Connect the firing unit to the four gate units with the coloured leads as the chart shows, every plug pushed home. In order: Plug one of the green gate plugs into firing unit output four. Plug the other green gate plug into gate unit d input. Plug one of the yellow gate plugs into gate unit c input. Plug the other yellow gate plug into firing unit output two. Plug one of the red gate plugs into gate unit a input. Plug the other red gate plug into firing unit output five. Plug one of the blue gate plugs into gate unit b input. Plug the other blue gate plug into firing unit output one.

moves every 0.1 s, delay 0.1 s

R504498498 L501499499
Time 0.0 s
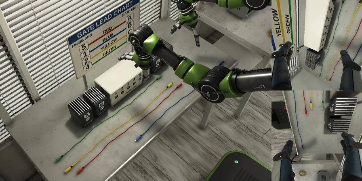C554 R568761522500600500424500565126t500425646i512574647m488574647e625675491 L503760470464588531566548442126t500575645i512426647m488426647e578705405

hold
hold
hold
hold
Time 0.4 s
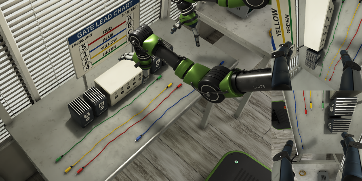C554 R568761523500600500424500566126t500425646i512574647m488574647e624673492 L503761469464588531566548442126t500575645i512426647m488426647e578705405

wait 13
R504499498500500501500t500501500i500499500m500499500e502505499 L502500499t500499500i500501500m500501500
R501505500502500503500t500509500i500491500m500491500 L504506493502500503500t500491500i500509500m500509500
R499513502504500507500t500512500i500488500m500488500 L507515486503500505500t500488500i500512500m500512500
R500524502508501512500t500511500i500489500m500489500 L510526476502500503500t500489500i500511500m500511500
R504534501510501517500t500510499i500490499m500490499 L511533469499501500500t500489500i500511500m500511500
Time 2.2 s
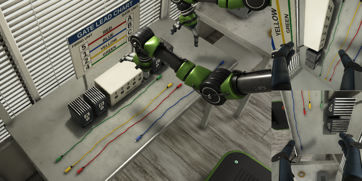C554 R568762523499600501424498566120t500431646i512568647m488568647e626677491 L504762469463587532566549443121t500570646i512432647m488432647e580708403

R513540497511501519500t500511500i500489500m500489500 L513537462497501498500t500489500i500511500m500511500
R523542492511501519500t500503500i500498500m500498500 L515540456496501497500t500489500i500511500m500511500
R535541484511501518500t500501500i500499500m500499500 L517539449496500497500t500489500i500511500m500511500
R546536477509501515500t500505500i500496500m500496500 L520534442496500498500t500489497i500511496m500511496
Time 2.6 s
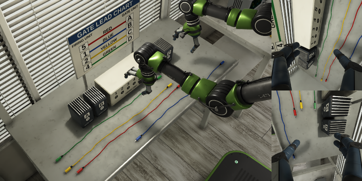C554 R570776523478597514428475565092t500445646i512554647m488554647e642703482 L507775456463587531565549442089t500554646i512447647m488447647e585714395

R553531473508501512500t500519500i500485500m500485500 L522528435497501501500t500489493i500511492m500511492
R556525470506501508500t500503500i500497500m500497500 L524520430498501503500t500488486i500513485m500513485
R557522469504501506500 L525515428498501503500t500488486i500512487m500512487
R557519468 L525512428497501503500t500489491i500511492m500511492
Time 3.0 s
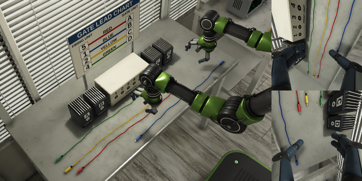C554 R583786516465591522433459562075t500454646i512547647m488547647e667722467 L513785438464589529565546440063t500541641i512461641m488461641e596723383

R557518468501500502500 L524512429495502501500t500489496i500510497m500510497
R557517468 L524512430493502500500t500490499i500511500m500511500
R558515467 L523511430493502499500t500494500i500505500m500505500
R558513467500501499500 L524511429492501498500t500495500i500505500m500505500
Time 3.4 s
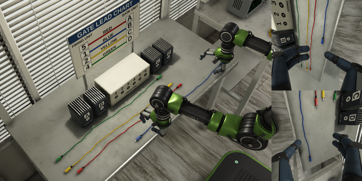C554 R602793505462589525436455562085t500448646i512551647m488551647e687729454 L521789413462589527563546437035t500527630i512475631m488475631e610728371

R558511466499501498500 L524511428492501497500t500496498i500503499m500503499
R558510466499501497500 L524511428491501495500t500498500i500502500m500502500
R558509465498500497500 L523511429490500494500t500496498i500503499m500503499
R558508466498500496500 L523511429490500492500t500499501i500501500m500501500
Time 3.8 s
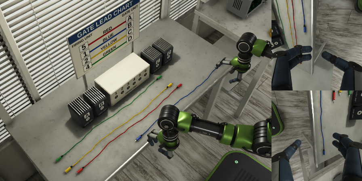C554 R621797494463589525435456562086t500448646i512551647m488551647e705729442 L528793389465592520563538432022t500520629i512481631m488481631e620729365

R557507465497500496500 L523511429491499491500
R557506465497500495500 L522511429491498489500t500501501
R556505465497500495500 L522511430492497488500
R553503468497500495500 L521511432492497487500
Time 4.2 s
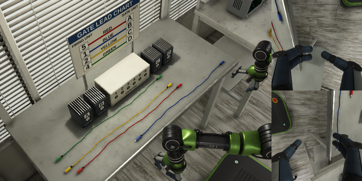C554 R643800480467592522433461563086t500448646i512551647m488551647e720726432 L537798361475596509566524429020t500519630i512482630m488482630e624730364

R546502472497500495500 L519510439494496487500
R536501478497500496500 L514507452495496489500
R524501485498500497500 L510505467497497492500
R513501492 L505502482498498495500
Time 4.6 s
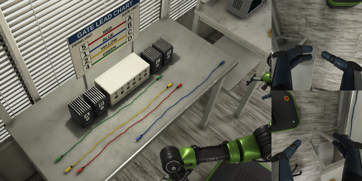C554 R658801471472594519432466565086t500448646i512551647m488551647e732720424 L543801342488599502570510430020t500519630i512482630m488482630e621730363

hold
hold
hold
hold
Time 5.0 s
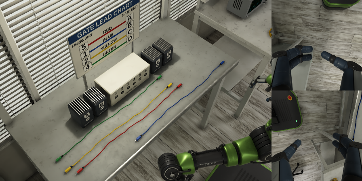C554 R662801468474595518431468565086t500448646i512551647m488551647e734719423 L544802335494600500572505431020t500519630i512482630m488482630e619729362

B503502500
B509506499
B517511497
B525515496
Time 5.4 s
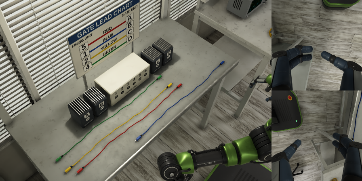C554 R661801468473595518431468565086t500448646i512551647m488551647e732719423 L543801336493600500572505431020t500519630i512482630m488482630e617729363

L496502501 B533520496
B540524495
B546528494
B551531493
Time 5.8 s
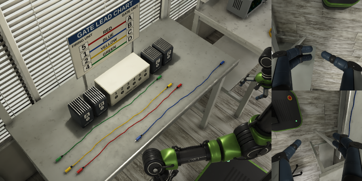C554 R650801470473595518432468566086t500448646i512551647m488551647e718719425 L530801339493600500572505430020t500519630i512482630m488482630e602729366

B555533493
B559535492
B561537492
B562538491
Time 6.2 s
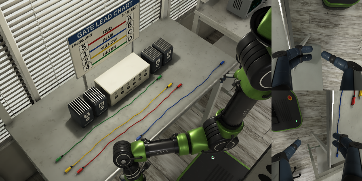C554 R626801475474595519433468567086t500448646i512551647m488551647e692719429 L504802347493600500570505429020t500519630i512482630m488482630e575729372

B562537492
B561537492
B559536492
B556534492
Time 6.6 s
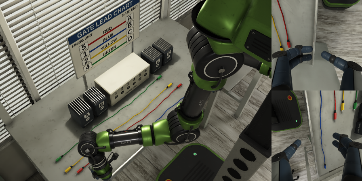C554 R594801482475595520435468569086t500448646i512551647m488551647e663719434 L469802358494600500568504427020t500519630i512482630m488482630e545729380

B552531493
B547528494
B541525495
B534521495
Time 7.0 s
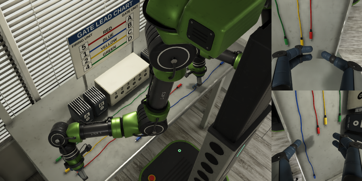C554 R571801489475595520436469570086t500448646i512551647m488551647e639719438 L442802366494600500567504426020t500519630i512482630m488482630e519729387

B526517496
B519512497
B511507499
hold
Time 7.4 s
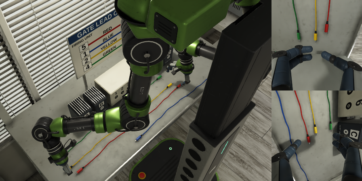C554 R558801492476595520437469571086t500448646i512551647m488551647e626719441 L428802371494600500566504425020t500519630i512482630m488482630e506729391

hold
hold
hold
hold
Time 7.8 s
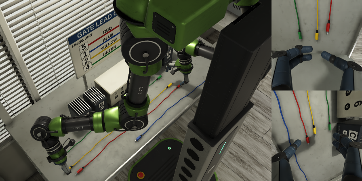C554 R558801492475595521437468571086t500448646i512551647m488551647e625719441 L428802371493600500566505425020t500519630i512482630m488482630e504729391

hold
L500500500
hold
hold
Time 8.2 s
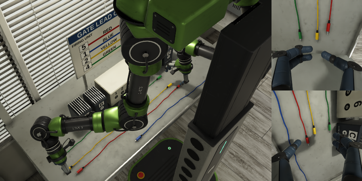C554 R557801492475595520437468571086t500448646i512551647m488551647e625719441 L428802372494600500566504425020t500519630i512482630m488482630e504729391

hold
R496501503499500499500 L497502507500500501500
R488504508498499498500 L492507515500501502500
R476508515498499497500 L485513528
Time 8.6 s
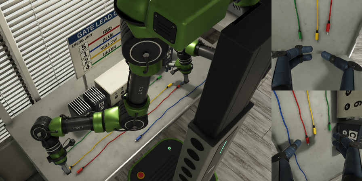C554 R557801492476595520437469571086t500448646i512551647m488551647e624719442 L428802372493600500566505425020t500519630i512482630m488482630e504729391

R469513520497499496500 L480518537501499501500
R468520521495499493500 L478527540500496497500
R473527518493498490500 L481533535500494493500
R482527512492498490500 L488533523500495492500
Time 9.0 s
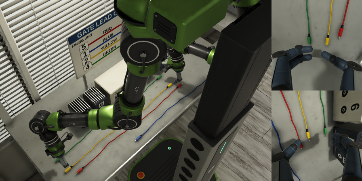C554 R548806498480596517435474571086t500448646i512551647m488551647e614725451 L422808383493600500566505425020t500519630i512482630m488482630e497729392

R491523506493498491500 L494526511
R497513502 L500516503501498497500
L502506500
R502501499
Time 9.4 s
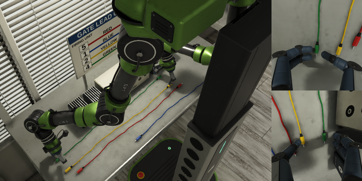C554 R543814501490599508431487572086t500448646i512551647m488551647e603729460 L419818389500600500570500429020t500519630i512482630m488482630e485726394

hold
hold
hold
hold
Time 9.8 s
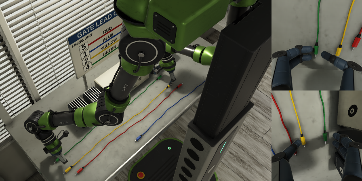C554 R544814501490599508431488571086t500448646i512551647m488551647e602729460 L419818389501600500571500429020t500519630i512482630m488482630e484726394

hold
hold
hold
hold
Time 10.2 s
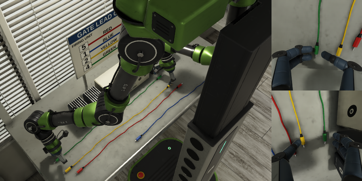C554 R544814501490599508431488572086t500448646i512551647m488551647e602729460 L419818389501600500571500429020t500519630i512482630m488482630e484726394

hold
R502500500 L502499500
hold
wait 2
R501507499497501497500 L501508499500501501500
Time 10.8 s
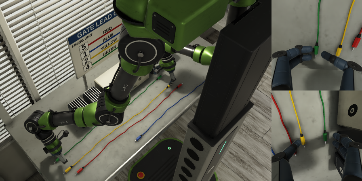C554 R544814501490599508431488571086t500448646i512551647m488551647e602729460 L419818389501600500571500429020t500519630i512482630m488482630e484726394

R501514499495501494500 L501517499
R500518500494501492500 L500522500
R500517501494500493500 L500520500
R500511501496500495500 L500512500
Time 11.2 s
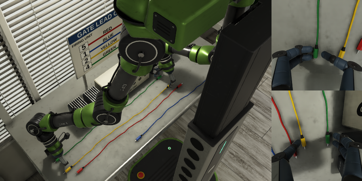C554 R544819501497600503431496573086t500448646i512551647m488551647e598729463 L419824389500600500570500429020t500519630i512482630m488482630e482725395

R501506500
hold
L501502500
Lt500502502
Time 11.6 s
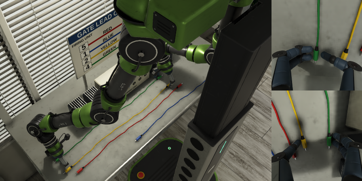C554 R544821501500600500431500573086t500448646i512551647m488551647e594729466 L419825389500600500570500429019t500518628i512482630m488482630e480724395

hold
hold
R500503499t500508499i500492499m500492499 L501499500t500503503
R500507499t500511494i500488494m500488494 L502496499
R500511498t500512491i500488492m500488492
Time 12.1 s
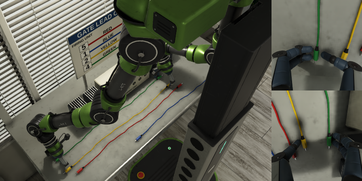C554 R544821501500600500431500573084t500449646i512550647m488550647e594730466 L419825389500600500570500429020t500519629i512482630m488482630e480724395

R501513499t500514486i500486486m500486486
R501511499t500514489i500487489m500487489
Rt500513493i500488493m500488493
Rt500511497i500490497m500490497
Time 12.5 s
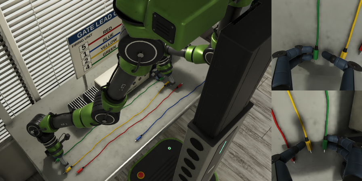C554 R544824501500600500431500573049t500466632i512532633m488532633e593730467 L419825388500600500570500429022t500521631i512482630m488482630e481725395

Rt500511499i500494499m500494499 Lt500500499
R501499500t500505500i500495500m500495500 Lt500499499
R501498500t500504500i500495500m500495500
Rt500501500i500499500m500499500 Lt500499499
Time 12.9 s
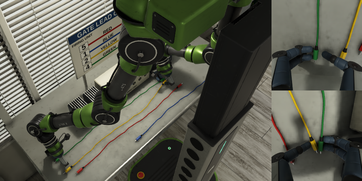C554 R544825501500600500431500573029t500478629i512524631m488524631e593730467 L419825389500600500570500429022t500521631i512482630m488482630e481725395

Rt500509496i500494498m500494498
Rt500515491i500490495m500489495
Rt500515491i500488495m500488495 L501499500499500500500
Rt500494504i500502502m500501502
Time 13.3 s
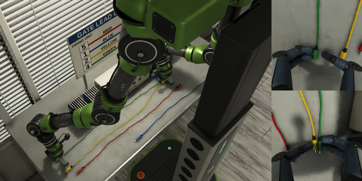C554 R544824501500600500431500573014t500486626i512517629m488517629e593730467 L419824389500600500570500429021t500520629i512482630m488482630e481725395

Rt500492505m500502502
Rt500491505i500504502m500503502
Rt500494503i500502501
Rt500499500m500501500
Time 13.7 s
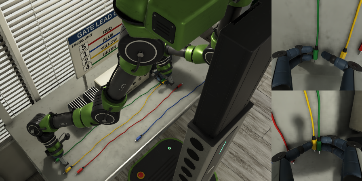C554 R544824501500600500431500573020t500481629i512518630m488518630e593730467 L419824389500600499570499429021t500520629i512482630m488482630e481725395

Rt500502499
Ri500499500m500499500
hold
R501499501500502500500
R500499502500506500500
R500499503500507500500
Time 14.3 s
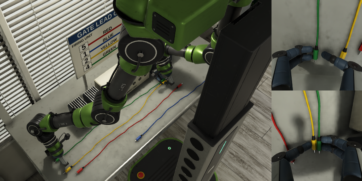C554 R544824501500600500432500573021t500480630i512518631m488518631e593730467 L419824389500600499570499429021t500520629i512482630m488482630e481725395

R500500502500506500500
hold
hold
hold
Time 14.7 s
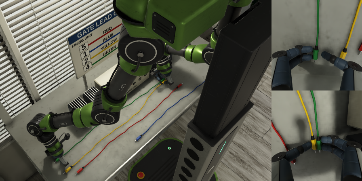C554 R544824502500600500437500577021t500480630i512518631m488518631e593730467 L419824389500600499570499429021t500520629i512482630m488482630e481725395

hold
Rt500501500
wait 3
R500500501
R499500502
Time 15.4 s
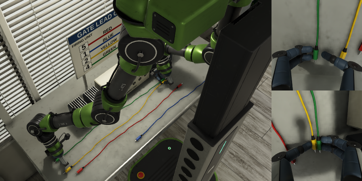C554 R544824502500600500437500578021t500480630i512518631m488518631e593730467 L419824389500600499570499429021t500520629i512482630m488482630e481725395

hold
R499500501
hold
hold
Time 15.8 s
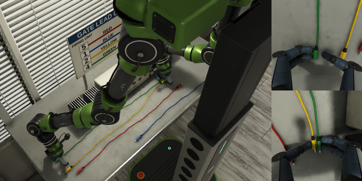C554 R543825502500600500437500578021t500481630i512518631m488518631e592730468 L419824389500600499570499429021t500520629i512482630m488482630e481725395

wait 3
R500499502
R499499503t500500499
hold
hold
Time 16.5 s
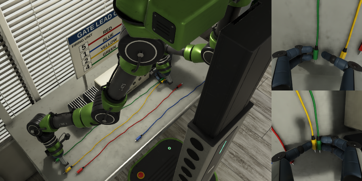C554 R543824503500600500437500578020t500481629i512518631m488518631e592730468 L419824389500600499570499429021t500520629i512482630m488482630e481725395

Rt500500501i500501500
Rt500500501i500502500
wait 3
R499500501i500503501
R498500502
hold
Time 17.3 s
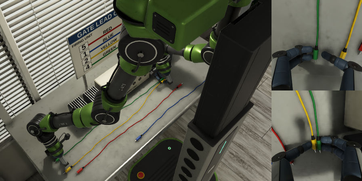C554 R543824503500600500437500578020t500480630i512518631m488518631e591730468 L419824389500600499570500429021t500520629i512482630m488482630e481725395

Ri500503500
hold
hold
Rt500500499i500504500
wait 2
Ri500505501
R498499503500500500500
Rt500500501
Ri500505501
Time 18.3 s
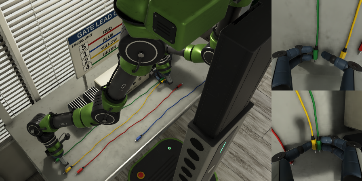C554 R543825503500600501437499577021t500480629i512518630m488518631e592730468 L419824388500600499570500429021t500520629i512482630m488482630e481725395

hold
hold
Ri500506501
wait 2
Ri500496500m500495500 Lt500495500i500505500m500505500
Ri500495500
Ri500495500m500495500 Lt500495500i500505500m500505500
Rt500502499i500500499m500499499 Lt500495500i500505500m500505500
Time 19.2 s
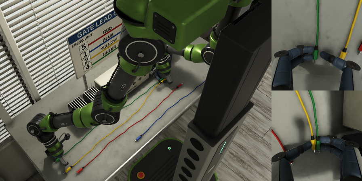C554 R542824503499600501437499577018t500479630i512514631m488515631e592730468 L419824389500600499570500429013t500516629i512486630m488486630e481724395

Rt500507496i500497498m500497498 Lt500495500i500505500m500505500
Rt500514491i500493495m500492495 Lt500495500i500505500m500505500
Rt500520487i500487492m500487493 Lt500499500i500501500m500501500
Rt500519488i500486491m500486492 Lt500493495i500505497m500505497
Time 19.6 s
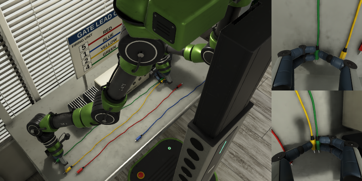C554 R542824503499600501437499577015t500482627i512514631m488515631e591730468 L419824389500600499570500429005t500512630i512490631m488490631e481724395

R500501501t500516491i500485490m500485491 Lt500486489i500511493m500510493
Rt500515492i500485491m500487493 Lt500482485i500515490m500514490
Rt500516491 Lt500485489m500515490
Li500516490m500516490
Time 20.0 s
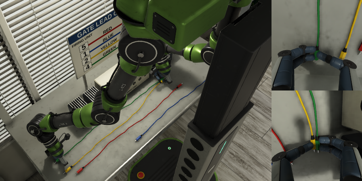C554 R542824503500600501437499577012t500484627i512513630m488513629e591730468 L419824388500600499570500429001t500508626i512490631m488490631e481724395

Lt500486491i500516489
hold
Ri500485490
hold
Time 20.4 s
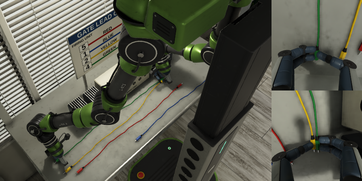C554 R542824503500600501437499578013t500483627i512513630m488513630e591730468 L419824388500600499570500429001t500508627i512490631m488490631e481724395

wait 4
Lt500487492i500516488m500516489
Rt500516491
hold
Ri500485489
hold
hold
hold
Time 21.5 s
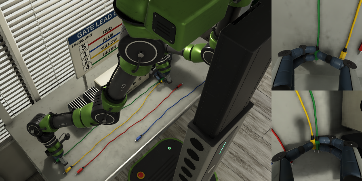C554 R542824503500600501437499578013t500483627i512513630m488513630e591730468 L419824388500600499570500429001t500509627i512490631m488490631e481725395

hold
Lt500487493i500517487m500517488
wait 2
Ri500484489
Rt500516492
hold
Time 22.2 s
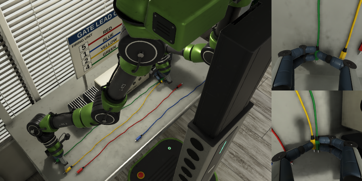C554 R542824503500600501437499578013t500483627i512513630m488513630e591730468 L419824388500600499570500429001t500509627i512490631m488490631e481725395

Ri500484488
Rt500516491 Lt500488494
hold
hold
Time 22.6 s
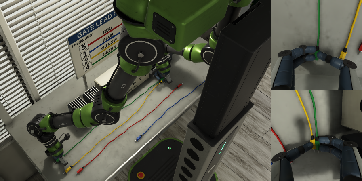C554 R542824503500600501437499578013t500483628i512512630m488513629e591730468 L419824388500600499570500429001t500509627i512490631m488490631e481724395

Rm500488494
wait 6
Lt500488495i500517486m500517487
hold
hold
hold
Ri500484488
Rt500516491
hold
hold
hold
Lt500489496i500518485m500517486
Ri500484487
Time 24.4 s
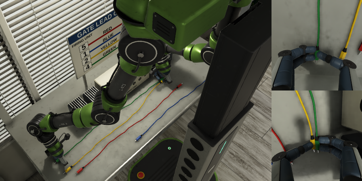C554 R542824503500600501437499577013t500483628i512512630m488513629e591730468 L419824388500600499570500429001t500509627i512490631m488490631e481725395

Rt500514493i500486490m500490495
R501499499501500502500t500506497i500494496m500496498
R502494498503500505500t500499500i500500501m500501500
R504484496505501506500t500498500i500502500m500502500
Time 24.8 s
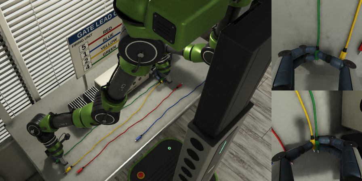C554 R542824503500600501437499577013t500483628i512512630m488513629e592730468 L419824388500600499570500429001t500509628i512490631m488490631e481725395

R506474494505501507500t500497500i500504500m500504500
R508473492504501505500t500493501i500510500m500509501
R508478492502500503500t500485503i500518500m500517501
R506487493t500478515i500523511m500523512
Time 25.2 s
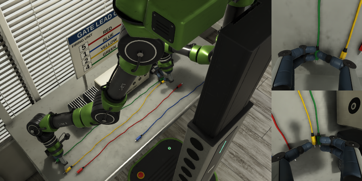C554 R543818502493600506438491578017t500480628i512515630m488515629e600729462 L419824389500600499570499429001t500509628i512490631m488490631e481725395

Rt500475516i500527516m500527516
R502499499t500483511i500520513m500520513
Rt500490504i500511506m500511506
Rm500504502
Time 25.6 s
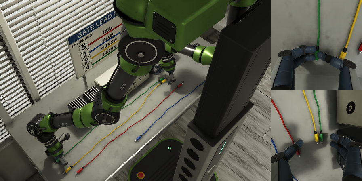C554 R544814500492599507438489578076t500453644i512546645m488546645e602729460 L419824389500600499570499429001t500509628i512490631m488490631e481725395

Lt500490497i500518484m500518485
hold
hold
hold
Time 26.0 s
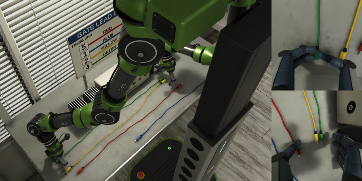C554 R544814500492599507438489578084t500449645i512550646m488550647e602729459 L419824389500600499570499429002t500509628i512490631m488490631e481725395

R499507500498499498500
R499515501497499496500
R498519501495499494500
R499518501494499494500
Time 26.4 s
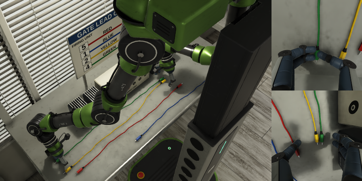C554 R544816500494600505437492577084t500449645i512550646m488550647e600729461 L419824389500600499570500429002t500510629i512490631m488490631e481725395

R500512501496499495500
R501506500
hold
hold
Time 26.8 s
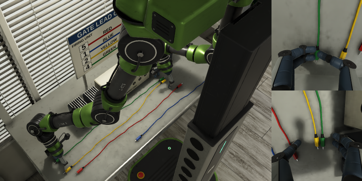C554 R544821501499600500436499577084t500449645i512550646m488550647e595730465 L419824389500600499570499429002t500510629i512490631m488490631e481725395

hold
hold
hold
R501506500t500505500i500495500m500496500
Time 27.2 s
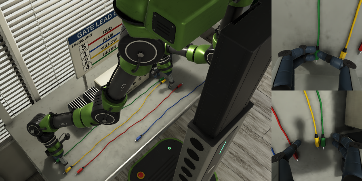C554 R544821500500600500436500577084t500449645i512550646m488550647e595730465 L419824388500600499570500429002t500510629i512490631m488490631e481725395

R502511500t500513491i500488491m500488492
R502513500t500513490i500488490
R502514500499500500500t500515486i500486486m500485486
Rt500513491i500488491m500485490
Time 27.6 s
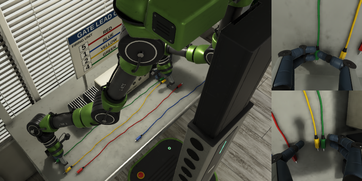C554 R544823501499600501436499577062t500460637i512537638m488541639e594729466 L419824388500600499570500429002t500510629i512490631m488490631e481724395

Rt500512495i500489495m500486494
Rt500511498i500490498m500489498
Rt500506499i500494499m500492499
R501500500t500505500i500494500
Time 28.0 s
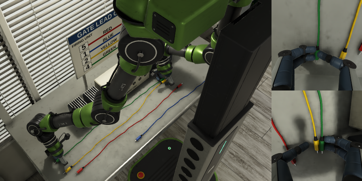C554 R544825501500600500436500577032t500475629i512524631m488525631e593730467 L419824389500600499570499429002t500510629i512490631m488490631e481725395

R501499500i500498500
Rt500508497i500494498m500494498
Rt500515491i500489494m500488495
Rt500518489i500486493m500486494
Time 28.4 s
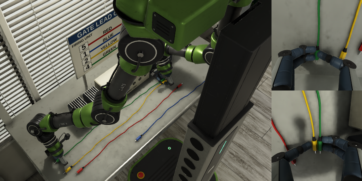C554 R544825501500600500436500577024t500479629i512520631m488521630e593730467 L419824389500600499570499429002t500510629i512490631m488490631e481725395

Rt500496503i500502502m500501502
Rt500493506m500503503
R502501500t500492506i500504503m500504503 Li500518483m500518484
Rt500494504i500502501
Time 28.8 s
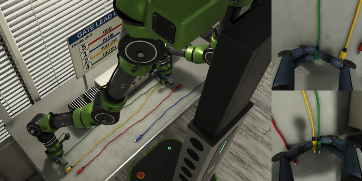C554 R544824501500600500436500577017t500483628i512517630m488517630e593730467 L419824388500600499570500429002t500510629i512490631m488490631e481725395

Rt500499501m500501501
Rt500501500m500499500
R501500499t500501499
Rt500501499
Rt500501499
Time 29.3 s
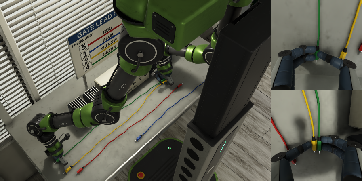C554 R544825501500600500436500577023t500479631i512519631m488519631e593730467 L419824389500600499570499429002t500510629i512490631m488490631e481725395

hold
hold
R500499501500503500500
R500499502500507500500
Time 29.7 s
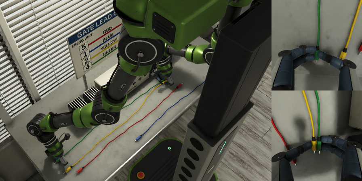C554 R544825501500600500436500577022t500480630i512519631m488519631e593730467 L419824389500600499570499429002t500510629i512490631m488490631e481725395

R499499502500509500500
hold
hold
R501500500
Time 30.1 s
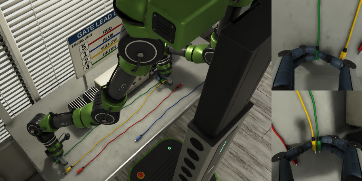C554 R543824501500600500442500582021t500480629i512519631m488519631e593730467 L419824389500600499570499429002t500510629i512490631m488490631e481725395

hold
hold
hold
R500499502
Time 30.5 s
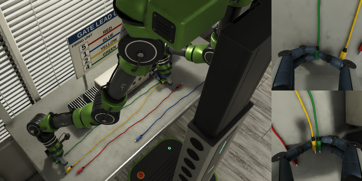C554 R543825501500600500443500582021t500480629i512519631m488519631e593730467 L419824389500600499570499429002t500510629i512490631m488490631e481725395

R500499503
hold
R500500501
hold
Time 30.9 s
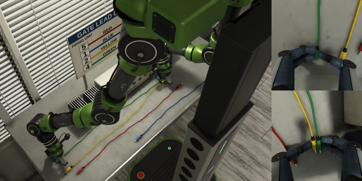C554 R543824502500600500443500582021t500480629i512519631m488519631e592730467 L419824389500600499570499429002t500510629i512490631m488490631e481725395

hold
Li500519482
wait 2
R500500501500496500500
R499500502500493500500
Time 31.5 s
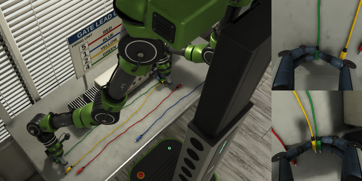C554 R543824502500600500443500582021t500480629i512519631m488519631e592730467 L419824389500600499570499429002t500510629i512490631m488490631e481725395

hold
hold
R500499501
hold
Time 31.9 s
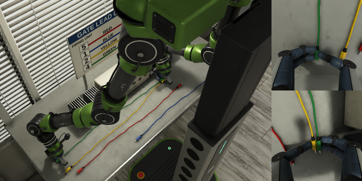C554 R543825502500600500438500578021t500480629i512519631m488519631e592730468 L419824389500600499570499429002t500510629i512490631m488490631e481725395

hold
Ri500500499
hold
Ri500501500
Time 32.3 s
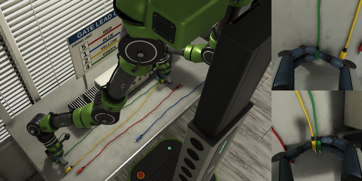C554 R543824503500600500438500578021t500480629i512518631m488519631e592730468 L419824389500600499570499429002t500510629i512490631m488490631e481725395

hold
Ri500502500
Ri500502500
Ri500503500
R500500501i500503501
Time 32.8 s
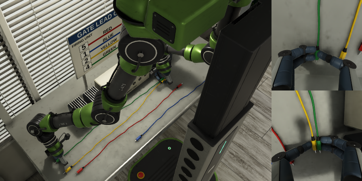C554 R543824503500600500438500578021t500480629i512517630m488519631e592730468 L419824389500600499570499429002t500510629i512490631m488490631e481725395

R499500502
R498499503i500503501
hold
hold
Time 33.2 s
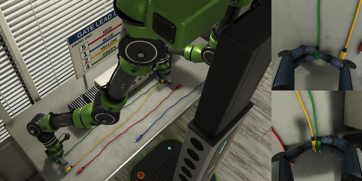C554 R543824503500600500438500578021t500480629i512517630m488519631e591730468 L419824388500600499570500429002t500510629i512490631m488490631e481725395

hold
Ri500504501
R499500502i500505501
hold
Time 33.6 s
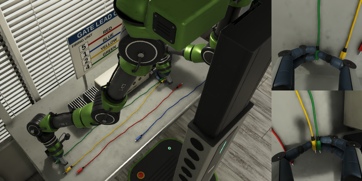C554 R543824503500600500438500578021t500480629i512517631m488519631e591730468 L419824389500600499570500429002t500510629i512490631m488490631e481725395

hold
Ri500505500
hold
R498499503500500500500i500505500
Rm500500499
R498499503i500506501
hold
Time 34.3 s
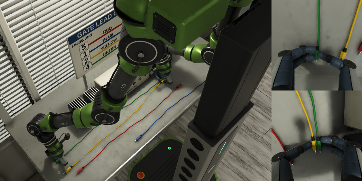C554 R543825503499600501437499578021t500480629i512518630m488518631e592730468 L419824388500600499570500429002t500510629i512490631m488490631e481725395

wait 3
Ri500506501
hold
Li500519481m500518483
hold
Ri500507500
hold
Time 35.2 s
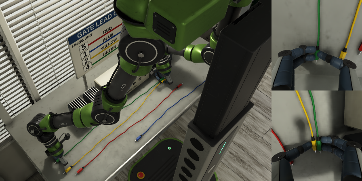C554 R543825503499600501437499578021t500480629i512518631m488519630e592730468 L419824388500600499570500429002t500510629i512490631m488490631e481725395

Ri500499500m500496500
Ri500496500m500495500
Rm500501500
Ri500496500m500502500
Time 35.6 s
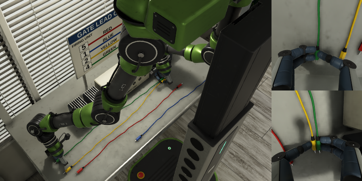C554 R542824503499600501437499578018t500480630i512515630m488516631e592730468 L419824388500600499570500429002t500510629i512490631m488490631e481724395

Rt500503499i500499500m500498500
Rt500505498i500499499m500496499
Ri500499499m500496499
Rt500506497i500497498m500496498
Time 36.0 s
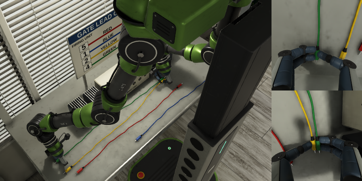C554 R542824503499600501438499578017t500481629i512513631m488516630e592730468 L419824389500600499570499429002t500510629i512490631m488490631e481724395

hold
Rt500506498i500496498m500496499
Rt500505498m500496499
Rt500506498i500496498m500495499
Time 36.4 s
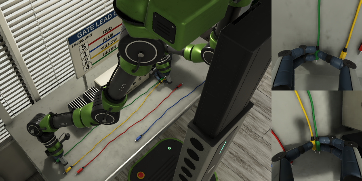C554 R542824503499600501438499578014t500482628i512513630m488515630e591730468 L419824389500600499570499429002t500510629i512490631m488490631e481724395

Rm500495498
Rt500507497i500495497m500495498
hold
Rt500508497m500494498
Rt500508496i500494496m500494497
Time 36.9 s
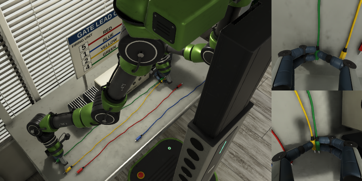C554 R542824503499600500438499578013t500483628i512512630m488514630e591730468 L419824389500600499570499429002t500510629i512490631m488490631e481724395

Rt500508496m500493497
Rt500509496i500493496
Rt500509496m500493496
Ri500493496m500492496
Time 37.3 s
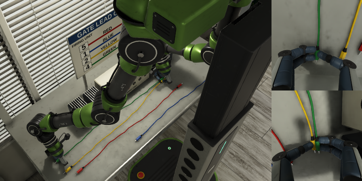C554 R542824503499600500438499578012t500483628i512512630m488514630e591730468 L419824389500600499570499429002t500510629i512490631m488490631e481725395

Rt500509495i500492496
Rt500510495m500492496
Ri500492495
Rt500511494i500491495m500491496
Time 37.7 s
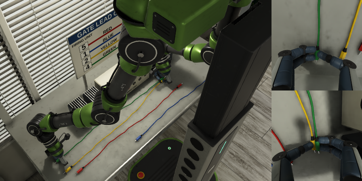C554 R542824503499600500438499578012t500484628i512512630m488513630e591730468 L419824389500600499570499429002t500510629i512490631m488490631e481725395

hold
Rt500512493i500491494m500491495
Ri500490494m500490495
Rt500513493
Ri500490494m500490495
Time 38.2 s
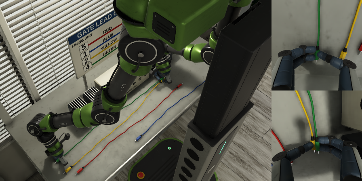C554 R542824503499600500438499578011t500484628i512512629m488513629e591730468 L419824389500600499570499429002t500510629i512490631m488490631e481725395

Rt500514492i500489493
Rm500489494
hold
Rt500515491i500488493
Rm500488494
Rt500516490i500487492
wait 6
Ri500487491m500488493
hold
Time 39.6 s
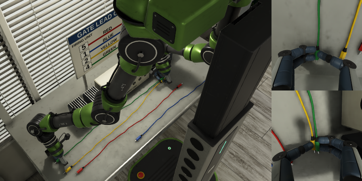C554 R542824503499600500438499578011t500484628i512511629m488512629e591730468 L419824389500600499570500429002t500510629i512490631m488490631e481725395

hold
Ri500487492m500488494
hold
hold
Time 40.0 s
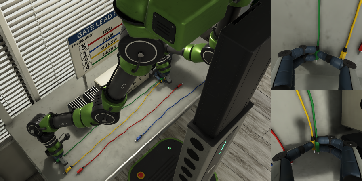C554 R542824503499600500438499578011t500484628i512511629m488512629e591730468 L419824389500600499570500429002t500510629i512490631m488490631e481725395

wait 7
R502497499502501502500t500510495i500492496m500493497
R503491498504501504500t500501500i500499500m500499500
R505480496505501506500t500499500i500501500m500501500
R507473494505500506500t500497499i500503500m500503500
R508474492t500494499i500509500m500507500
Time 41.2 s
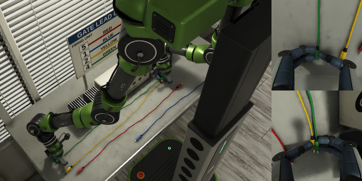C554 R542822503496600504438494579011t500483629i512511629m488512629e595730465 L419824389500600499570499429002t500510629i512490631m488490631e481725395

R508480492502499503500t500486501i500517501m500516501
R506488494501499501500t500479513i500524510m500523510
Rt500475517i500523516m500523516
Rt500481513i500522514m500522514
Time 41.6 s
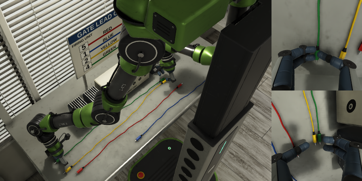C554 R544814501491599507438489578040t500470632i512527632m488526632e602729460 L419824388500600499570500429002t500510629i512490631m488490631e481725395

Rt500488506m500514508
R501500500i500508503m500508503
Ri500503501
hold
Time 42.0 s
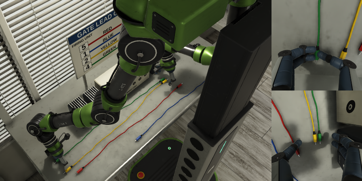C554 R544814501492599508438489578082t500450645i512549646m488549646e602729459 L419824389500600499570499429002t500510629i512490631m488490631e481725395

hold
R501502500501500501500t500505500i500496500m500496500
R501504500502500502500t500513491i500488492m500488492
R501508499502501503500t500513490i500488491m500488491
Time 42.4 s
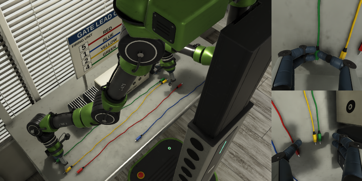C554 R544814501491599508438489578083t500450645i512549647m488549647e602729459 L419824389500600499570499429002t500510629i512490631m488490631e481725395

R500510499t500514486i500487486m500487486
R500513500499501499500t500505498i500498500m500498500
R499515500496500496500t500510497i500493498m500492498
R499515501495500494500t500503496i500497495m500496495
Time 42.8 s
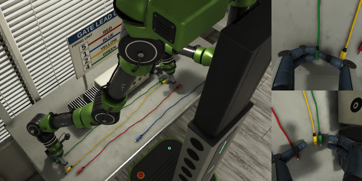C554 R544818501490599509439487578052t500466634i512535637m488535637e603728459 L419824388500600499570500429002t500510629i512490631m488490631e481725395

R499514500495500494500t500501495i500498493m500498493
R500511500495499495500t500498497i500500496m500500496
R500509500496499496500t500499499i500499499m500500499
R501507500497499497500
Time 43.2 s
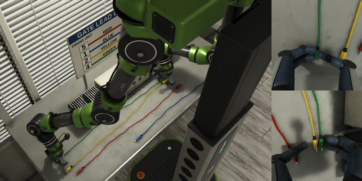C554 R544822501497600503438496578045t500469630i512531631m488531631e597729464 L419824389500600499570499429002t500510629i512490631m488490631e481725395

R501506500498500498500
R501504500
R500502500499500499500 Li500520480
hold
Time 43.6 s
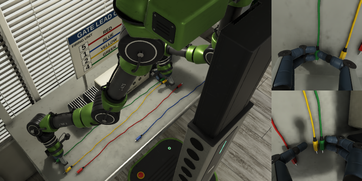C554 R544824501499600500438499578044t500469629i512530631m488530631e594730466 L419824389500600499570499429002t500510629i512490631m488490631e481725395

hold
hold
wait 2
R502501500t500508500i500491500m500491500
Rt500502499i500498499m500498499
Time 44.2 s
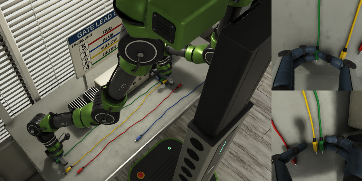C554 R544825501500600500437500578044t500469629i512530631m488530631e593730467 L419824389500600499570499429002t500510629i512490631m488490631e481725395

Rt500509496i500493497m500493497
R502499501t500505500i500495500m500495500
Rt500504502i500496501m500496501
Rt500502502i500496501m500496501
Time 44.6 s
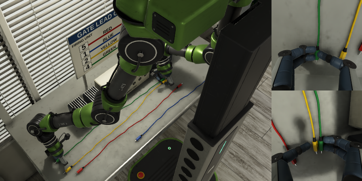C554 R544825501500600500437500578028t500478628i512522630m488523630e593730467 L419824389500600499570499429002t500510629i512490631m488490631e481725395

R501499499t500503499i500497499m500497499
Rt500511493i500491496m500491496
Rt500517489i500487494m500487494
Rt500498502i500501501m500501501
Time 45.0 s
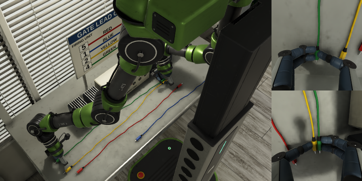C554 R544825501500600500437500578019t500482627i512518629m488518629e593730467 L419824389500600499570499429002t500510629i512490631m488490631e481725395

Rt500495505i500503502m500503503
Rt500494505i500504502
Rt500495504i500502501
Rt500499501
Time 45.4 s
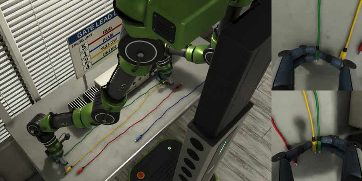C554 R544824501500600500437500578021t500480630i512519630m488518630e593730467 L419824389500600499570499429002t500510629i512490631m488490631e481725395

hold
Rt500501499
R500499501t500501499
R499499502
R499500503
R500500502
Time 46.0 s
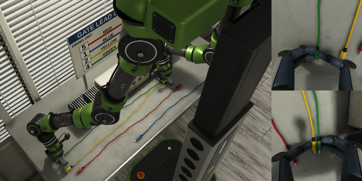C554 R544824501500600500437500578022t500480630i512519630m488519631e593730467 L419824389500600499570499429002t500510629i512490631m488490631e481725395

hold
hold
hold
hold
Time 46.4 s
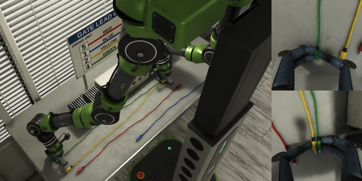C554 R543824502500600500437500578021t500480630i512519630m488519631e593730467 L419824389500600499570499429002t500510629i512490631m488490631e481725395

hold
hold
R500500501
R499500502
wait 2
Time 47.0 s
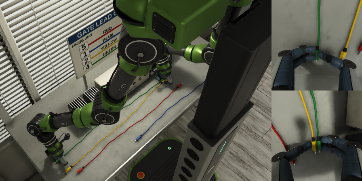C554 R543825502500600500437500578021t500480630i512519630m488519631e592730467 L419824389500600499570499429002t500510629i512490631m488490631e481725395

hold
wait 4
R499500501
R498499502
hold
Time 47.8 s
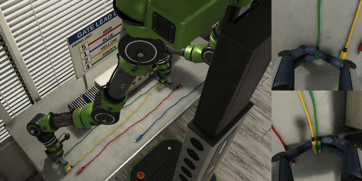C554 R543825502500600500437500578021t500480630i512519630m488519631e592730468 L419824389500600499570499429002t500510629i512490631m488490631e481725395

R500499502
hold
hold
R500500501
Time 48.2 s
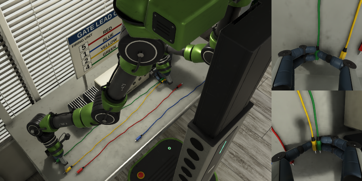C554 R543824503500600500437500578021t500480630i512518630m488519631e592730468 L419824389500600499570500429002t500510629i512490631m488490631e481725395

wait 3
Ri500502501
R499500502
R498500503
hold
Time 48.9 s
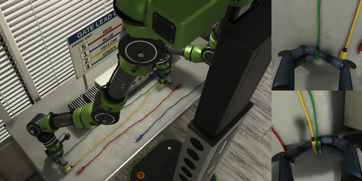C554 R543824503500600500437500578021t500480630i512518631m488519631e592730468 L419824389500600499570500429002t500510629i512490631m488490631e481725395

R498500503500500500500
Ri500503500
R499500502
Ri500504500
hold
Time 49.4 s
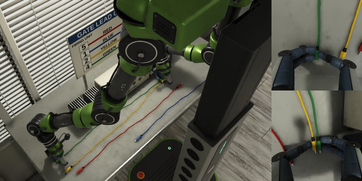C554 R542825503499600501437499578021t500480629i512517630m488519631e592730468 L419824388500600499570500429002t500510629i512490631m488490631e481725395

hold
R498499502500500500500i500505501
R498499503
hold
hold
R498499503500500500500i500505500
hold
Ri500506500
Ri500506501
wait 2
Ri500497501m500495500
Ri500496500
Ri500495500m500499500
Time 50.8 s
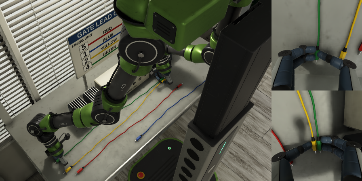C554 R542825503499600501437498578020t500480629i512517631m488518631e592730468 L419824388500600499570500429002t500510629i512490631m488490631e481725395

Ri500499500m500499500
Rt500505498i500499499m500497498
hold
Ri500499499
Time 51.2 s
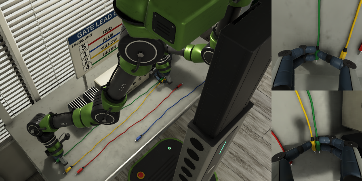C554 R542824503499600501437498578018t500479630i512513631m488516631e592730468 L419824389500600499570499429002t500510629i512490631m488490631e481724395

Rm500498499
Ri500498499
hold
hold
hold
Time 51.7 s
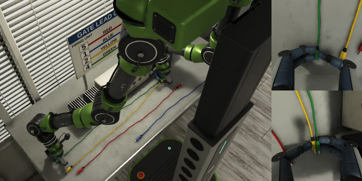C554 R542824503499600501437498578016t500481629i512513630m488515630e592730468 L419824389500600499570499429002t500510629i512490631m488490631e481725395

Rm500498500
hold
hold
hold
Rm500498499
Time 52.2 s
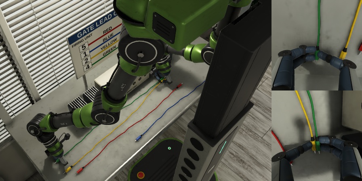C554 R542824503499600501437498578016t500481629i512513630m488515631e592730468 L419824389500600499570499429002t500510629i512490631m488490631e481725395

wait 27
Rm500498500
hold
hold
hold
Rm500498499
hold
hold
hold
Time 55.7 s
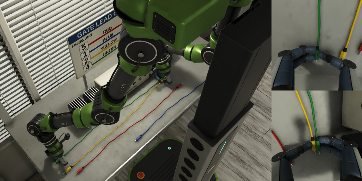C554 R542824503499600501437498578016t500481629i512513630m488515631e592730468 L419824389500600499570500429002t500510629i512490631m488490631e481725395

hold
R501499500t500502499i500499499m500499500
R501499499t500501500i500499500
Rt500499500i500501500m500501500
R501499499t500498500i500502500m500502500
Rt500498500
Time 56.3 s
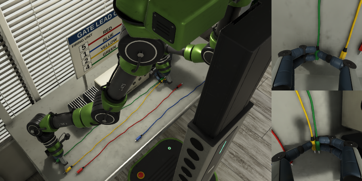C554 R542824503499600501437498578016t500481629i512513631m488515631e592730468 L419824389500600499570499429002t500510629i512490631m488490631e481725395

Ri500502500
hold
Rt500502500i500502500
hold
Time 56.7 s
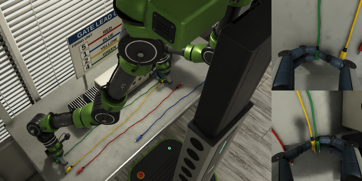C554 R542824503499600501437499578019t500479629i512514630m488517631e592730468 L419824389500600499570499429002t500510629i512490631m488490631e481725395

hold
Ri500502500
hold
hold
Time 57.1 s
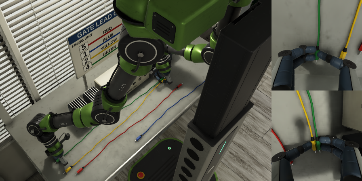C554 R542824503499600501437499578018t500481629i512515630m488517631e592730468 L419824389500600499570499429002t500510629i512490631m488490631e481725395

R500500502
R499500503
Rt500501500
hold
hold
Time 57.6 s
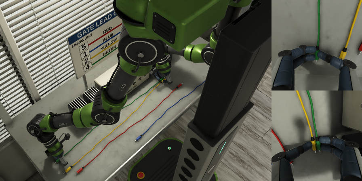C554 R542824503499600501437498577018t500481629i512514630m488517631e592730468 L419824388500600499570500429002t500510629i512490631m488490631e481725395

hold
Ri500503501
hold
Rt500501500
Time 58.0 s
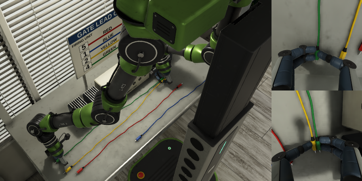C554 R542824503499600501437498577017t500481629i512514630m488517631e592730468 L419824388500600499570500429002t500510629i512490631m488490631e481725395

Rt500500499
Ri500504500
hold
hold
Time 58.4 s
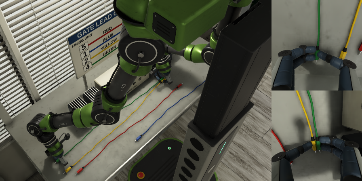C554 R542824503499600502437498577018t500481629i512514631m488517631e592730468 L419824388500600499570500429002t500510629i512490631m488490631e481725395

R499500503500496500500
R499500503500492500500
R499500503500492500500
hold
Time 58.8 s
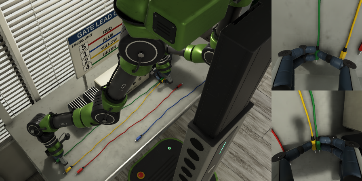C554 R542824503498600502433497574018t500481628i512515630m488517631e592730468 L419824389500600499570500429002t500510629i512490631m488490631e481725395

Rt500500501
Rm500501500
Ri500503501
Rt500501500m500502500
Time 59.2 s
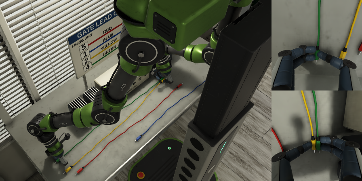C554 R542824504498600502431497572018t500481629i512515630m488516631e592730468 L419824389500600499570500429002t500510629i512490631m488490631e481725395

hold
hold
hold
Rt500500501i500496500m500495500
Ri500495500
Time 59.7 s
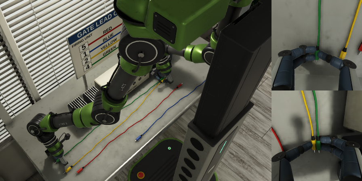C554 R542824504498600502431497572018t500481629i512516631m488516631e592730468 L419824389500600499570500429002t500510629i512490631m488490631e481725395

Ri500495500m500500499
Rt500504498i500499499m500500499
Rt500511494i500496497m500496497
Rt500517489i500491494m500491495
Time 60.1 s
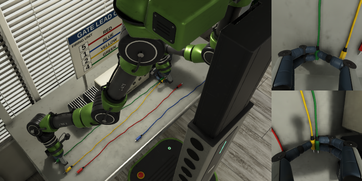C554 R542824504498600502431497572016t500480630i512513631m488513630e592730468 L419824389500600499570499429002t500510629i512490631m488490631e481724395

Rt500519486i500487491m500487492
Rt500516489i500487492m500487492
Rt500517489i500486492m500486492
hold
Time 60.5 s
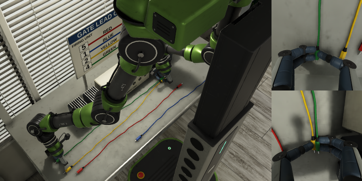C554 R542824504498600502431497572011t500484627i512512630m488513630e592730468 L419824389500600499570500429002t500510629i512490631m488490631e481725395

hold
Rm500486493
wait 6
Rt500517489
Rm500486492
hold
hold
hold
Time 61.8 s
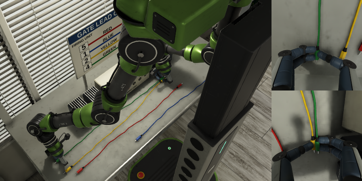C554 R542824504498600502431497572011t500484628i512512630m488512630e592730468 L419824389500600499570499429002t500510629i512490631m488490631e481725395

hold
hold
hold
hold
hold
hold
hold
hold
Ri500486492
hold
hold
hold
Rt500517490
hold
hold
Rt500517489i500487492
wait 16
R501496499501500502500t500511494i500492496m500492496
R502490498503500504500t500502499i500498499m500498499
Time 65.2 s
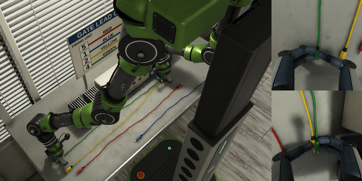C554 R542824504498600502431497572011t500484628i512511630m488512630e592730468 L419824389500600499570499429002t500510629i512490631m488490631e481725395

R505480496504501506500t500499500i500501500m500501500
R508473494504502506500t500497500i500503500m500503500
R509474492t500496500i500504500m500504500
R509480492501502503500t500491500i500512500m500511500 Lm500519482
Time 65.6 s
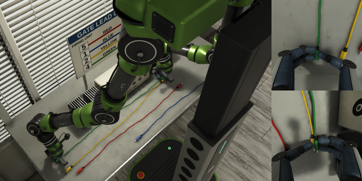C554 R543819503493600506432491573013t500482628i512512630m488513630e598729463 L419824389500600499570499429002t500510629i512490631m488490631e481725395

Rt500484505i500519502m500518502
R504495498t500478516i500525513m500524513
Rt500477515i500526516m500526516
Ri500516512m500517512
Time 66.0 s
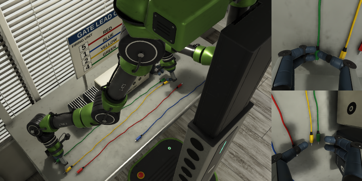C554 R545814501490599507434488574047t500466635i512530634m488530634e602729460 L419824388500600499570499429002t500510629i512490631m488491631e481725395

Rt500491503i500510505m500511505
hold
hold
hold
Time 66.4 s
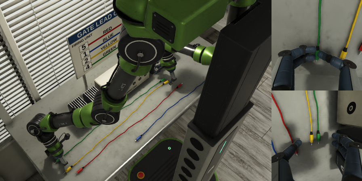C554 R545814501490599507434488574082t500450645i512548646m488549646e602729459 L419824389500600499570499429003t500510629i512490631m488491630e481725395

hold
R500502500501501501500t500505500i500496500m500495500
R501503499502501501500t500513491i500488491m500488492
R501505499503502503500t500513490m500487491
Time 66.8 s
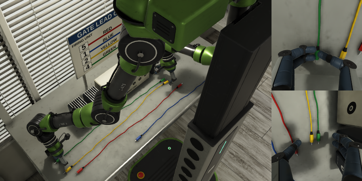C554 R545814501490599507434488574084t500449645i512549647m488550646e602729459 L419824389500600499570499429003t500511630i512491630m488491630e481725395

R501506499503502503500t500514486i500487486m500486486
R500509499501503501500t500512491i500489490m500489490
R500512499498503498500t500503499i500498499m500499499
R499514500496503495500t500508496i500495498m500495498
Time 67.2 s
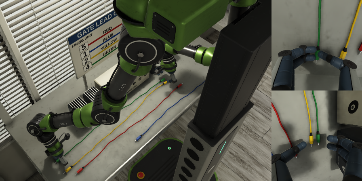C554 R545816501488599510436484575046t500468631i512531633m488531633e604728458 L419824389500600499570500429003t500511630i512491630m488491630e481725395

R499514500495503494500t500501498i500498498m500498498 Lt500486493i500519481
R499512500495503494500i500498497m500498497
R500510500495502495500t500501500i500498499m500498499 Li500518482m500517484
R500508500496501496500t500501500i500499500m500499500
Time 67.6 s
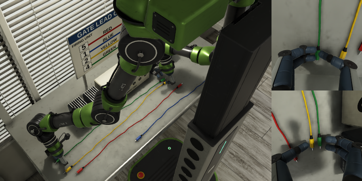C554 R544820501494600506438491578039t500472629i512528631m488528631e599729463 L419824389500600499570499429004t500513631i512491629m488491629e481725395

R501508499497500497500
R500506500498500497500
R501505500498500498500 Lt500484492i500518483m500517486
R500503500
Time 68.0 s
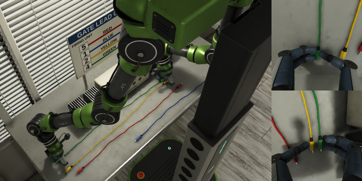C554 R544824501499600502438498579038t500472629i512527631m488527631e595730466 L419824389500600499570499429005t500513631i512491629m488492629e481725395

hold
hold
hold
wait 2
Lt500483491i500517484m500516487
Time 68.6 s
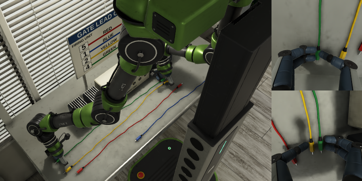C554 R544824501500600500438500579038t500472629i512527631m488527631e593730466 L419824389500600499570499429005t500513631i512491629m488492629e481725395

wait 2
R502501500t500505500i500495500m500495500
R502502501
R502501501t500505500i500495500m500495500
R501498500t500505500i500495500m500495500
Rt500502499i500498499m500498499 Lt500482490i500517485m500516488
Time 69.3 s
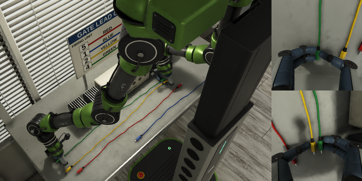C554 R544825501500600500438500579029t500477629i512523631m488523631e593730467 L419824389500600499570499429005t500513631i512491629m488491629e481725395

Rt500508496i500493497m500493497
R501499500t500503499i500498499m500498499
Rt500507497i500495498m500495498
Rt500497503i500501502m500501502
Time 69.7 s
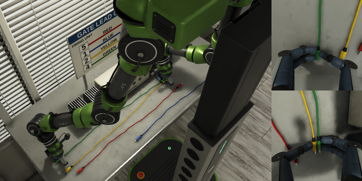C554 R544824501500600500438500579017t500483627i512518629m488517629e594730466 L419824389500600499570499429005t500513631i512491629m488491629e481725395

Rt500496503
Rt500495504m500502502
Rt500497502
Rt500499500 Lt500482489i500517486m500515489
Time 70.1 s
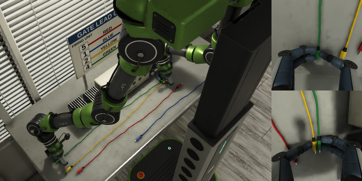C554 R544824501500600500438500579021t500480630i512518631m488518631e594730466 L419824389500600499570499429005t500513631i512491629m488491629e481725395

Rt500501499
hold
hold
R500500501
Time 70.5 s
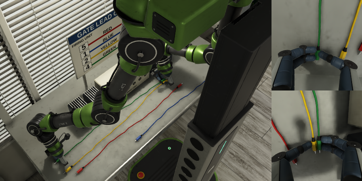C554 R544824501500600500438500579021t500480630i512518631m488518631e594730466 L419824389500600499570499429004t500512630i512491629m488491629e481725395

R499499502
hold
hold
R501500500
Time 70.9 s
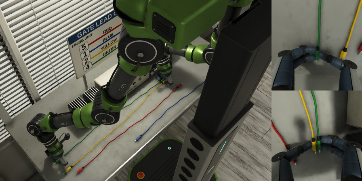C554 R544824501500600500438500579021t500480630i512518631m488518631e593730467 L419824389500600499570499429003t500511628i512491630m488491630e481725395

Lt500486493m500516487
hold
hold
hold
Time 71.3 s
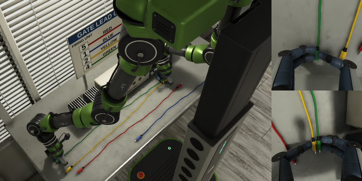C554 R544824502500600500438500579021t500480630i512518631m488518631e593730467 L419824389500600499570499429002t500510627i512490630m488491630e481725395

R500500501
R499500502
R499500502
hold
hold
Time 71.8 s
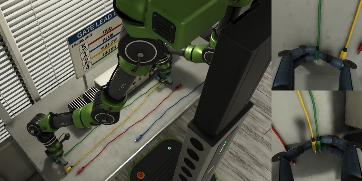C554 R543824502500600500438500579021t500480630i512518631m488518631e592730467 L419824389500600499570499429002t500510627i512490630m488491630e481725395

Lt500488494i500518483m500517486
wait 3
R499500501500497500500
R498500502500495500500
R499500503500495500500
R500499502 Lt500488495
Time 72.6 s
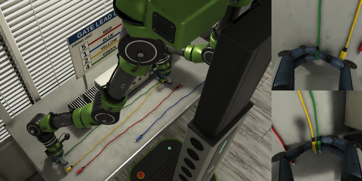C554 R543824502500600500436500577021t500480630i512518631m488518631e592730468 L419824389500600499570499429002t500510627i512491630m488491630e481725395

hold
Ri500501500
hold
hold
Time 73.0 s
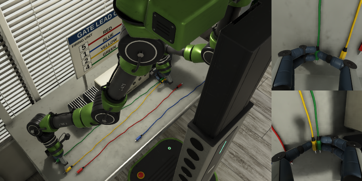C554 R543824503500600500434500576021t500480630i512518631m488519631e592730468 L419824389500600499570499429002t500510628i512491630m488491630e481725395

hold
R499500502i500502500
R498499503
hold
Ri500503500
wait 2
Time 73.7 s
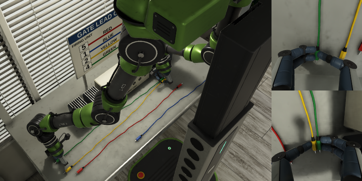C554 R542824503500600501434499575020t500480630i512517630m488518631e591730468 L419824388500600499570500429002t500510628i512491630m488491630e481725395

Ri500505501
hold
Lt500488496m500517485
Ri500506501
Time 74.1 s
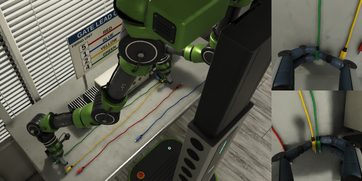C554 R542824503500600501434499575020t500480630i512517630m488519631e592730468 L419824389500600499570500429002t500510628i512491630m488491630e481725395

hold
hold
Ri500506501
Ri500507501
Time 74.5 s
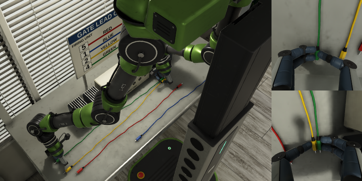C554 R543824503500600501434499575020t500480630i512517630m488519631e592730468 L419824388500600499570500429003t500510629i512491630m488491630e481725395

R498499503
R498499503500500500500
hold
hold
R497499503
hold
Ri500507500
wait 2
Rt500505500i500497501m500495500
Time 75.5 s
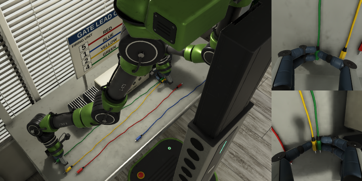C554 R543824503500600501434499575021t500480630i512518630m488519631e592730468 L419824388500600499570500429003t500511629i512491630m488491630e481725395

Ri500496501m500499500
Rt500500499i500496501
Rt500503498i500499499m500498499
Rt500509494i500495495m500493496
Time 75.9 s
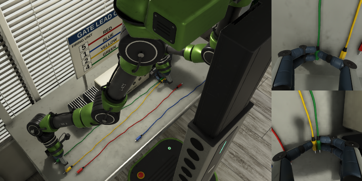C554 R542824503499600501434499575018t500481630i512515632m488517631e592730468 L419824389500600499570500429003t500511629i512491630m488491630e481724395

Rt500516490i500490493m500489494
Rt500519487i500486491m500486492
Rt500517489i500486491m500486492
Rt500517490i500486491
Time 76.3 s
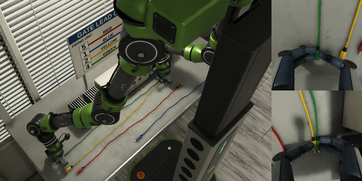C554 R542824503499600501434499575013t500485627i512515630m488515629e591730468 L419824388500600499570500429003t500511629i512491630m488491630e481724395

Rm500487494
hold
hold
hold
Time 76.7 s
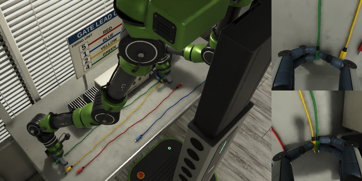C554 R542824503499600501434499575013t500484628i512514630m488514629e591730468 L419824388500600499570500429003t500511629i512491630m488491630e481724395

hold
hold
hold
Ri500486490
hold
hold
Rt500517490
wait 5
Ri500485489
hold
hold
hold
hold
Rm500488495
hold
Rt500517490
hold
hold
Ri500485488
hold
hold
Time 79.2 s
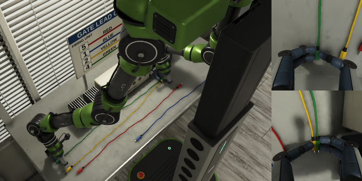C554 R542824503500600501434499575013t500484628i512514630m488514629e591730468 L419824388500600499570500429003t500511629i512491630m488491630e481725395

Rt500517490
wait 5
Rm500489495
hold
hold
hold
Ri500485487
hold
hold
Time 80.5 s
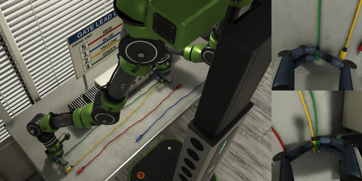C554 R542824503500600501434499575013t500484628i512514630m488514629e591730468 L419824388500600499570500429003t500511629i512491630m488491630e481725395

hold
Rt500517491
Rm500489496
hold
Rt500517490
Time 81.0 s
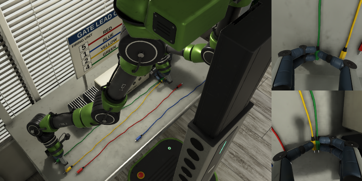C554 R542824503500600501434499575013t500484628i512514630m488514629e591730468 L419824388500600499570500429003t500511629i512491630m488491630e481725395

hold
hold
Ri500484487
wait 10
Ri500484486
Rm500490496
hold
hold
hold
hold
hold
hold
R503501498500499501500t500512494i500488492m500493498
R507501494501498502500t500504499i500496498m500498500 L500499500
R511501491500497501500t500499500i500501500m500501500 L498496498
R513502489499497499500t500497500i500502500m500502500 L497492494
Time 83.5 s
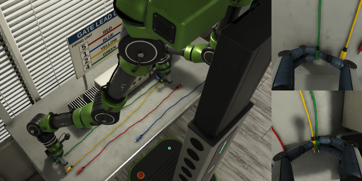C554 R542824503499600502434498575013t500484628i512514630m488514630e592730467 L419824389500600499570499429003t500511629i512491630m488491630e481725395

R513503488498497498500t500495500i500503500m500503499 L495491489
R512502490498497498500t500495500i500505500m500505500 L494493486
R509501493t500493500i500508500m500507500 L492495484
R505500496499498499500t500496501i500506500m500505501 L491496483
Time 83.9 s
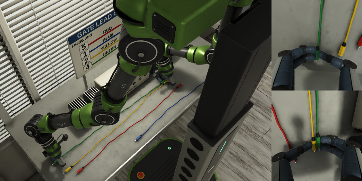C554 R546824499500600500431500572020t500480628i512517630m488517629e595730465 L417822386500600499570500429003t500511629i512491630m488491630e480724394

Rm500503501 L491497483
L492497483
R501500500 L492497483
R501500500m500501500 L492496483
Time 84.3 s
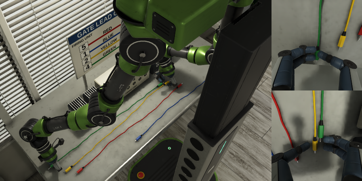C554 R547824498501600499430501571030t500476629i512523630m488522630e596729465 L414821380500600499570500429003t500511629i512491630m488491630e477723392

L492496484
L494497485
L495498490
hold
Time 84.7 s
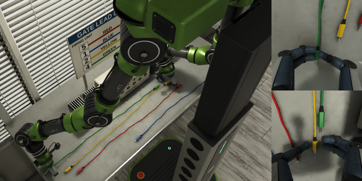C554 R547824498501600499430501571030t500476629i512523630m488523631e596729465 L411821375500600499570500429003t500511629i512491630m488491630e474722390

hold
hold
hold
R504500497502499503500t500505500i500495500m500495500
R507500495504498505500
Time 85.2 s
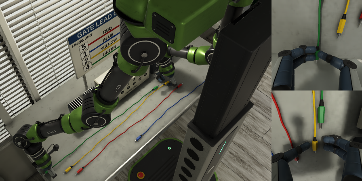C554 R547824498501600499430501571030t500476629i512523630m488523631e595729465 L410820373500600499570500429003t500511629i512491630m488491630e472721390

R510500492505497506500t500505500m500495500
R510500492504497505500t500504500i500495500m500495500
R511500492502496503500t500502499i500499500m500498499
R511500492501496501500t500508495i500494497m500494497
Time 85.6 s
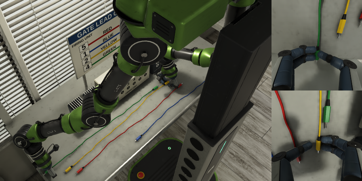C554 R549824496495600504428494569019t500482629i512518630m488517631e601729461 L410820373500600499570500429003t500511629i512491630m488491630e473721390

R511500492500496500500t500514492i500490495m500490495
R510499492500496501500t500513492i500490495m500490495
R508493494502497503500t500495504i500503502m500503502
R504486495503499504500t500491506i500504504m500504503
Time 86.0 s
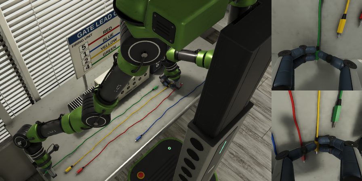C554 R552824494494600504425493565003t500491624i512511627m488512628e605728459 L410821373500600499570499429003t500511629i512491630m488491630e472721390

R491482496503503504500t500490506i500505504m500505503
R475483495501507503500t500496503i500502502m500502502
R459488493497511500500t500500501
R451493492494512496500t500502500
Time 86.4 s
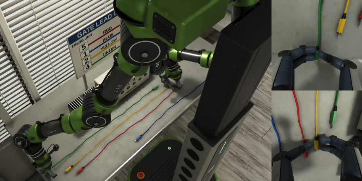C554 R550819492490599508426488567016t500482630i512515631m488515631e609727457 L410820373500600499570500429003t500511629i512491630m488491630e472721390

R455497491493511493500t500501499
R464498493495508493500m500500499
R479499495497505496500
hold
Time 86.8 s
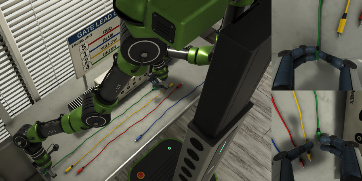C554 R535818490497600503435496576014t500484630i512515631m488515631e597729466 L410821374500600499570499429003t500511629i512491630m488491630e472721390

R499499499499501500500
hold
hold
hold
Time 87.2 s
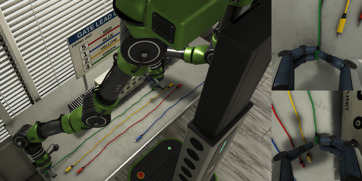C554 R532818489499600501437498577014t500484629i512515631m488515630e594730467 L410820373500600499570500429003t500511629i512491630m488491630e473721390

hold
hold
R502505499501501502500t500496500i500504499m500504500
R502509499501501503500
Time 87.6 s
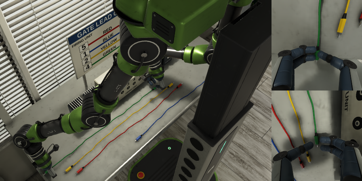C554 R532818489499600501437498577014t500484629i512515631m488515630e594730467 L410821373500600499570499429003t500511629i512491630m488491630e472721390

R502514499
R501515500499500500500
R500514500498499498500
R500511500498499497500 L501499500
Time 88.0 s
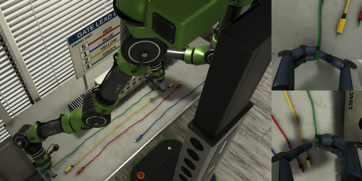C554 R532822489497600502437496578022t500480629i512519630m488519630e594730467 L410820373500600499570500429003t500511629i512491630m488491630e473721390

hold
hold
hold
hold
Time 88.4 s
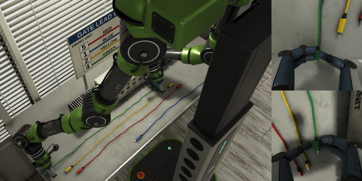C554 R532824489499600500437500577022t500480629i512519630m488519630e591730469 L410821373500600499570499429003t500511629i512491630m488491630e473721390

R501500500
hold
hold
R501500500
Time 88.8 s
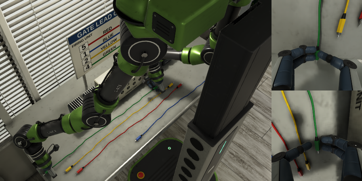C554 R532824489499600500437500577022t500480629i512519630m488519630e590730469 L410820373500600499570499429003t500511629i512491630m488491630e473721390

hold
hold
Rt500505500i500496500m500495500
hold
Rt500505500i500496500
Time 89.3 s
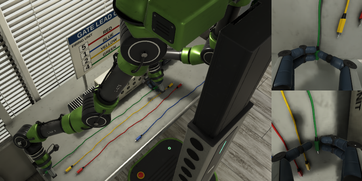C554 R532825489499600500437500577018t500482629i512517630m488517630e590730469 L410820373500600499570500429003t500511629i512491630m488491630e473721390

Rt500505500i500496500m500495500
Rt500505500i500496500m500495500
Rt500505500i500496500m500495500
Rt500505500i500496500m500495500
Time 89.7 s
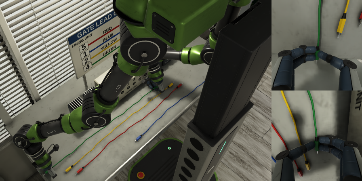C554 R532825489499600500437500577007t500488629i512513630m488512631e590730469 L410821373500600499570499429003t500511629i512491630m488491630e473721390

Rt500499500i500496500m500501500
Rt500504497i500498499m500497498
Rt500511492i500493495m500491495
Rt500517487i500489492m500487492
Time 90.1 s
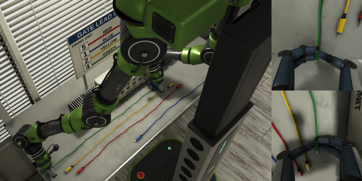C554 R532824489499600500437500577005t500489630i512511631m488511631e590730469 L410820373500600499570499429003t500511629i512491630m488491630e473721390

Rt500512492i500491494m500489494
Rt500510494i500490494m500488493
Ri500489493
Rt500511494m500487492
hold
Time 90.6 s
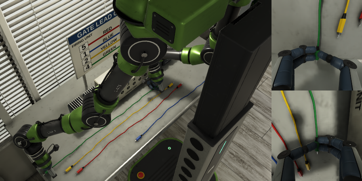C554 R532825489499600500437500577001t500492627i512511630m488511631e590730469 L410820373500600499570499429003t500511629i512491630m488491630e473721390

Ri500488493
Ri500488492m500486491
R501499500t500512493i500487492 L502498501500501501500
R501494500501500502500 L509496505501503501500
R502488499502500504500i500487491m500485490 L519493511501507500500
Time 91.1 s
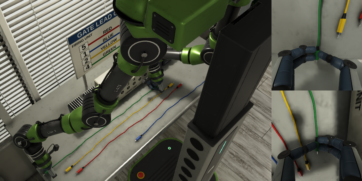C554 R532825489499600500437500577001t500492627i512511630m488511631e590730469 L410820373500600499570500428003t500511629i512491630m488491630e473721390

R503484499504496507500 L535488519502512500500
R504482498505491510500 L548483527503517500500
R506480498506485512500t500513492i500486490m500484489 L558481533504520500500
R509478500507480512500 L562481538504522500500
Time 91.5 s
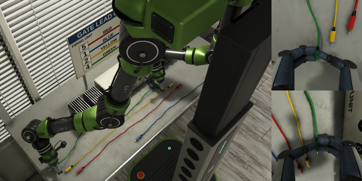C554 R532820489493600503434492575001t500492627i512511630m488511631e597729466 L419817379500600501561501421003t500511629i512491630m488491630e488727392

R512479505507476510500i500485490 L562484542504523501500
R515484510507474508500m500483488 L561487546504524500500
R518489515506473504500 L559490549505524500500
R520494518505472501500 L556493551505524500500
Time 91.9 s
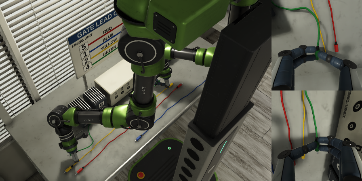C554 R535813490479597507419478554001t500492627i512510630m488511631e607728461 L440812392500600505538505408003t500511629i512491630m488491630e514730391

R520496520503472498500 L555496553505523500500
R521497520502472496500 L553498555505523500500
R521496521500472494500 L553499556505523500500
R521496522499472493500 L552499556505524499500
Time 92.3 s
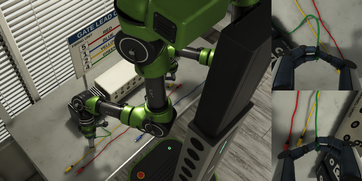C554 R542811496477597504406477524001t500492627i512510630m488511631e610727458 L459810410502600509512509401003t500511629i512491630m488491630e528728383

R522496523498472494500 L553499556505524499500
R523497524498472495500t500513493i500485489 L553499556506524499500
R523497523499472498500 L553499556506523499500
R523497523500472501500 L553499556506523499500
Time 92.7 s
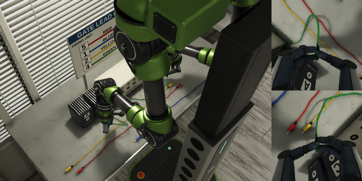C554 R549810504483598495402483492001t500492627i512510630m488511631e608727456 L477809429505599513484513402003t500511629i512491630m488491630e526726372

R524497522501472503500 L553498556505523499500
R523497522501471505500 L553498557505523499500
R523497522501471505500 L553498557505524499500
R521497523501472505500 L553499557505524499500
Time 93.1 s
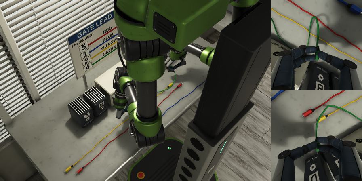C554 R557809511483598488410480461001t500492627i512510630m488511631e608727451 L495809447509598516458518411003t500511629i512491630m488491630e516728373

R517499524502475504500 L551499556504523499500
R511502525502478503500 L546500554504521499500
R503506525501486502500 L531504551503516499500
R495508524501493501500t500512494i500484488m500483487 L515509545503511499500
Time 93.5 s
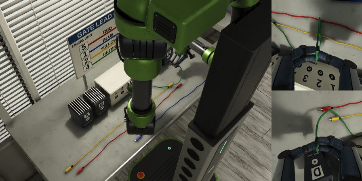C554 R563809519483597484427476435001t500492627i512510630m488511631e605726447 L512808466513598517436522426003t500511629i512491630m488491630e511729386

R491508520 L499511536
R490507514 L491510525501503499500
R493504507 L491506514
R496502502 L495503505
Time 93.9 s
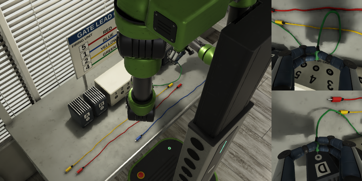C554 R561812527483597483432476431001t500492628i512510630m488511631e600728452 L515812479516597518430524433003t500511629i512491630m488491630e512729398

hold
hold
hold
hold
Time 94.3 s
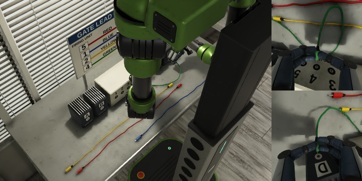C554 R560812527483597484432476431001t500492628i512510630m488511631e600728454 L513813481516597518429524434003t500511629i512491630m488491630e512729400

hold
hold
hold
R500499498t500511495i500484487m500482486 L500499498
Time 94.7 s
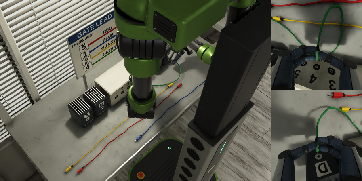C554 R560813528483597484432476431001t500492628i512510630m488511631e600728454 L513813481516597518429524433003t500511629i512491630m488491630e512729400

hold
hold
L500500499
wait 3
R499499500500499500500 L499499500
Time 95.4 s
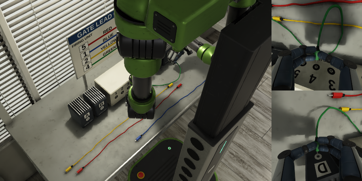C554 R560813527483597484432476431001t500492628i512510630m488510631e600728453 L513813481516597518429524433003t500511629i512491630m488491630e512729400

R498499501499498500500 L497499501
R496499502499496499500 L496499502501500501500
R496499503 L495499503
R496499504499497499500 L495499504
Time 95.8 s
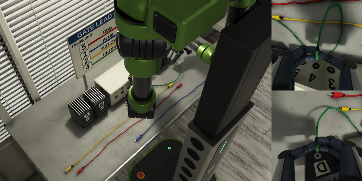C554 R560812528483597482433476430001t500492628i512510630m488510631e599728454 L512813481516597518429524433003t500511629i512491630m488491630e512729400

R496499504 L494499504501500501500
R496499504t500511496i500484486m500482485 L495499504
R496499503 L495500504
R496499503 L495500504
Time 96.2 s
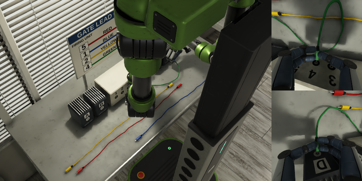C554 R558812529485597481435476428001t500492628i512510630m488510631e598729457 L510812483515597519429524434003t500511629i512491630m488491630e512729401

R495499504 L495500504
R494500505 L494500504
R493500506 L493500505
R493500506 L492500506
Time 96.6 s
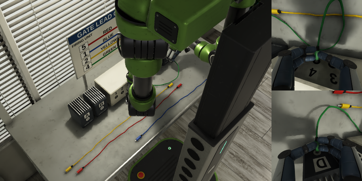C554 R557812530485597481435476428001t500492628i512510630m488510631e597729458 L510812484515597519429524434003t500511629i512491630m488491630e512729403

R493499507 L492500506
R492499508 L492500508
R491499509 L491500509501500500500
R490499510 L489500510
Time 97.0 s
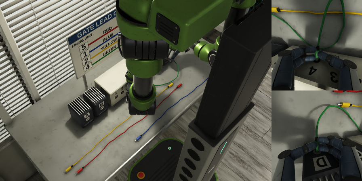C554 R557812531485597481435475428001t500492628i512510630m488510631e597729459 L509812485515597519429524434003t500511629i512490630m488490630e512729404

R490499510
L492500507t500482485i500514491m500514491
R498501501500500500500t500516486i500486491m500485490 L498501501500500500500
R498500501
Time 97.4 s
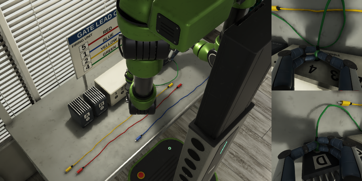C554 R556812531485597481435475428001t500492628i512510630m488510631e596729461 L508812486515597519428524435002t500509627i512490630m488490631e511729405

Lt500485489i500515491
L498500502
Rt500515488
hold
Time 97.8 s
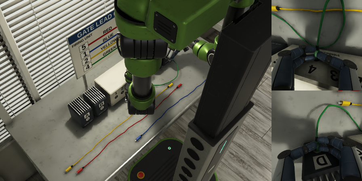C554 R556812531485597480435475428001t500492627i512511630m488510631e596729460 L508813485515597519428524435002t500509627i512490631m488490631e511729404

Rt500513491i500488493m500487492 Lt500487491i500513492m500513492
R498499502501500500500t500506496i500495497m500494497 L499499502500499500500t500494497i500506497m500506497
R499499501t500499500i500501500m500501500 L500499501t500501500i500499500m500499500
R500499501t500498500i500502500m500502500 L501499500t500502500i500498500m500498500
R501499500t500496500i500503500m500503500 L501499499t500503500i500497500m500497500
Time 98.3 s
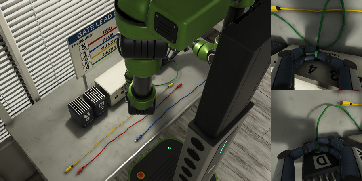C554 R556812531485597481435476428002t500492627i512511631m488511631e596729460 L508812485515597519428524435002t500509627i512490631m488490631e511729404

R502495498t500496500i500504500m500504500 L504492496t500504500i500496500m500496500
R505489496t500491501i500508500m500507499 L509483491501500500500t500508501i500493500m500492500
R509482490500502500500t500493502m500505500 L518473481502497499500t500507502i500495500
R514477485500504500500t500495502i500504500m500503500 L525468469503492499500m500496500
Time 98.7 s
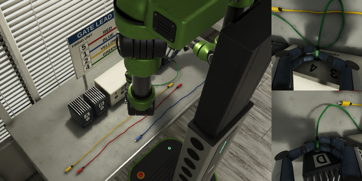C554 R556811532485597481435476428012t500486627i512515631m488516631e597729459 L509810485515597519429524434012t500514627i512485631m488485631e512729402

R516477482500511499500t500497501i500501500 L513474455503486499500
R517480481500519498500 L492485443503482499500t500501501
R515486479500525497500 L470496437501478498500
R512490478500528496500 L457502437499476498500
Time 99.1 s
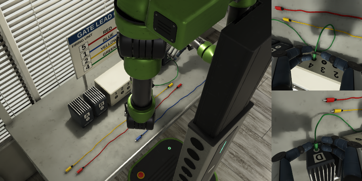C554 R561805527484597482429476433021t500481629i512519631m488518631e601728452 L514802475513596524436526428020t500519629i512482631m488481631e511729386

R506496475500529496500 L452504438497475499500
R499501474500529496500 L451505439496475500500
R494505473500529497500 L452505439494475500500
R491507474500529497500 L452505439493475500500
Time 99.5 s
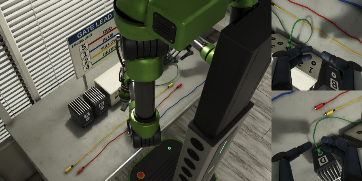C554 R564802518483598489409480464021t500480629i512519631m488518631e605726448 L497802451508596526462527412020t500519629i512482631m488481631e516727370

R490507473502529500500 L452505439492475499500
R490508473503528502500 L451506439492474499500
R490508473504528505500 L450506439492474499500
R490508474504528506500 L450506439492474499500
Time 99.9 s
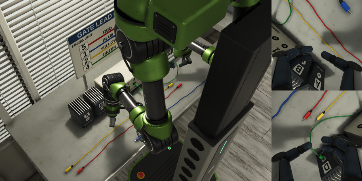C554 R560804510482598497402482496021t500480629i512519631m488518631e609726448 L480804431503598520490520403020t500519629i512482631m488481631e528725368

R490508474503528507500 L450505439492474498500
R490508475501529506500 L450505439493474498500
R490510477499529504500 L450505439493474498500
R491512480497529501500 L449506439493475499500
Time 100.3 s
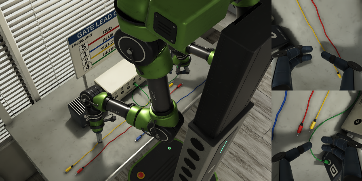C554 R556807501476597509407475527021t500480629i512519631m488518631e616724447 L463806411501599512520512403020t500519629i512482631m488481631e532727381

R492515484494527497500 L449506438493475499500
R493517488492526493500 L449506438494475499500
R495518492491523491500 L452511442494476499500
R496517495492520490500 L456517448495477499500
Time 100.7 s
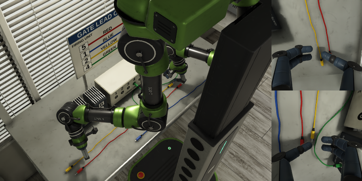C554 R554811496480597512419477553021t500480629i512519631m488518631e615725451 L448808393500600507545506411020t500519629i512482631m488481631e520729391

R498514498493516491500 L468523462495481499500
R499510499495511493500 L481525477496485500500
R501506500497507496500 L493520490497491500500
hold
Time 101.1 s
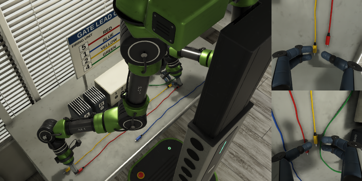C554 R553817494493600506432491572021t500480629i512519631m488518631e608727456 L434814377500600502566501425020t500519629i512482631m488481631e503729392

hold
hold
R501500499
hold
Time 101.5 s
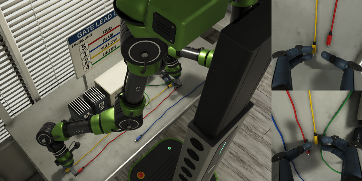C554 R553818494496600505435494575021t500480629i512519631m488518631e607728456 L433818375500600500570500429020t500519629i512482631m488481631e500729391

hold
hold
hold
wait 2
R502500500 L502499500
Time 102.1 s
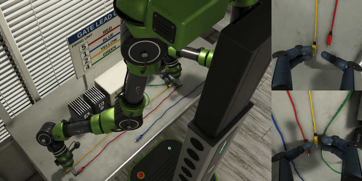C554 R553818494496600505434494575021t500480629i512519631m488518631e607728456 L433818375500600500570500429020t500519629i512482631m488481631e500729391

hold
hold
R501500500 L501500500
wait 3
R501503500501500501500 L499504503
R501507499501499502500 L498508505
R500512499499498500500 L497512505
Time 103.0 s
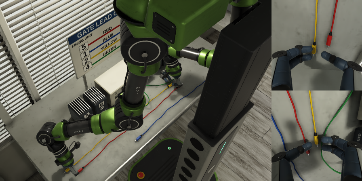C554 R553818494496600505434494575021t500480629i512519631m488518631e607728456 L433818375500600500570500429020t500519629i512482631m488481631e500729391

R499515499497498497500 L498513503
R499514500496498495500 L500512502
R500511500496499495500 L500510501
R501507500 L500507500
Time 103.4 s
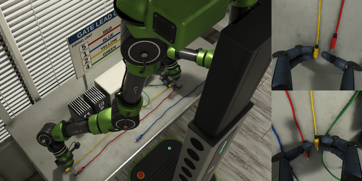C554 R553823494497600502433496574021t500480629i512519631m488518631e604728459 L432823377500600500570500429020t500519629i512482631m488481631e497729392

L501503500
hold
hold
hold
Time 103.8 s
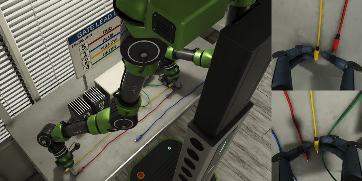C554 R553824494500600500432500574021t500480629i512519631m488518631e602729460 L432824377500600500570500429020t500519629i512482631m488481631e496728392

hold
hold
Rt500505500i500495500m500495500 Lt500495500i500505500m500505500
hold
Ri500495500m500495500 Lt500495500i500505500m500505500
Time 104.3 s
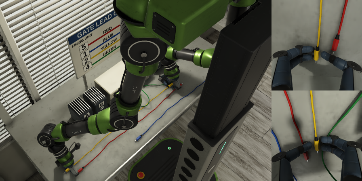C554 R553824494500600500432500574020t500481629i512518631m488518631e602729460 L432824377500600500570500429019t500518629i512483631m488482631e496728392

Rt500505500i500495500m500495500 Lt500495500i500506499m500505499
Rt500505500i500495500m500495500 Lt500495500i500505500m500505500
Ri500495500m500495500 Lt500495500i500505500m500505500
Rt500505500i500495500m500495500 Lt500501500i500500499m500502500
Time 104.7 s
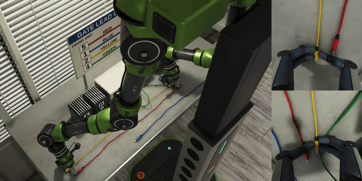C554 R553824494500600500432500574007t500488629i512512631m488512630e602729460 L432824377500600500570500429006t500512629i512489631m488488631e496728392

Rt500503498i500497498m500497498 Lt500494495i500505496m500505496
R501500499t500511493i500491495m500491495 Lt500486490i500511493m500510493
Rt500518486i500486490m500486491 Lt500486490
Rt500519486i500484490m500484490 Lt500489493m500510494
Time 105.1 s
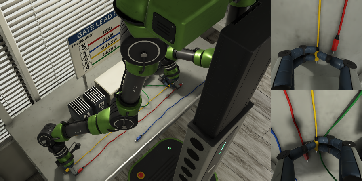C554 R553824494500600500432500574003t500491628i512511631m488510631e602729460 L432824377500600500570500429001t500508627i512490630m488489631e496728392

Rt500516488 Lt500490494
Lm500511493
Lt500491495i500511493
hold
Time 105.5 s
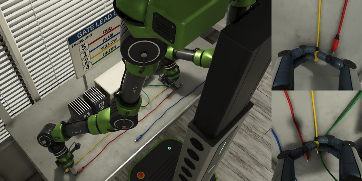C554 R553824494500600500432500574001t500492627i512511631m488510631e602729460 L432824377500600500570500429001t500508627i512490631m488489631e496728392

hold
R501494500503500504500 L501489499500502500500
R502489499505499507500 L503478501501505500500
R503486499506491509500 L510467510502512500500
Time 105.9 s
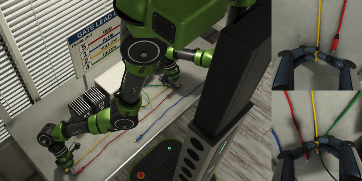C554 R552824494498600502433497574001t500492627i512510631m488510631e602729460 L432823377500600500569500428001t500508627i512490631m488489631e496728392

R503486499506482509500 L520464522504520500500
R502486500505473508500 L534472538504527500500t500489494i500513492m500513492
R502486500504468506500 L545484550505531500500t500488493i500514491m500514491
R501486501502465504500 L552493559505532500500t500486491i500515489m500515489
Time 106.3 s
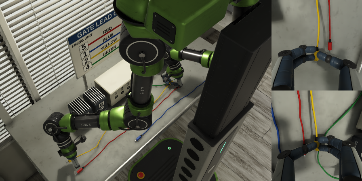C554 R553819494488599506422487561001t500492627i512510631m488510631e610727455 L437813383500600503555503416001t500508627i512490631m488489631e509730392

R501486502501464502500 L554496561506533500500
R500486504500464501500 L554497562507533500500
R499487506499464499500 L554497561507533499500m500516489
R498488509499465499500 L554497561507532499500
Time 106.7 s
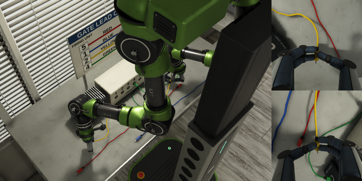C554 R553814495483598501403483519001t500492627i512510631m488510631e613726454 L457811406503600509515508402001t500508627i512490631m488490631e526728386

R497490511499465499500 L554497561507532499500
R497492513500465501500 L553498562507533499500
R497493514500464503500 L554498562507533499500t500487492i500516489m500516488
R497495514500464505500 L553497562507533499500
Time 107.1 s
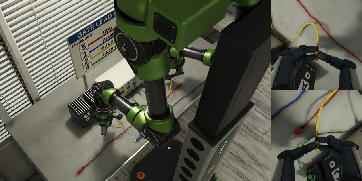C554 R552811498484598493404483478001t500492627i512510631m488510631e613726455 L475810426508599513478514404001t500508627i512490631m488490631e528726374

R497496513501465506500 L554497562507532499500
R497497513501466506500 L552497561506532499500
R495498513501469506500 L549499560506530499500
R490502518501479504500 L535503556505524498500
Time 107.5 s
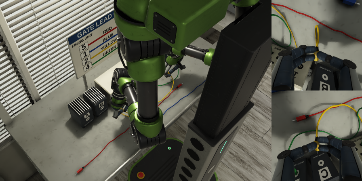C554 R551809503482597486422477442001t500492627i512511631m488510631e613726452 L493809447513598515444520419001t500508627i512491631m488490631e518727372

R485506521501489502500 L519508550504517498500
R483508522 L502511540502510499500
R484508518 L492511528
R489506511 L491507516t500489494i500515489m500515488
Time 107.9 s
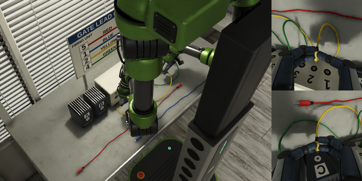C554 R547811509482597483432475431001t500492627i512511631m488510631e609727454 L500811462517597516430523432001t500508627i512491631m488490631e513729383

Lt500492497i500512491m500513490
Lt500493498
hold
hold
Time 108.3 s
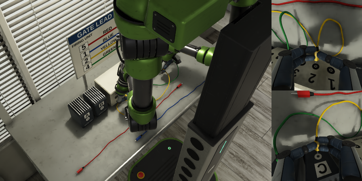C554 R544813512482597484432476431001t500492627i512511631m488510631e606728457 L497813466517597516429523433001t500509628i512491631m488490631e512730387

hold
L500500500
hold
hold
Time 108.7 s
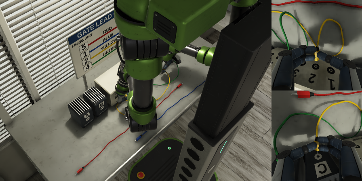C554 R544813512482597484432476431001t500492627i512511631m488510631e606728457 L497813466517597516429523433001t500509628i512491631m488490631e512730387

R501499499
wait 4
R500499499
hold
hold
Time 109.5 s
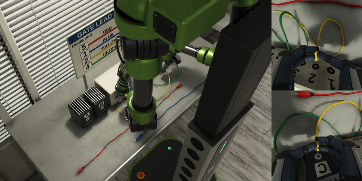C554 R544813512482597484432476431001t500492627i512511631m488510631e606728456 L497813466517597516429523433001t500509628i512491631m488490631e512730387

R499499500499499500500 L499500500500501499500
R497499502499498499500 L497499501500502499500
R496499504498497498500 L495499503499503498500t500493499
R495499505 L495498503499503498500
R496500504499498499500 L495499504
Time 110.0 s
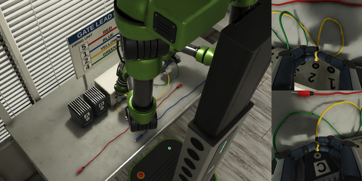C554 R543812512482597483432475431001t500492627i512511631m488510631e604728458 L497813466519597515429524434001t500509628i512491631m488490631e512730388

R495500504 L495499504
R495500504 L495499505t500492496m500513489
R495499505 L495499505t500490495i500513490m500514489
R494499505 L493499507t500488493i500515489m500515487
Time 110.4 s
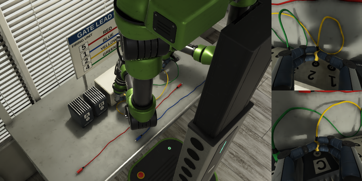C554 R542812514484597481434475429001t500492627i512511632m488510631e602729459 L495813467521597514428525436002t500510630i512491631m488490631e512730390

R493500506 L491499509t500487492i500516488m500516486
R492500507 L490499510t500487492m500517486
R491500508 L489498512t500484487i500514491m500514491
R491499508 L491500509
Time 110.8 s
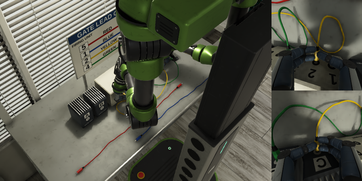C554 R541812515484597481434475429001t500492627i512511632m488510631e600729461 L494812469520597514427525436001t500509628i512491631m488490631e511730392

R491499508 L491499510
R489499509 L490499511
R490499509 L491499510
hold
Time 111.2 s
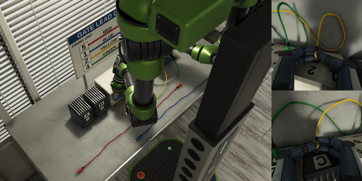C554 R540812516484597481434475429001t500492627i512510632m488510631e599729462 L493812470521597514427524436001t500508627i512490631m488489631e511730394

R492499507
hold
hold
R494499505500500500500t500510494i500490494m500490495 L494499506t500491493i500510494m500509494
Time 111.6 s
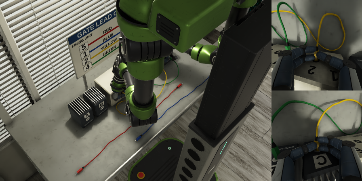C554 R540812516484597481434475429001t500492627i512510632m488510631e599729462 L493812470521597513427524436001t500508627i512490631m488489631e511730394

R496499503t500502499i500498499m500498499 L496500504500500500500t500498499i500502499m500502499
R498499501t500499500i500501500m500501500 L498500501t500501500i500499500m500499500
R500499498t500497500i500503500m500502500 L501499499t500503500i500497500m500498500
R502494496t500496500i500504500m500504500 L504491495t500505501i500496500m500497500
R506487492t500493500i500507499m500507499 L509482490500499500500t500508501i500493500m500494500
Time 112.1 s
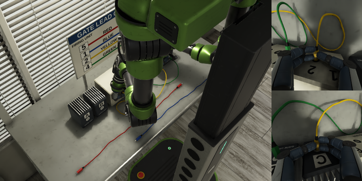C554 R540812516484597481434475429004t500491627i512512632m488512631e600729461 L493812470521597513427524436004t500509627i512489631m488487631e511730393

R511479488499504499500t500491502m500508499 L519472479500494500500t500508501i500493499m500494499
R516475483500509499500m500505499 L525468467501488500500t500506501m500496499
R519477481500518498500m500502500 L513476451500481501500i500498500
R519482480500526496500t500499501 L493487440500475501500t500502501
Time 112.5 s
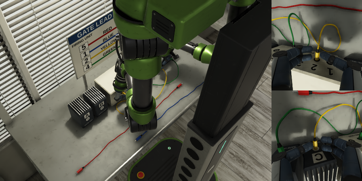C554 R542807513484597481431476432020t500482628i512518631m488519630e604728458 L497805465520597515431524432018t500517628i512482631m488482631e512729385

R518488481500531495500 L474498434498471501500
R518494481500532495500m500499500 L464504434497470500500t500501501
R520500481501533497500 L460506435495469500500
R521504481502533499500 L459507435493469501500
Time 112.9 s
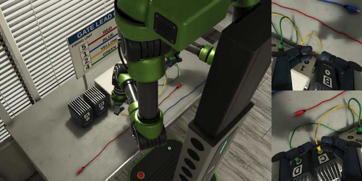C554 R548802506483598487412479458021t500481629i512519631m488519630e609727454 L492802444513597519455523414021t500519629i512481631m488481630e519726369

R522508481503533501500 L459507434492468501500
R522510481503532503500 L459507434491468500500
R521511482503532503500 L458507434492468500500
R520511483502533503500 L457507435492468499500
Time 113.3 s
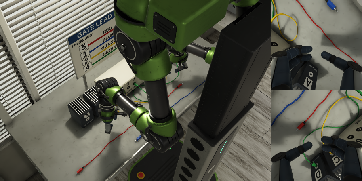C554 R554803501481598496403480489021t500481629i512519631m488518630e616724450 L479804425508598516485517403021t500519629i512481631m488481630e532725370

R518513484500533501500 L457507434492468500500
R516515486499533499500 L457507434492468500500
R512517488496532496500 L457507434492469500500
R509519491495531493500 L457508435493469500500
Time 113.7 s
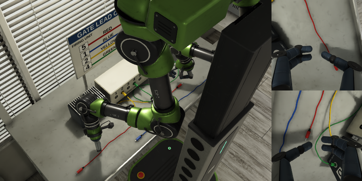C554 R562808495479598507407478531021t500481629i512519631m488518630e620722445 L462807400504599510527509404021t500519629i512481631m488481630e534727384

R505519494493528491500 L460513439493470501500
R503518497493525490500 L465520447493472501500
R501514499494519492500 L476526463494478501500
R501511500496514494500 L486526479495484500500
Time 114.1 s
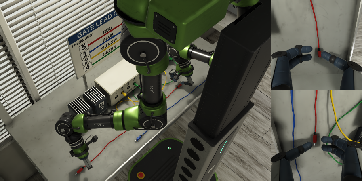C554 R564815492491599506422489562021t500481629i512519631m488518630e615724447 L449811380501600504559503419021t500519629i512481631m488481630e520729392

R501506499497508497500 L495518492497491500500
hold
hold
R501500500500500500500
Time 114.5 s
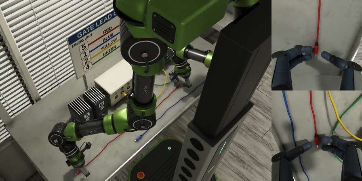C554 R564817492497600503430496571021t500481629i512519631m488518630e611725449 L445818375501600500570500428021t500519629i512481631m488481630e512730392

hold
hold
hold
hold
R500508501 L500507500500499501500
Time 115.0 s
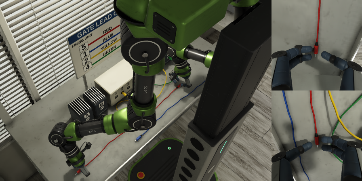C554 R564818492497600503430496571021t500481629i512519631m488518630e611725449 L445818375501600500570500428021t500519629i512481631m488481630e512730392

R501515501 L500514501
R500520501499500498500 L500518501
R500518501498500496500 L500517501
R500512501
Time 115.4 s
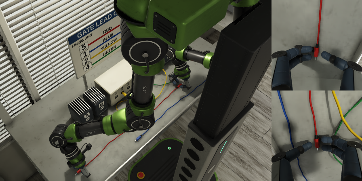C554 R564822492498600502430497572021t500481629i512519631m488518630e610726451 L445822375500600500570500429021t500519629i512481631m488481630e510730392

R500505501498499498500 L501505500
hold
R501500500
hold
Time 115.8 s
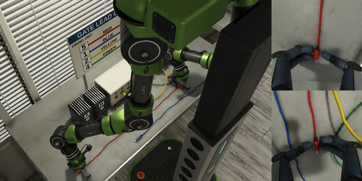C554 R564824493500600500430500571021t500481629i512519631m488518630e607727454 L445825375500600500570500429021t500519629i512481631m488481630e509730392

hold
hold
Rt500505500i500494499m500495500 Lt500495500i500506500m500505500
hold
Rt500505500m500495500 Lt500495500m500505500
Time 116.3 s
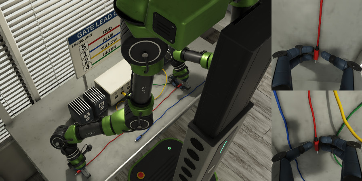C554 R564825493500600500429500571016t500483629i512516631m488516630e607727454 L445825375500600500570500429017t500517629i512484631m488483631e509730392

Rt500505500i500495500m500495500 Lt500495500i500506499m500505500
Rt500505500i500495500m500495500 Lt500495500i500506499m500505500
Rt500505500i500495500m500495500 Lt500495500i500505500m500505500
Rt500501500i500499500m500499500 Lt500499500i500501500m500501500
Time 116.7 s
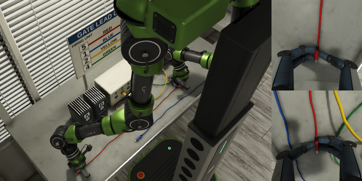C554 R564825493500600500429500571005t500489630i512511631m488511631e607727454 L445825375500600500570500429005t500512630i512490631m488489631e509730392

Rt500508495i500494497m500494497 Lt500496497i500503498m500502498
Rt500515489i500488493m500488493 Lt500495497i500504498m500504498
Rt500519485i500484490m500484490
Rt500517487 Lt500495497i500505497
Rt500515489
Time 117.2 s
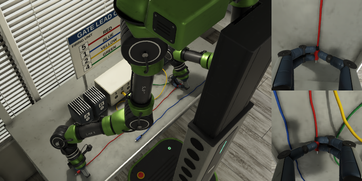C554 R564825493500600500429500571001t500492627i512511631m488511631e607727454 L445825375500600500570500429004t500511629i512490631m488489631e509730392

Lt500494497i500506497m500505498
hold
Lt500494497i500507496m500506497
hold
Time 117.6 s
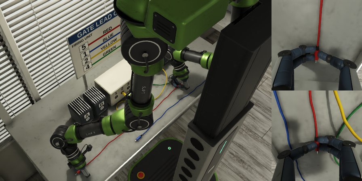C554 R564825493500600500430500571001t500492627i512511631m488511631e607727454 L445825375500600500570500429004t500510629i512490631m488489631e509730392

R501498499501500501500 L500499500t500493496i500508495
R501492499503500504500 L500492500500502500500
R501485499506497507500 L500484500501505501500t500492496i500509495m500507496
R502478499507489509500 L502473501502514501500
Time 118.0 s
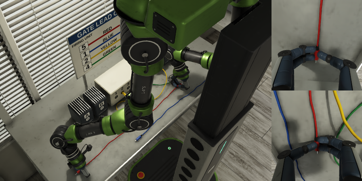C554 R564824493499600501430499571001t500492627i512511631m488511631e608727453 L445824375500600500570500429003t500510628i512490631m488489631e509730392

R502473499508480510500 L504468503504523500500t500492496i500510494m500508496
R500468498507471510500 L507471514505531500500
R496466497506466509500 L511479526506535500500t500492495i500511493m500509495
R485472495504463507500 L515487536506537500500
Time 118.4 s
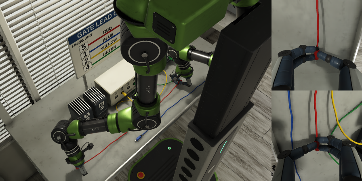C554 R564817493489599508421487560001t500492627i512511631m488511631e617723446 L445816376500600503557503418002t500509628i512490631m488489631e517729392

R474480492503462505500 L516492540506537500500t500491495i500512492m500510494
R465490489501462503500 L516495541506537501500
R460496488499462501500 L516496541507537501500
R458499487498462498500 L516496541507537501500t500490494i500513491m500511493
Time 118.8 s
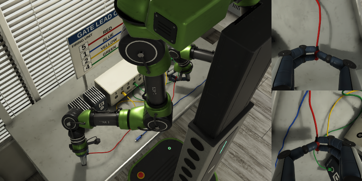C554 R557807490478597504404477515001t500492627i512511631m488511631e623722450 L451811390503599510512509401002t500509628i512490631m488490631e528728389

R456500487498462497500 L515496541507538500500
R456500486499462498500 L515496542507538500500
R457501487499462500500 L515496542507537500500t500489494i500514490m500512492
R458502489499463502500 L513497542508537500500
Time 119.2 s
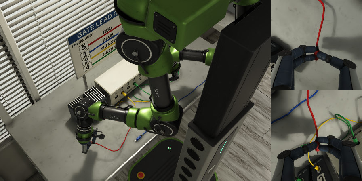C554 R542808486481598493406480472001t500492627i512511631m488511631e616726461 L456810404509599514468516407002t500509627i512490631m488490631e534726384

R460503492500465504500 L511499541507535500500i500515489m500513491
R462506499500473504500 L504503539506527500500
R465509506500483503500 L496507536504517500500t500488493i500516488m500514490
R471511512500492502500 L489509530
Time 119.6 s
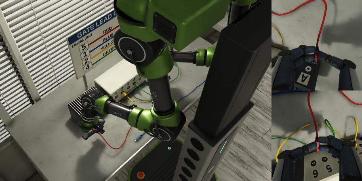C554 R528809483483597485426477437001t500492627i512511631m488511631e607728466 L460809418515597516434522429001t500508627i512490631m488490631e534726378

R478510514 L487510522
R487507510 L490506513t500487492i500517487m500515489
L495503506
hold
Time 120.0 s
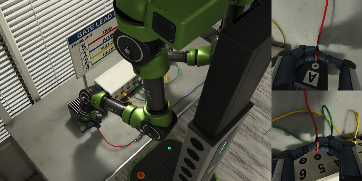C554 R520812487483597483431476432001t500492627i512511631m488511631e598729467 L456813427517597517429524434001t500508627i512490631m488490631e527728381

R501499500
Li500518486m500516488
hold
hold
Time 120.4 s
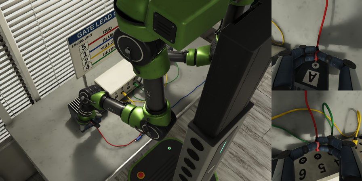C554 R519812488482597483431476432001t500492627i512511631m488511631e598729467 L456813427517597517429524433001t500508627i512490631m488490631e526728381

hold
R500499500500499500500 L500499500
R499500502501498500500 L499499502500501500500
R498500504501496501500 L497498503499501499500t500487493
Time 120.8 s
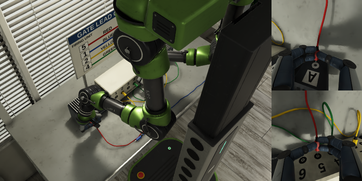C554 R519812488482597483431476432001t500492627i512511631m488511631e597729467 L456813427517597517429524433001t500508627i512490631m488490631e526728381

R497500506 L496499505
R497500506 L495499505499500499500
R496500506 L496500504
R496500505 L495499504
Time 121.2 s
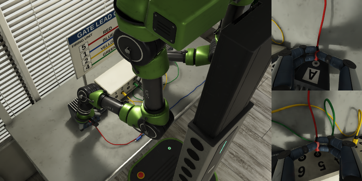C554 R518812489482597483434476429001t500492627i512511631m488511631e597729467 L455813428518597516429524434001t500508627i512490631m488490631e524728383

R496499504 L495499505
R495499505 L495499506t500488494i500519485
R494499506 L494500507
R492499507 L494500507
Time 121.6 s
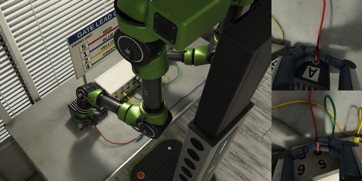C554 R517813491483597483434476429001t500492627i512510631m488511631e595730467 L453812430518597516429524434001t500508627i512490631m488490631e522729384

R493499507 L493500507
R492499508 L492499508
R491499509 L491499509
R489499510 L490499510
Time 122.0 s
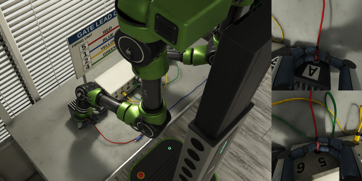C554 R516813492483597483434476429001t500492627i512510631m488511631e593730468 L453813430518597516429524434001t500508627i512490631m488490631e521729385

L490499510
L492500508t500488496i500519484m500517488
R492499507 Lt500484488i500516490m500515491
hold
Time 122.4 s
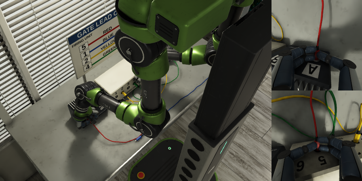C554 R515813492483597483434476429001t500492626i512510632m488511631e592730468 L452812431518597516429524434001t500508627i512490631m488490631e520729385

hold
R494499505500500500500t500509494i500490494m500490494 L495500506500500500500t500490494i500510494m500510495
R496499503t500502499i500498499m500498499 L497499504t500498499i500502499m500502499
R498500501t500499500i500501500m500501500 L499499502t500501500i500499500m500499500
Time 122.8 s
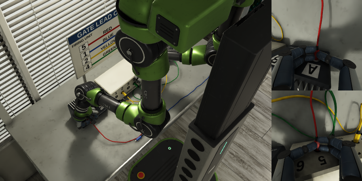C554 R515812492483597483434476429001t500492626i512510632m488511631e592730468 L452812431518597516429524434001t500508627i512490632m488490631e520729385

R501499499t500497500i500502500m500502500 L501499500500500500500t500503500i500497500m500497500
R505491495t500496500i500503500m500503500 L503494497t500504500i500496500m500496500
R511482490t500493501i500506499m500506500 L506487494t500507501i500493500m500494500
R522472481500505499500t500492502i500507499m500506499 L512478488499496500500t500509501i500493499m500492499
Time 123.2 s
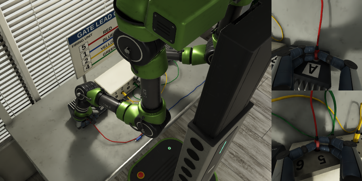C554 R515812492483597484434476429005t500491626i512513632m488513631e593730468 L452812431518597516428524435005t500510627i512488632m488488631e522729384

R533468475500511498500t500493502i500505499 L519473482498492500500t500506502i500496499m500495500
R549475485500518496500i500502500 L526474478497484500500
R561487502499523495500t500498501 L531480477495477500500t500501501m500501500
R569498520499526495500t500499501 L536489482494472499500m500501500
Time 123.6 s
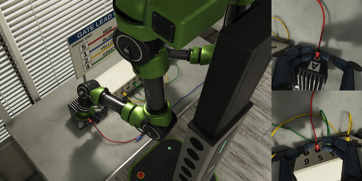C554 R525802486483598486427478436020t500482628i512519631m488519630e604729466 L457804426516597516434523429021t500519629i512481631m488481631e528727380

R570503530500527494500 L540497488493470499500
R570505534500528493500 L543503492494469500500
R569505535500528493500m500499500 L545506494495469501500
R569505536500528493500 L547508494499469502500
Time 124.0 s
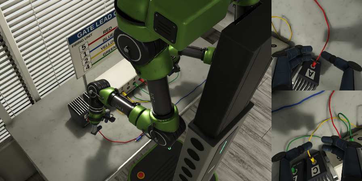C554 R545802493485598489411482458021t500481629i512519631m488519630e616726456 L468802421512598515458518411020t500519629i512481631m488482631e533725372

R569505537501528493500 L548509495503470503500
R567506540501528492500 L547509495507470503500
R567506541501528492500 L545508495508470502500
R568506539501528492500 L543507496507469500500
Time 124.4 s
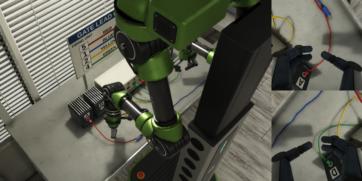C554 R571804506489599493401489494021t500481629i512519631m488518630e610724443 L486805419501598517496517402020t500519629i512481631m488482631e535721360

R571506535500527493500 L540507497505469498500
R572506532500527493500 L538507497503469495500
R573506531500526493500 L536508497499469493500
R572505532500527492500 L533511498494471491500
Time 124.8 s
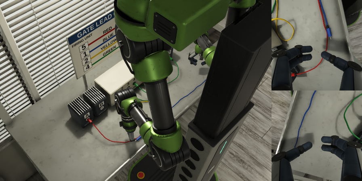C554 R595806518494600495403496526021t500481629i512519631m488518630e595726444 L499807417494597522531523408020t500519629i512481631m488482631e532717349

R571506533500527492500 L529515501488474490500
R566512533500526492500 L521520502485478489500
R558520530500525493500 L514522503484482490500
R540525521500520494500 L507520502487486492500
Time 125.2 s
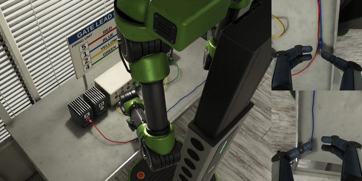C554 R619808528500600495416502555021t500481629i512519631m488518630e589729459 L509812416498599510560509421020t500519629i512481631m488482631e526719351

R523526512500515495500 L503515502490491495500
R509518504 L501508500495495497500
hold
L499501499
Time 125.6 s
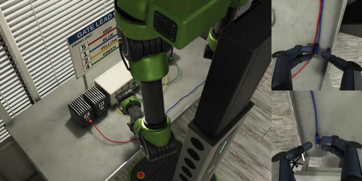C554 R629816534504600494428507569021t500481629i512519631m488518630e592730472 L511817416504600497570495429020t500519629i512481631m488482631e524723359

hold
L500500500500500500500
L500500500
hold
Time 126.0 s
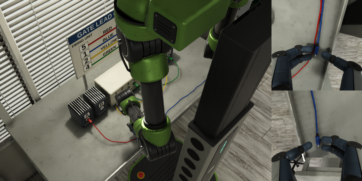C554 R629817534505600495429507570021t500481629i512519631m488518630e592730473 L511818416505600497571494429020t500519629i512481631m488482631e524723360

hold
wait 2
L500500499
L500501499
hold
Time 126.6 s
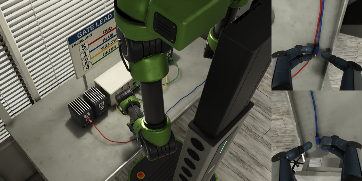C554 R629817534505600495429507570021t500481629i512519631m488518630e592730473 L511818416505600496571494429020t500519629i512481631m488482631e524723360

hold
L499500499
hold
hold
hold
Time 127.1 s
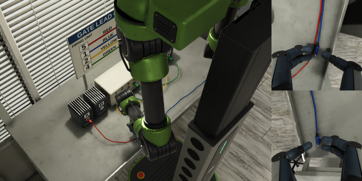C554 R629817534505600495429507570021t500481629i512519631m488518630e592730473 L511818416505600496571494429020t500519629i512481631m488482631e524723360

R500502500 L501503498503501502500t500499499i500502499m500502499
R500503500 L501506497505503503500t500495497i500505498m500504498
R500506500501501500500 L501509497503505502500t500498499i500502499m500502499
R500507500 L500510498500505500500t500494497i500504498m500504498
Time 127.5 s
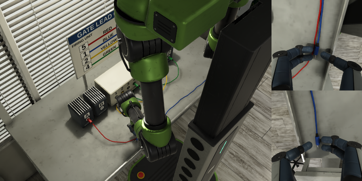C554 R629818534505600495429507570021t500481629i512519631m488518630e592730473 L511819416503600500569498428015t500516628i512484630m488484630e525723359

R500509500 L500511498497504498500t500502502i500499501m500499501
R500509500 L500510498496503498500t500499500i500502500m500502500
R501509500 L502507498496501498500t500503502i500499501m500499501
R501508499 L504504496497501498500i500499501m500499501
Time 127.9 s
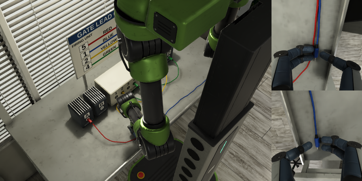C554 R630821534505600496430507571021t500481629i512519631m488518630e593729474 L511822415504600497566495425014t500516628i512485630m488485630e523724361

R501507499 L505501494
R500505499 L505500493498501499500
R500504499 L503502495498500499500t500500501
R500503500 L501504498498500499500
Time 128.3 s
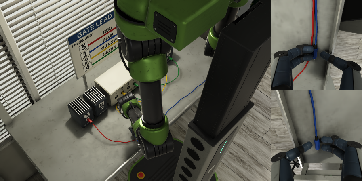C554 R630824534505600495430507571021t500481629i512519631m488518630e593729476 L513823413506600494565491425016t500517629i512484631m488484631e522724361

L500504501498500499500
R500501500
L500501500
hold
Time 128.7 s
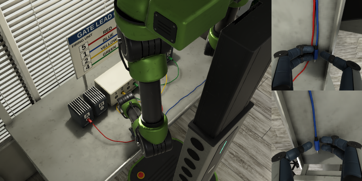C554 R630825534505600495430507571021t500481629i512519631m488518630e593729476 L513824413507599492565489425015t500517630i512485630m488485630e522724363

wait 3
L500500501i500498501
L500500502m500498501
hold
L500501501
Lm500498502
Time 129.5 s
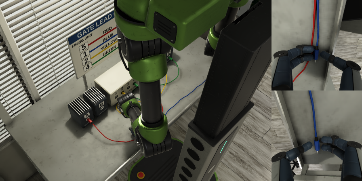C554 R630825534505600495430507571021t500481629i512519631m488518630e593729476 L513824414507599491565489425015t500517630i512484630m488485630e521725363

hold
Li500498502
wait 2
Rt500505500i500494499m500495500 Lt500495500i500504501m500504501
Li500505500m500505500
Rt500505500m500495500 Lt500495500i500505500m500505500
Rt500505500i500495500m500495500 Lt500495500i500505500m500505500
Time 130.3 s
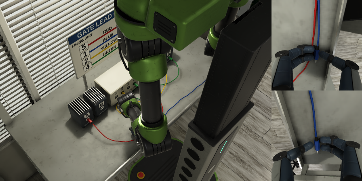C554 R630825534505600495430507571014t500484629i512515630m488515630e593729476 L513824414507599492565489425009t500514630i512487631m488487631e521725363

Rt500505500i500495500m500495500 Lt500499499i500505500m500500501
Rt500505500m500495500 Lt500496497i500503499m500503499
Rt500499500i500498500m500501500 Lt500488492i500509495m500509495
Rt500507495i500495497m500495497 Lt500482487i500513491m500514492
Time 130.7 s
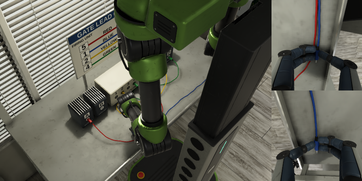C554 R630824534505600496430507571005t500488630i512511631m488511631e593729476 L513824414507599492565489425005t500512629i512490631m488489631e521725363

Rt500514489i500490493m500489493 Lt500482486i500515490m500515490
Rt500519485i500486490m500485491 Lt500484488m500515490
Rt500516488i500485490 Lt500484489
Rt500514491m500484490
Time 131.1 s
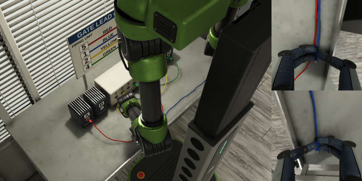C554 R630825534505600495430507571002t500492627i512511631m488511631e593729476 L513824414507599491565489425001t500508626i512490631m488489631e521725363

hold
hold
R500490499500499500500i500484489 L500495498503500501500
R499479499500497501500 L500489498506500503500
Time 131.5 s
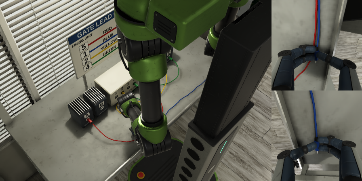C554 R630825534505600495430507571001t500492626i512511631m488511631e593729476 L513824414507599491565489425001t500508626i512490631m488489631e521725363

R497462498500492501500 L501484498510503504500
R492452494500486502500t500513492 L501482498512509505500
R475457483500481502500 L499479498513516505500
R456471472500478502500 L496477499513521505500
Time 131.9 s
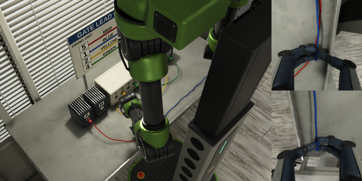C554 R629814534504600496425506565001t500492626i512510631m488511631e591730470 L513820414503600501563499422001t500508626i512490631m488489631e523722356

R440486466500476502500 L491479503512525504500
R433494466500476502500 L485484508510527504500
R430498469500477503500 L480490512507528504500
R429500472500477503500 L478493514504529504500
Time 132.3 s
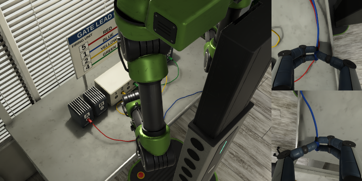C554 R614807526504600497411505546001t500492626i512510631m488510631e590728451 L511814415500599513543512410001t500508626i512490631m488489631e523718348

R431501469500477504500t500513493i500484488m500484489 L476496515501529503500
R435500462500476504500 L475496516499530503500
R440500454501475505500 L473497517498529501500
R443500449502474507500 L473496517497530500500
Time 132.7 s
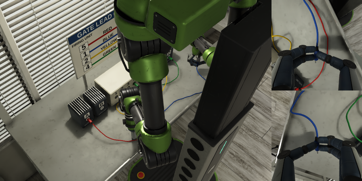C554 R588806515502600498402502517001t500492627i512510631m488510631e602726443 L502811421503598518506517402001t500508626i512490631m488489631e524720352

R443500449503473509500 L472496517498529500500
R441500451503472511500t500512494i500483487m500484488 L471496517499529500500
R439500455502473512500 L472496517502529500500
R437500458500473511500 L472497517505529500500
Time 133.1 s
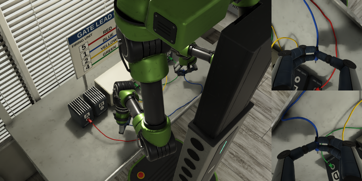C554 R568806499495600502401495486001t500492627i512510631m488510631e620723448 L493810426509599514472516405001t500508626i512490631m488489631e524723361

R435500459499474509500 L473497517507529501500
R434500459499475507500 L474499516507528501500
R433500459499476504500 L475501516506524501500
R433500459499477500500 L476503516505519501500
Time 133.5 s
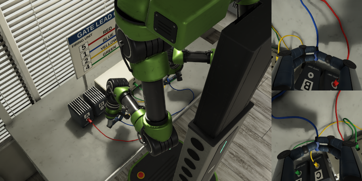C554 R546806485484599500411486457001t500492627i512510631m488510631e620725463 L484809433514598516442521421001t500508626i512490631m488489631e526725365

R435499460500479496500 L477505518
R440499463500482493500t500511495i500483486m500483488 L479507518502505501500
R452499470501487492500 L482507517
R465499478501491493500 L487507512500501500500
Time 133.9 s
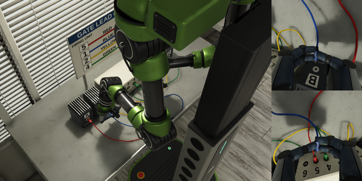C554 R524806472488599496424488436001t500492627i512510631m488510631e601729469 L476811439517597518430524433001t500508626i512490631m488489631e525727372

R481499487500495496500 L492505507
R492499494
R499499498
hold
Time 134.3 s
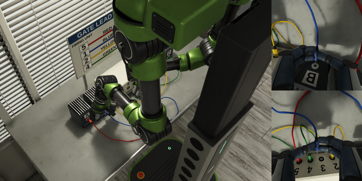C554 R515806467494600496429493430001t500492627i512510631m488510631e588730468 L472813442517597518429525434001t500508626i512490631m488489631e522728376

hold
L501499500
hold
Rt500511496i500483485m500483487
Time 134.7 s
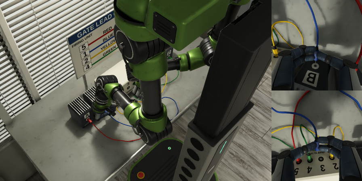C554 R514806467494600496429493430001t500492627i512510631m488510631e588730468 L473813442517597518429524434001t500508626i512490631m488489631e522728376

hold
hold
hold
hold
R501500500 L502499500
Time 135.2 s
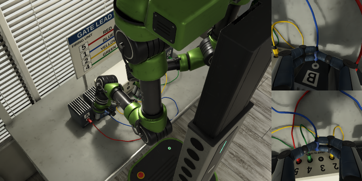C554 R514806467494600496429493430001t500492628i512510631m488510631e588730468 L473813442517597518429524434001t500508626i512490631m488489631e522728376

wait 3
Rt500510496i500482484m500483486
L499500502
L497500504499499499500
L495500505
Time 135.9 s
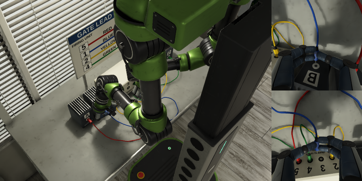C554 R514806467494600496429493430001t500492628i512510631m488510631e588730468 L473812442517597518429524434001t500508626i512490631m488489631e522728376

L495499505
L496499504
Rt500510497 L496499504
L496499505
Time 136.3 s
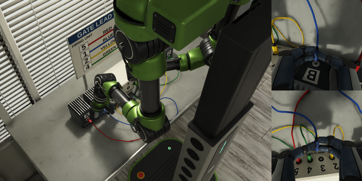C554 R514806467494600496429493430001t500492628i512510631m488510631e588730468 L471813444518597517430524433001t500508626i512490631m488489631e520728379

L495499506500500500500
L495500507
R501500501 L494500507
L494500507
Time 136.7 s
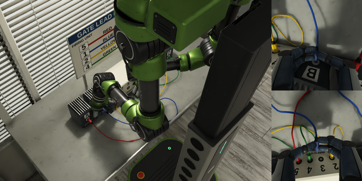C554 R515806467494600496429493430002t500491629i512510631m488510631e588730468 L470812445518597517430524433001t500508626i512490631m488489631e519729381

L493499508
L492499509
L491499511
L490499511
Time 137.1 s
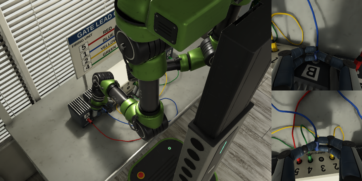C554 R515806467494600496429493430002t500491629i512510631m488510631e589730468 L469813446518597516430524433001t500508626i512489631m488489631e519729382

hold
hold
L500500501500500500500
hold
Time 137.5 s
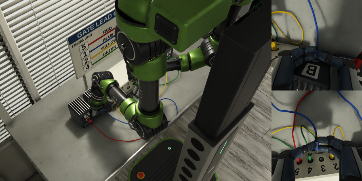C554 R515806467494600496429493430002t500491629i512510631m488510631e589730468 L468813446518597516430524433001t500508626i512489631m488489631e518729383

L500500502
hold
Ri500482483
hold
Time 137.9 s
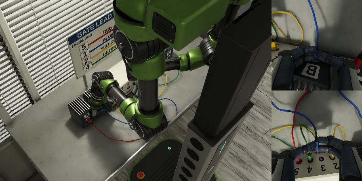C554 R514806467494600496429493430002t500491629i512510631m488510631e589730468 L468813446518597516429524433001t500508626i512490631m488489631e518729382

L500499502t500490493i500511493m500511494
Lt500498499i500503499m500503499
L501499501t500501500i500499500m500499500
L502499500t500502500i500497500m500498500
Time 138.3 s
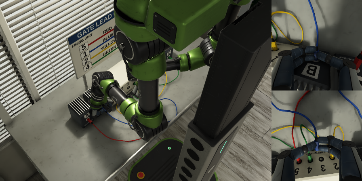C554 R515806467494600496429493430002t500491629i512510631m488510631e589730468 L468813446518597516429524433002t500508626i512490632m488489631e518729382

R500500499500500501500 L503496498t500503500i500496500m500496500
R496500495499498505500 L506488494t500506501i500494500m500494500
R490501489498497508500 L507479486t500515502i500489500m500488500
R479502480498496509500 L502472470t500512502i500491499m500491500
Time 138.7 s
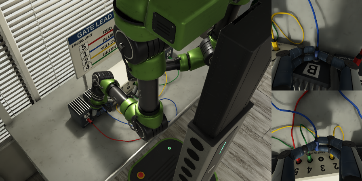C554 R514806467493600495429492430002t500491629i512510631m488510631e589730468 L469811446518597516430524433009t500512627i512486632m488485631e519729381

R468503472498497508500 L493470454
R460505468499498504500 L483472441t500503501
R457507472499500499500 L476475435
R459510485501502494500 L473478433
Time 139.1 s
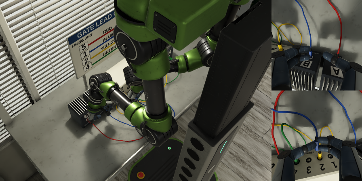C554 R505807459484598493433484427002t500491629i512510631m488510631e583729467 L467802433518597517430525433030t500523629i512477631m488476631e528727375

R464511499502503491500 L474480438
R474511508502503492500 L479484450
R483508511502502495500 L486489465
R492505508i500481482m500483485 L493494480499500501500
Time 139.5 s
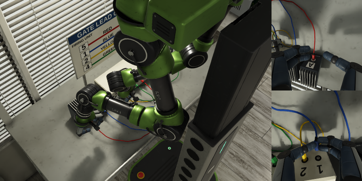C554 R492811456492600495430491429002t500491629i512510631m488510631e564725463 L458795412519597517430526433030t500524629i512477631m488476631e538725380

hold
R500499501500500500500
hold
hold
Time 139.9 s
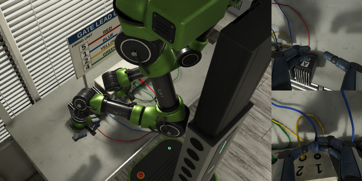C554 R489813458494600496430493429002t500491629i512510631m488510631e559724463 L456793407518597517430525433030t500524629i512477631m488476631e539725383

hold
hold
R501500501
R500500502501499501500
R498500504
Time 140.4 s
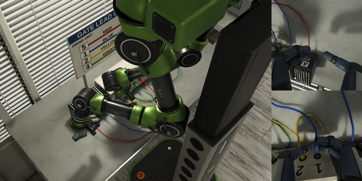C554 R489812458494600496430493429002t500491629i512510631m488510631e559724463 L456793407518597516430524433030t500524629i512477631m488476631e539725382

R497500505501498501500
R496499505 L501499500
R496499505501499501500
R496499505
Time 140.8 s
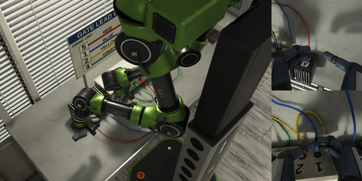C554 R488813460494600497431493428002t500491629i512510631m488510631e558724463 L456793407518597516430524433030t500524629i512477631m488476631e539725382

R496500505
R495499506
R495500506
R494500507
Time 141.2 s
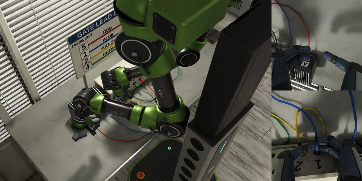C554 R487813461493600497431493428002t500491629i512510631m488510630e557723463 L456793407518597516430524433030t500524629i512477631m488476631e539725382

R494500507
R493499508
R492499509
R491500510
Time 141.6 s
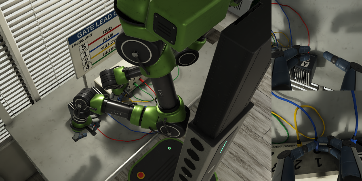C554 R486813462493600497432493427002t500491629i512510631m488510630e556723463 L456793407518597516430524433030t500524629i512477631m488476631e539725382

R492500509
Rt500517486i500486491m500485491
R500500501500500500500
hold
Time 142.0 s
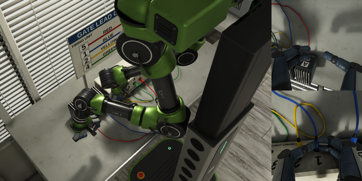C554 R485813463494600497432494427002t500491628i512511631m488510630e555722463 L456793407518597517430524433030t500524629i512477631m488476631e539725382

hold
Rt500515489
hold
hold
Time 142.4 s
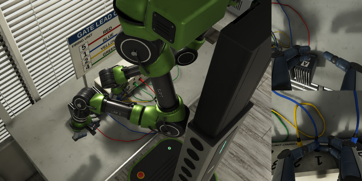C554 R485813463494600497432494427001t500492627i512511631m488511631e555722463 L456793408518597516430524433030t500524629i512477631m488476631e539725383

R500500500500500501500t500511492i500488493m500488493
Rt500504498i500496498m500496498
R501499499t500499500i500501500m500501500
R502498498t500498500i500502500m500502500
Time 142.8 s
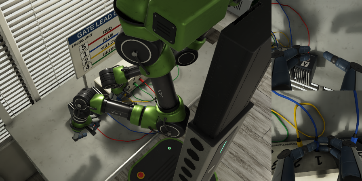C554 R485813463493600497432493427002t500492627i512511631m488511631e556723463 L456793407518597516430524433030t500524629i512477631m488476631e539725382

R505492496499500501500t500497500i500504500m500504500
R510485492499499503500t500496500i500504500m500504500
R519477486498497508500t500487502i500511500m500511500
R530472481496495513500
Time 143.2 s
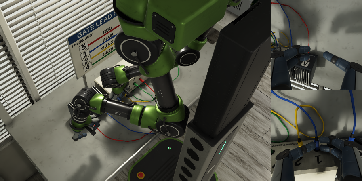C554 R486810462492600497432492427008t500489627i512514631m488514631e559724463 L456793407518597516430524433030t500524629i512477631m488476631e539725382

R543470475494494515500t500491502
R552472472493494515500t500496501
R555475471494495513500
R551478473495496511500t500499500
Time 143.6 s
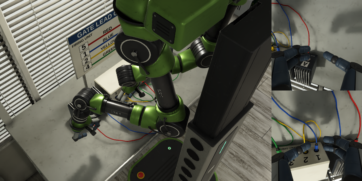C554 R497801454477597491439478424029t500477629i512523631m488523631e582729466 L456793407518597516430524433030t500524629i512477631m488476631e539725382

R541482478496497507500t500499500
R529487484
R516493491
R508497496
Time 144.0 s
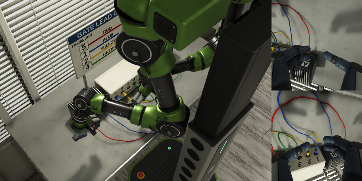C554 R512794446467593486444469423031t500476629i512524631m488523631e600729472 L456793407518597516430524433030t500524629i512477631m488476631e539725382

hold
hold
hold
hold
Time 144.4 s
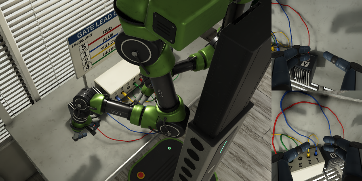C554 R514794445468593485445469423031t500476629i512524631m488523631e601729473 L456793407518597516430524433030t500524629i512477631m488476631e539725382

hold
hold
hold
hold
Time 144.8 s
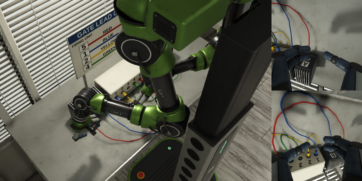C554 R514794445468593485445468423031t500476629i512524631m488523631e601729473 L456793407518597516430524433030t500524629i512477631m488476631e539725382

hold
hold
hold
hold
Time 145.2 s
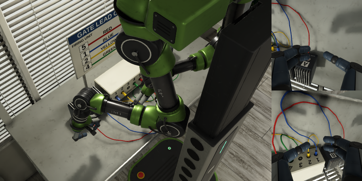C554 R514794445468593485445468423031t500476629i512524631m488523631e601729473 L456793407518597516430524433030t500524629i512477631m488476631e539725382

done
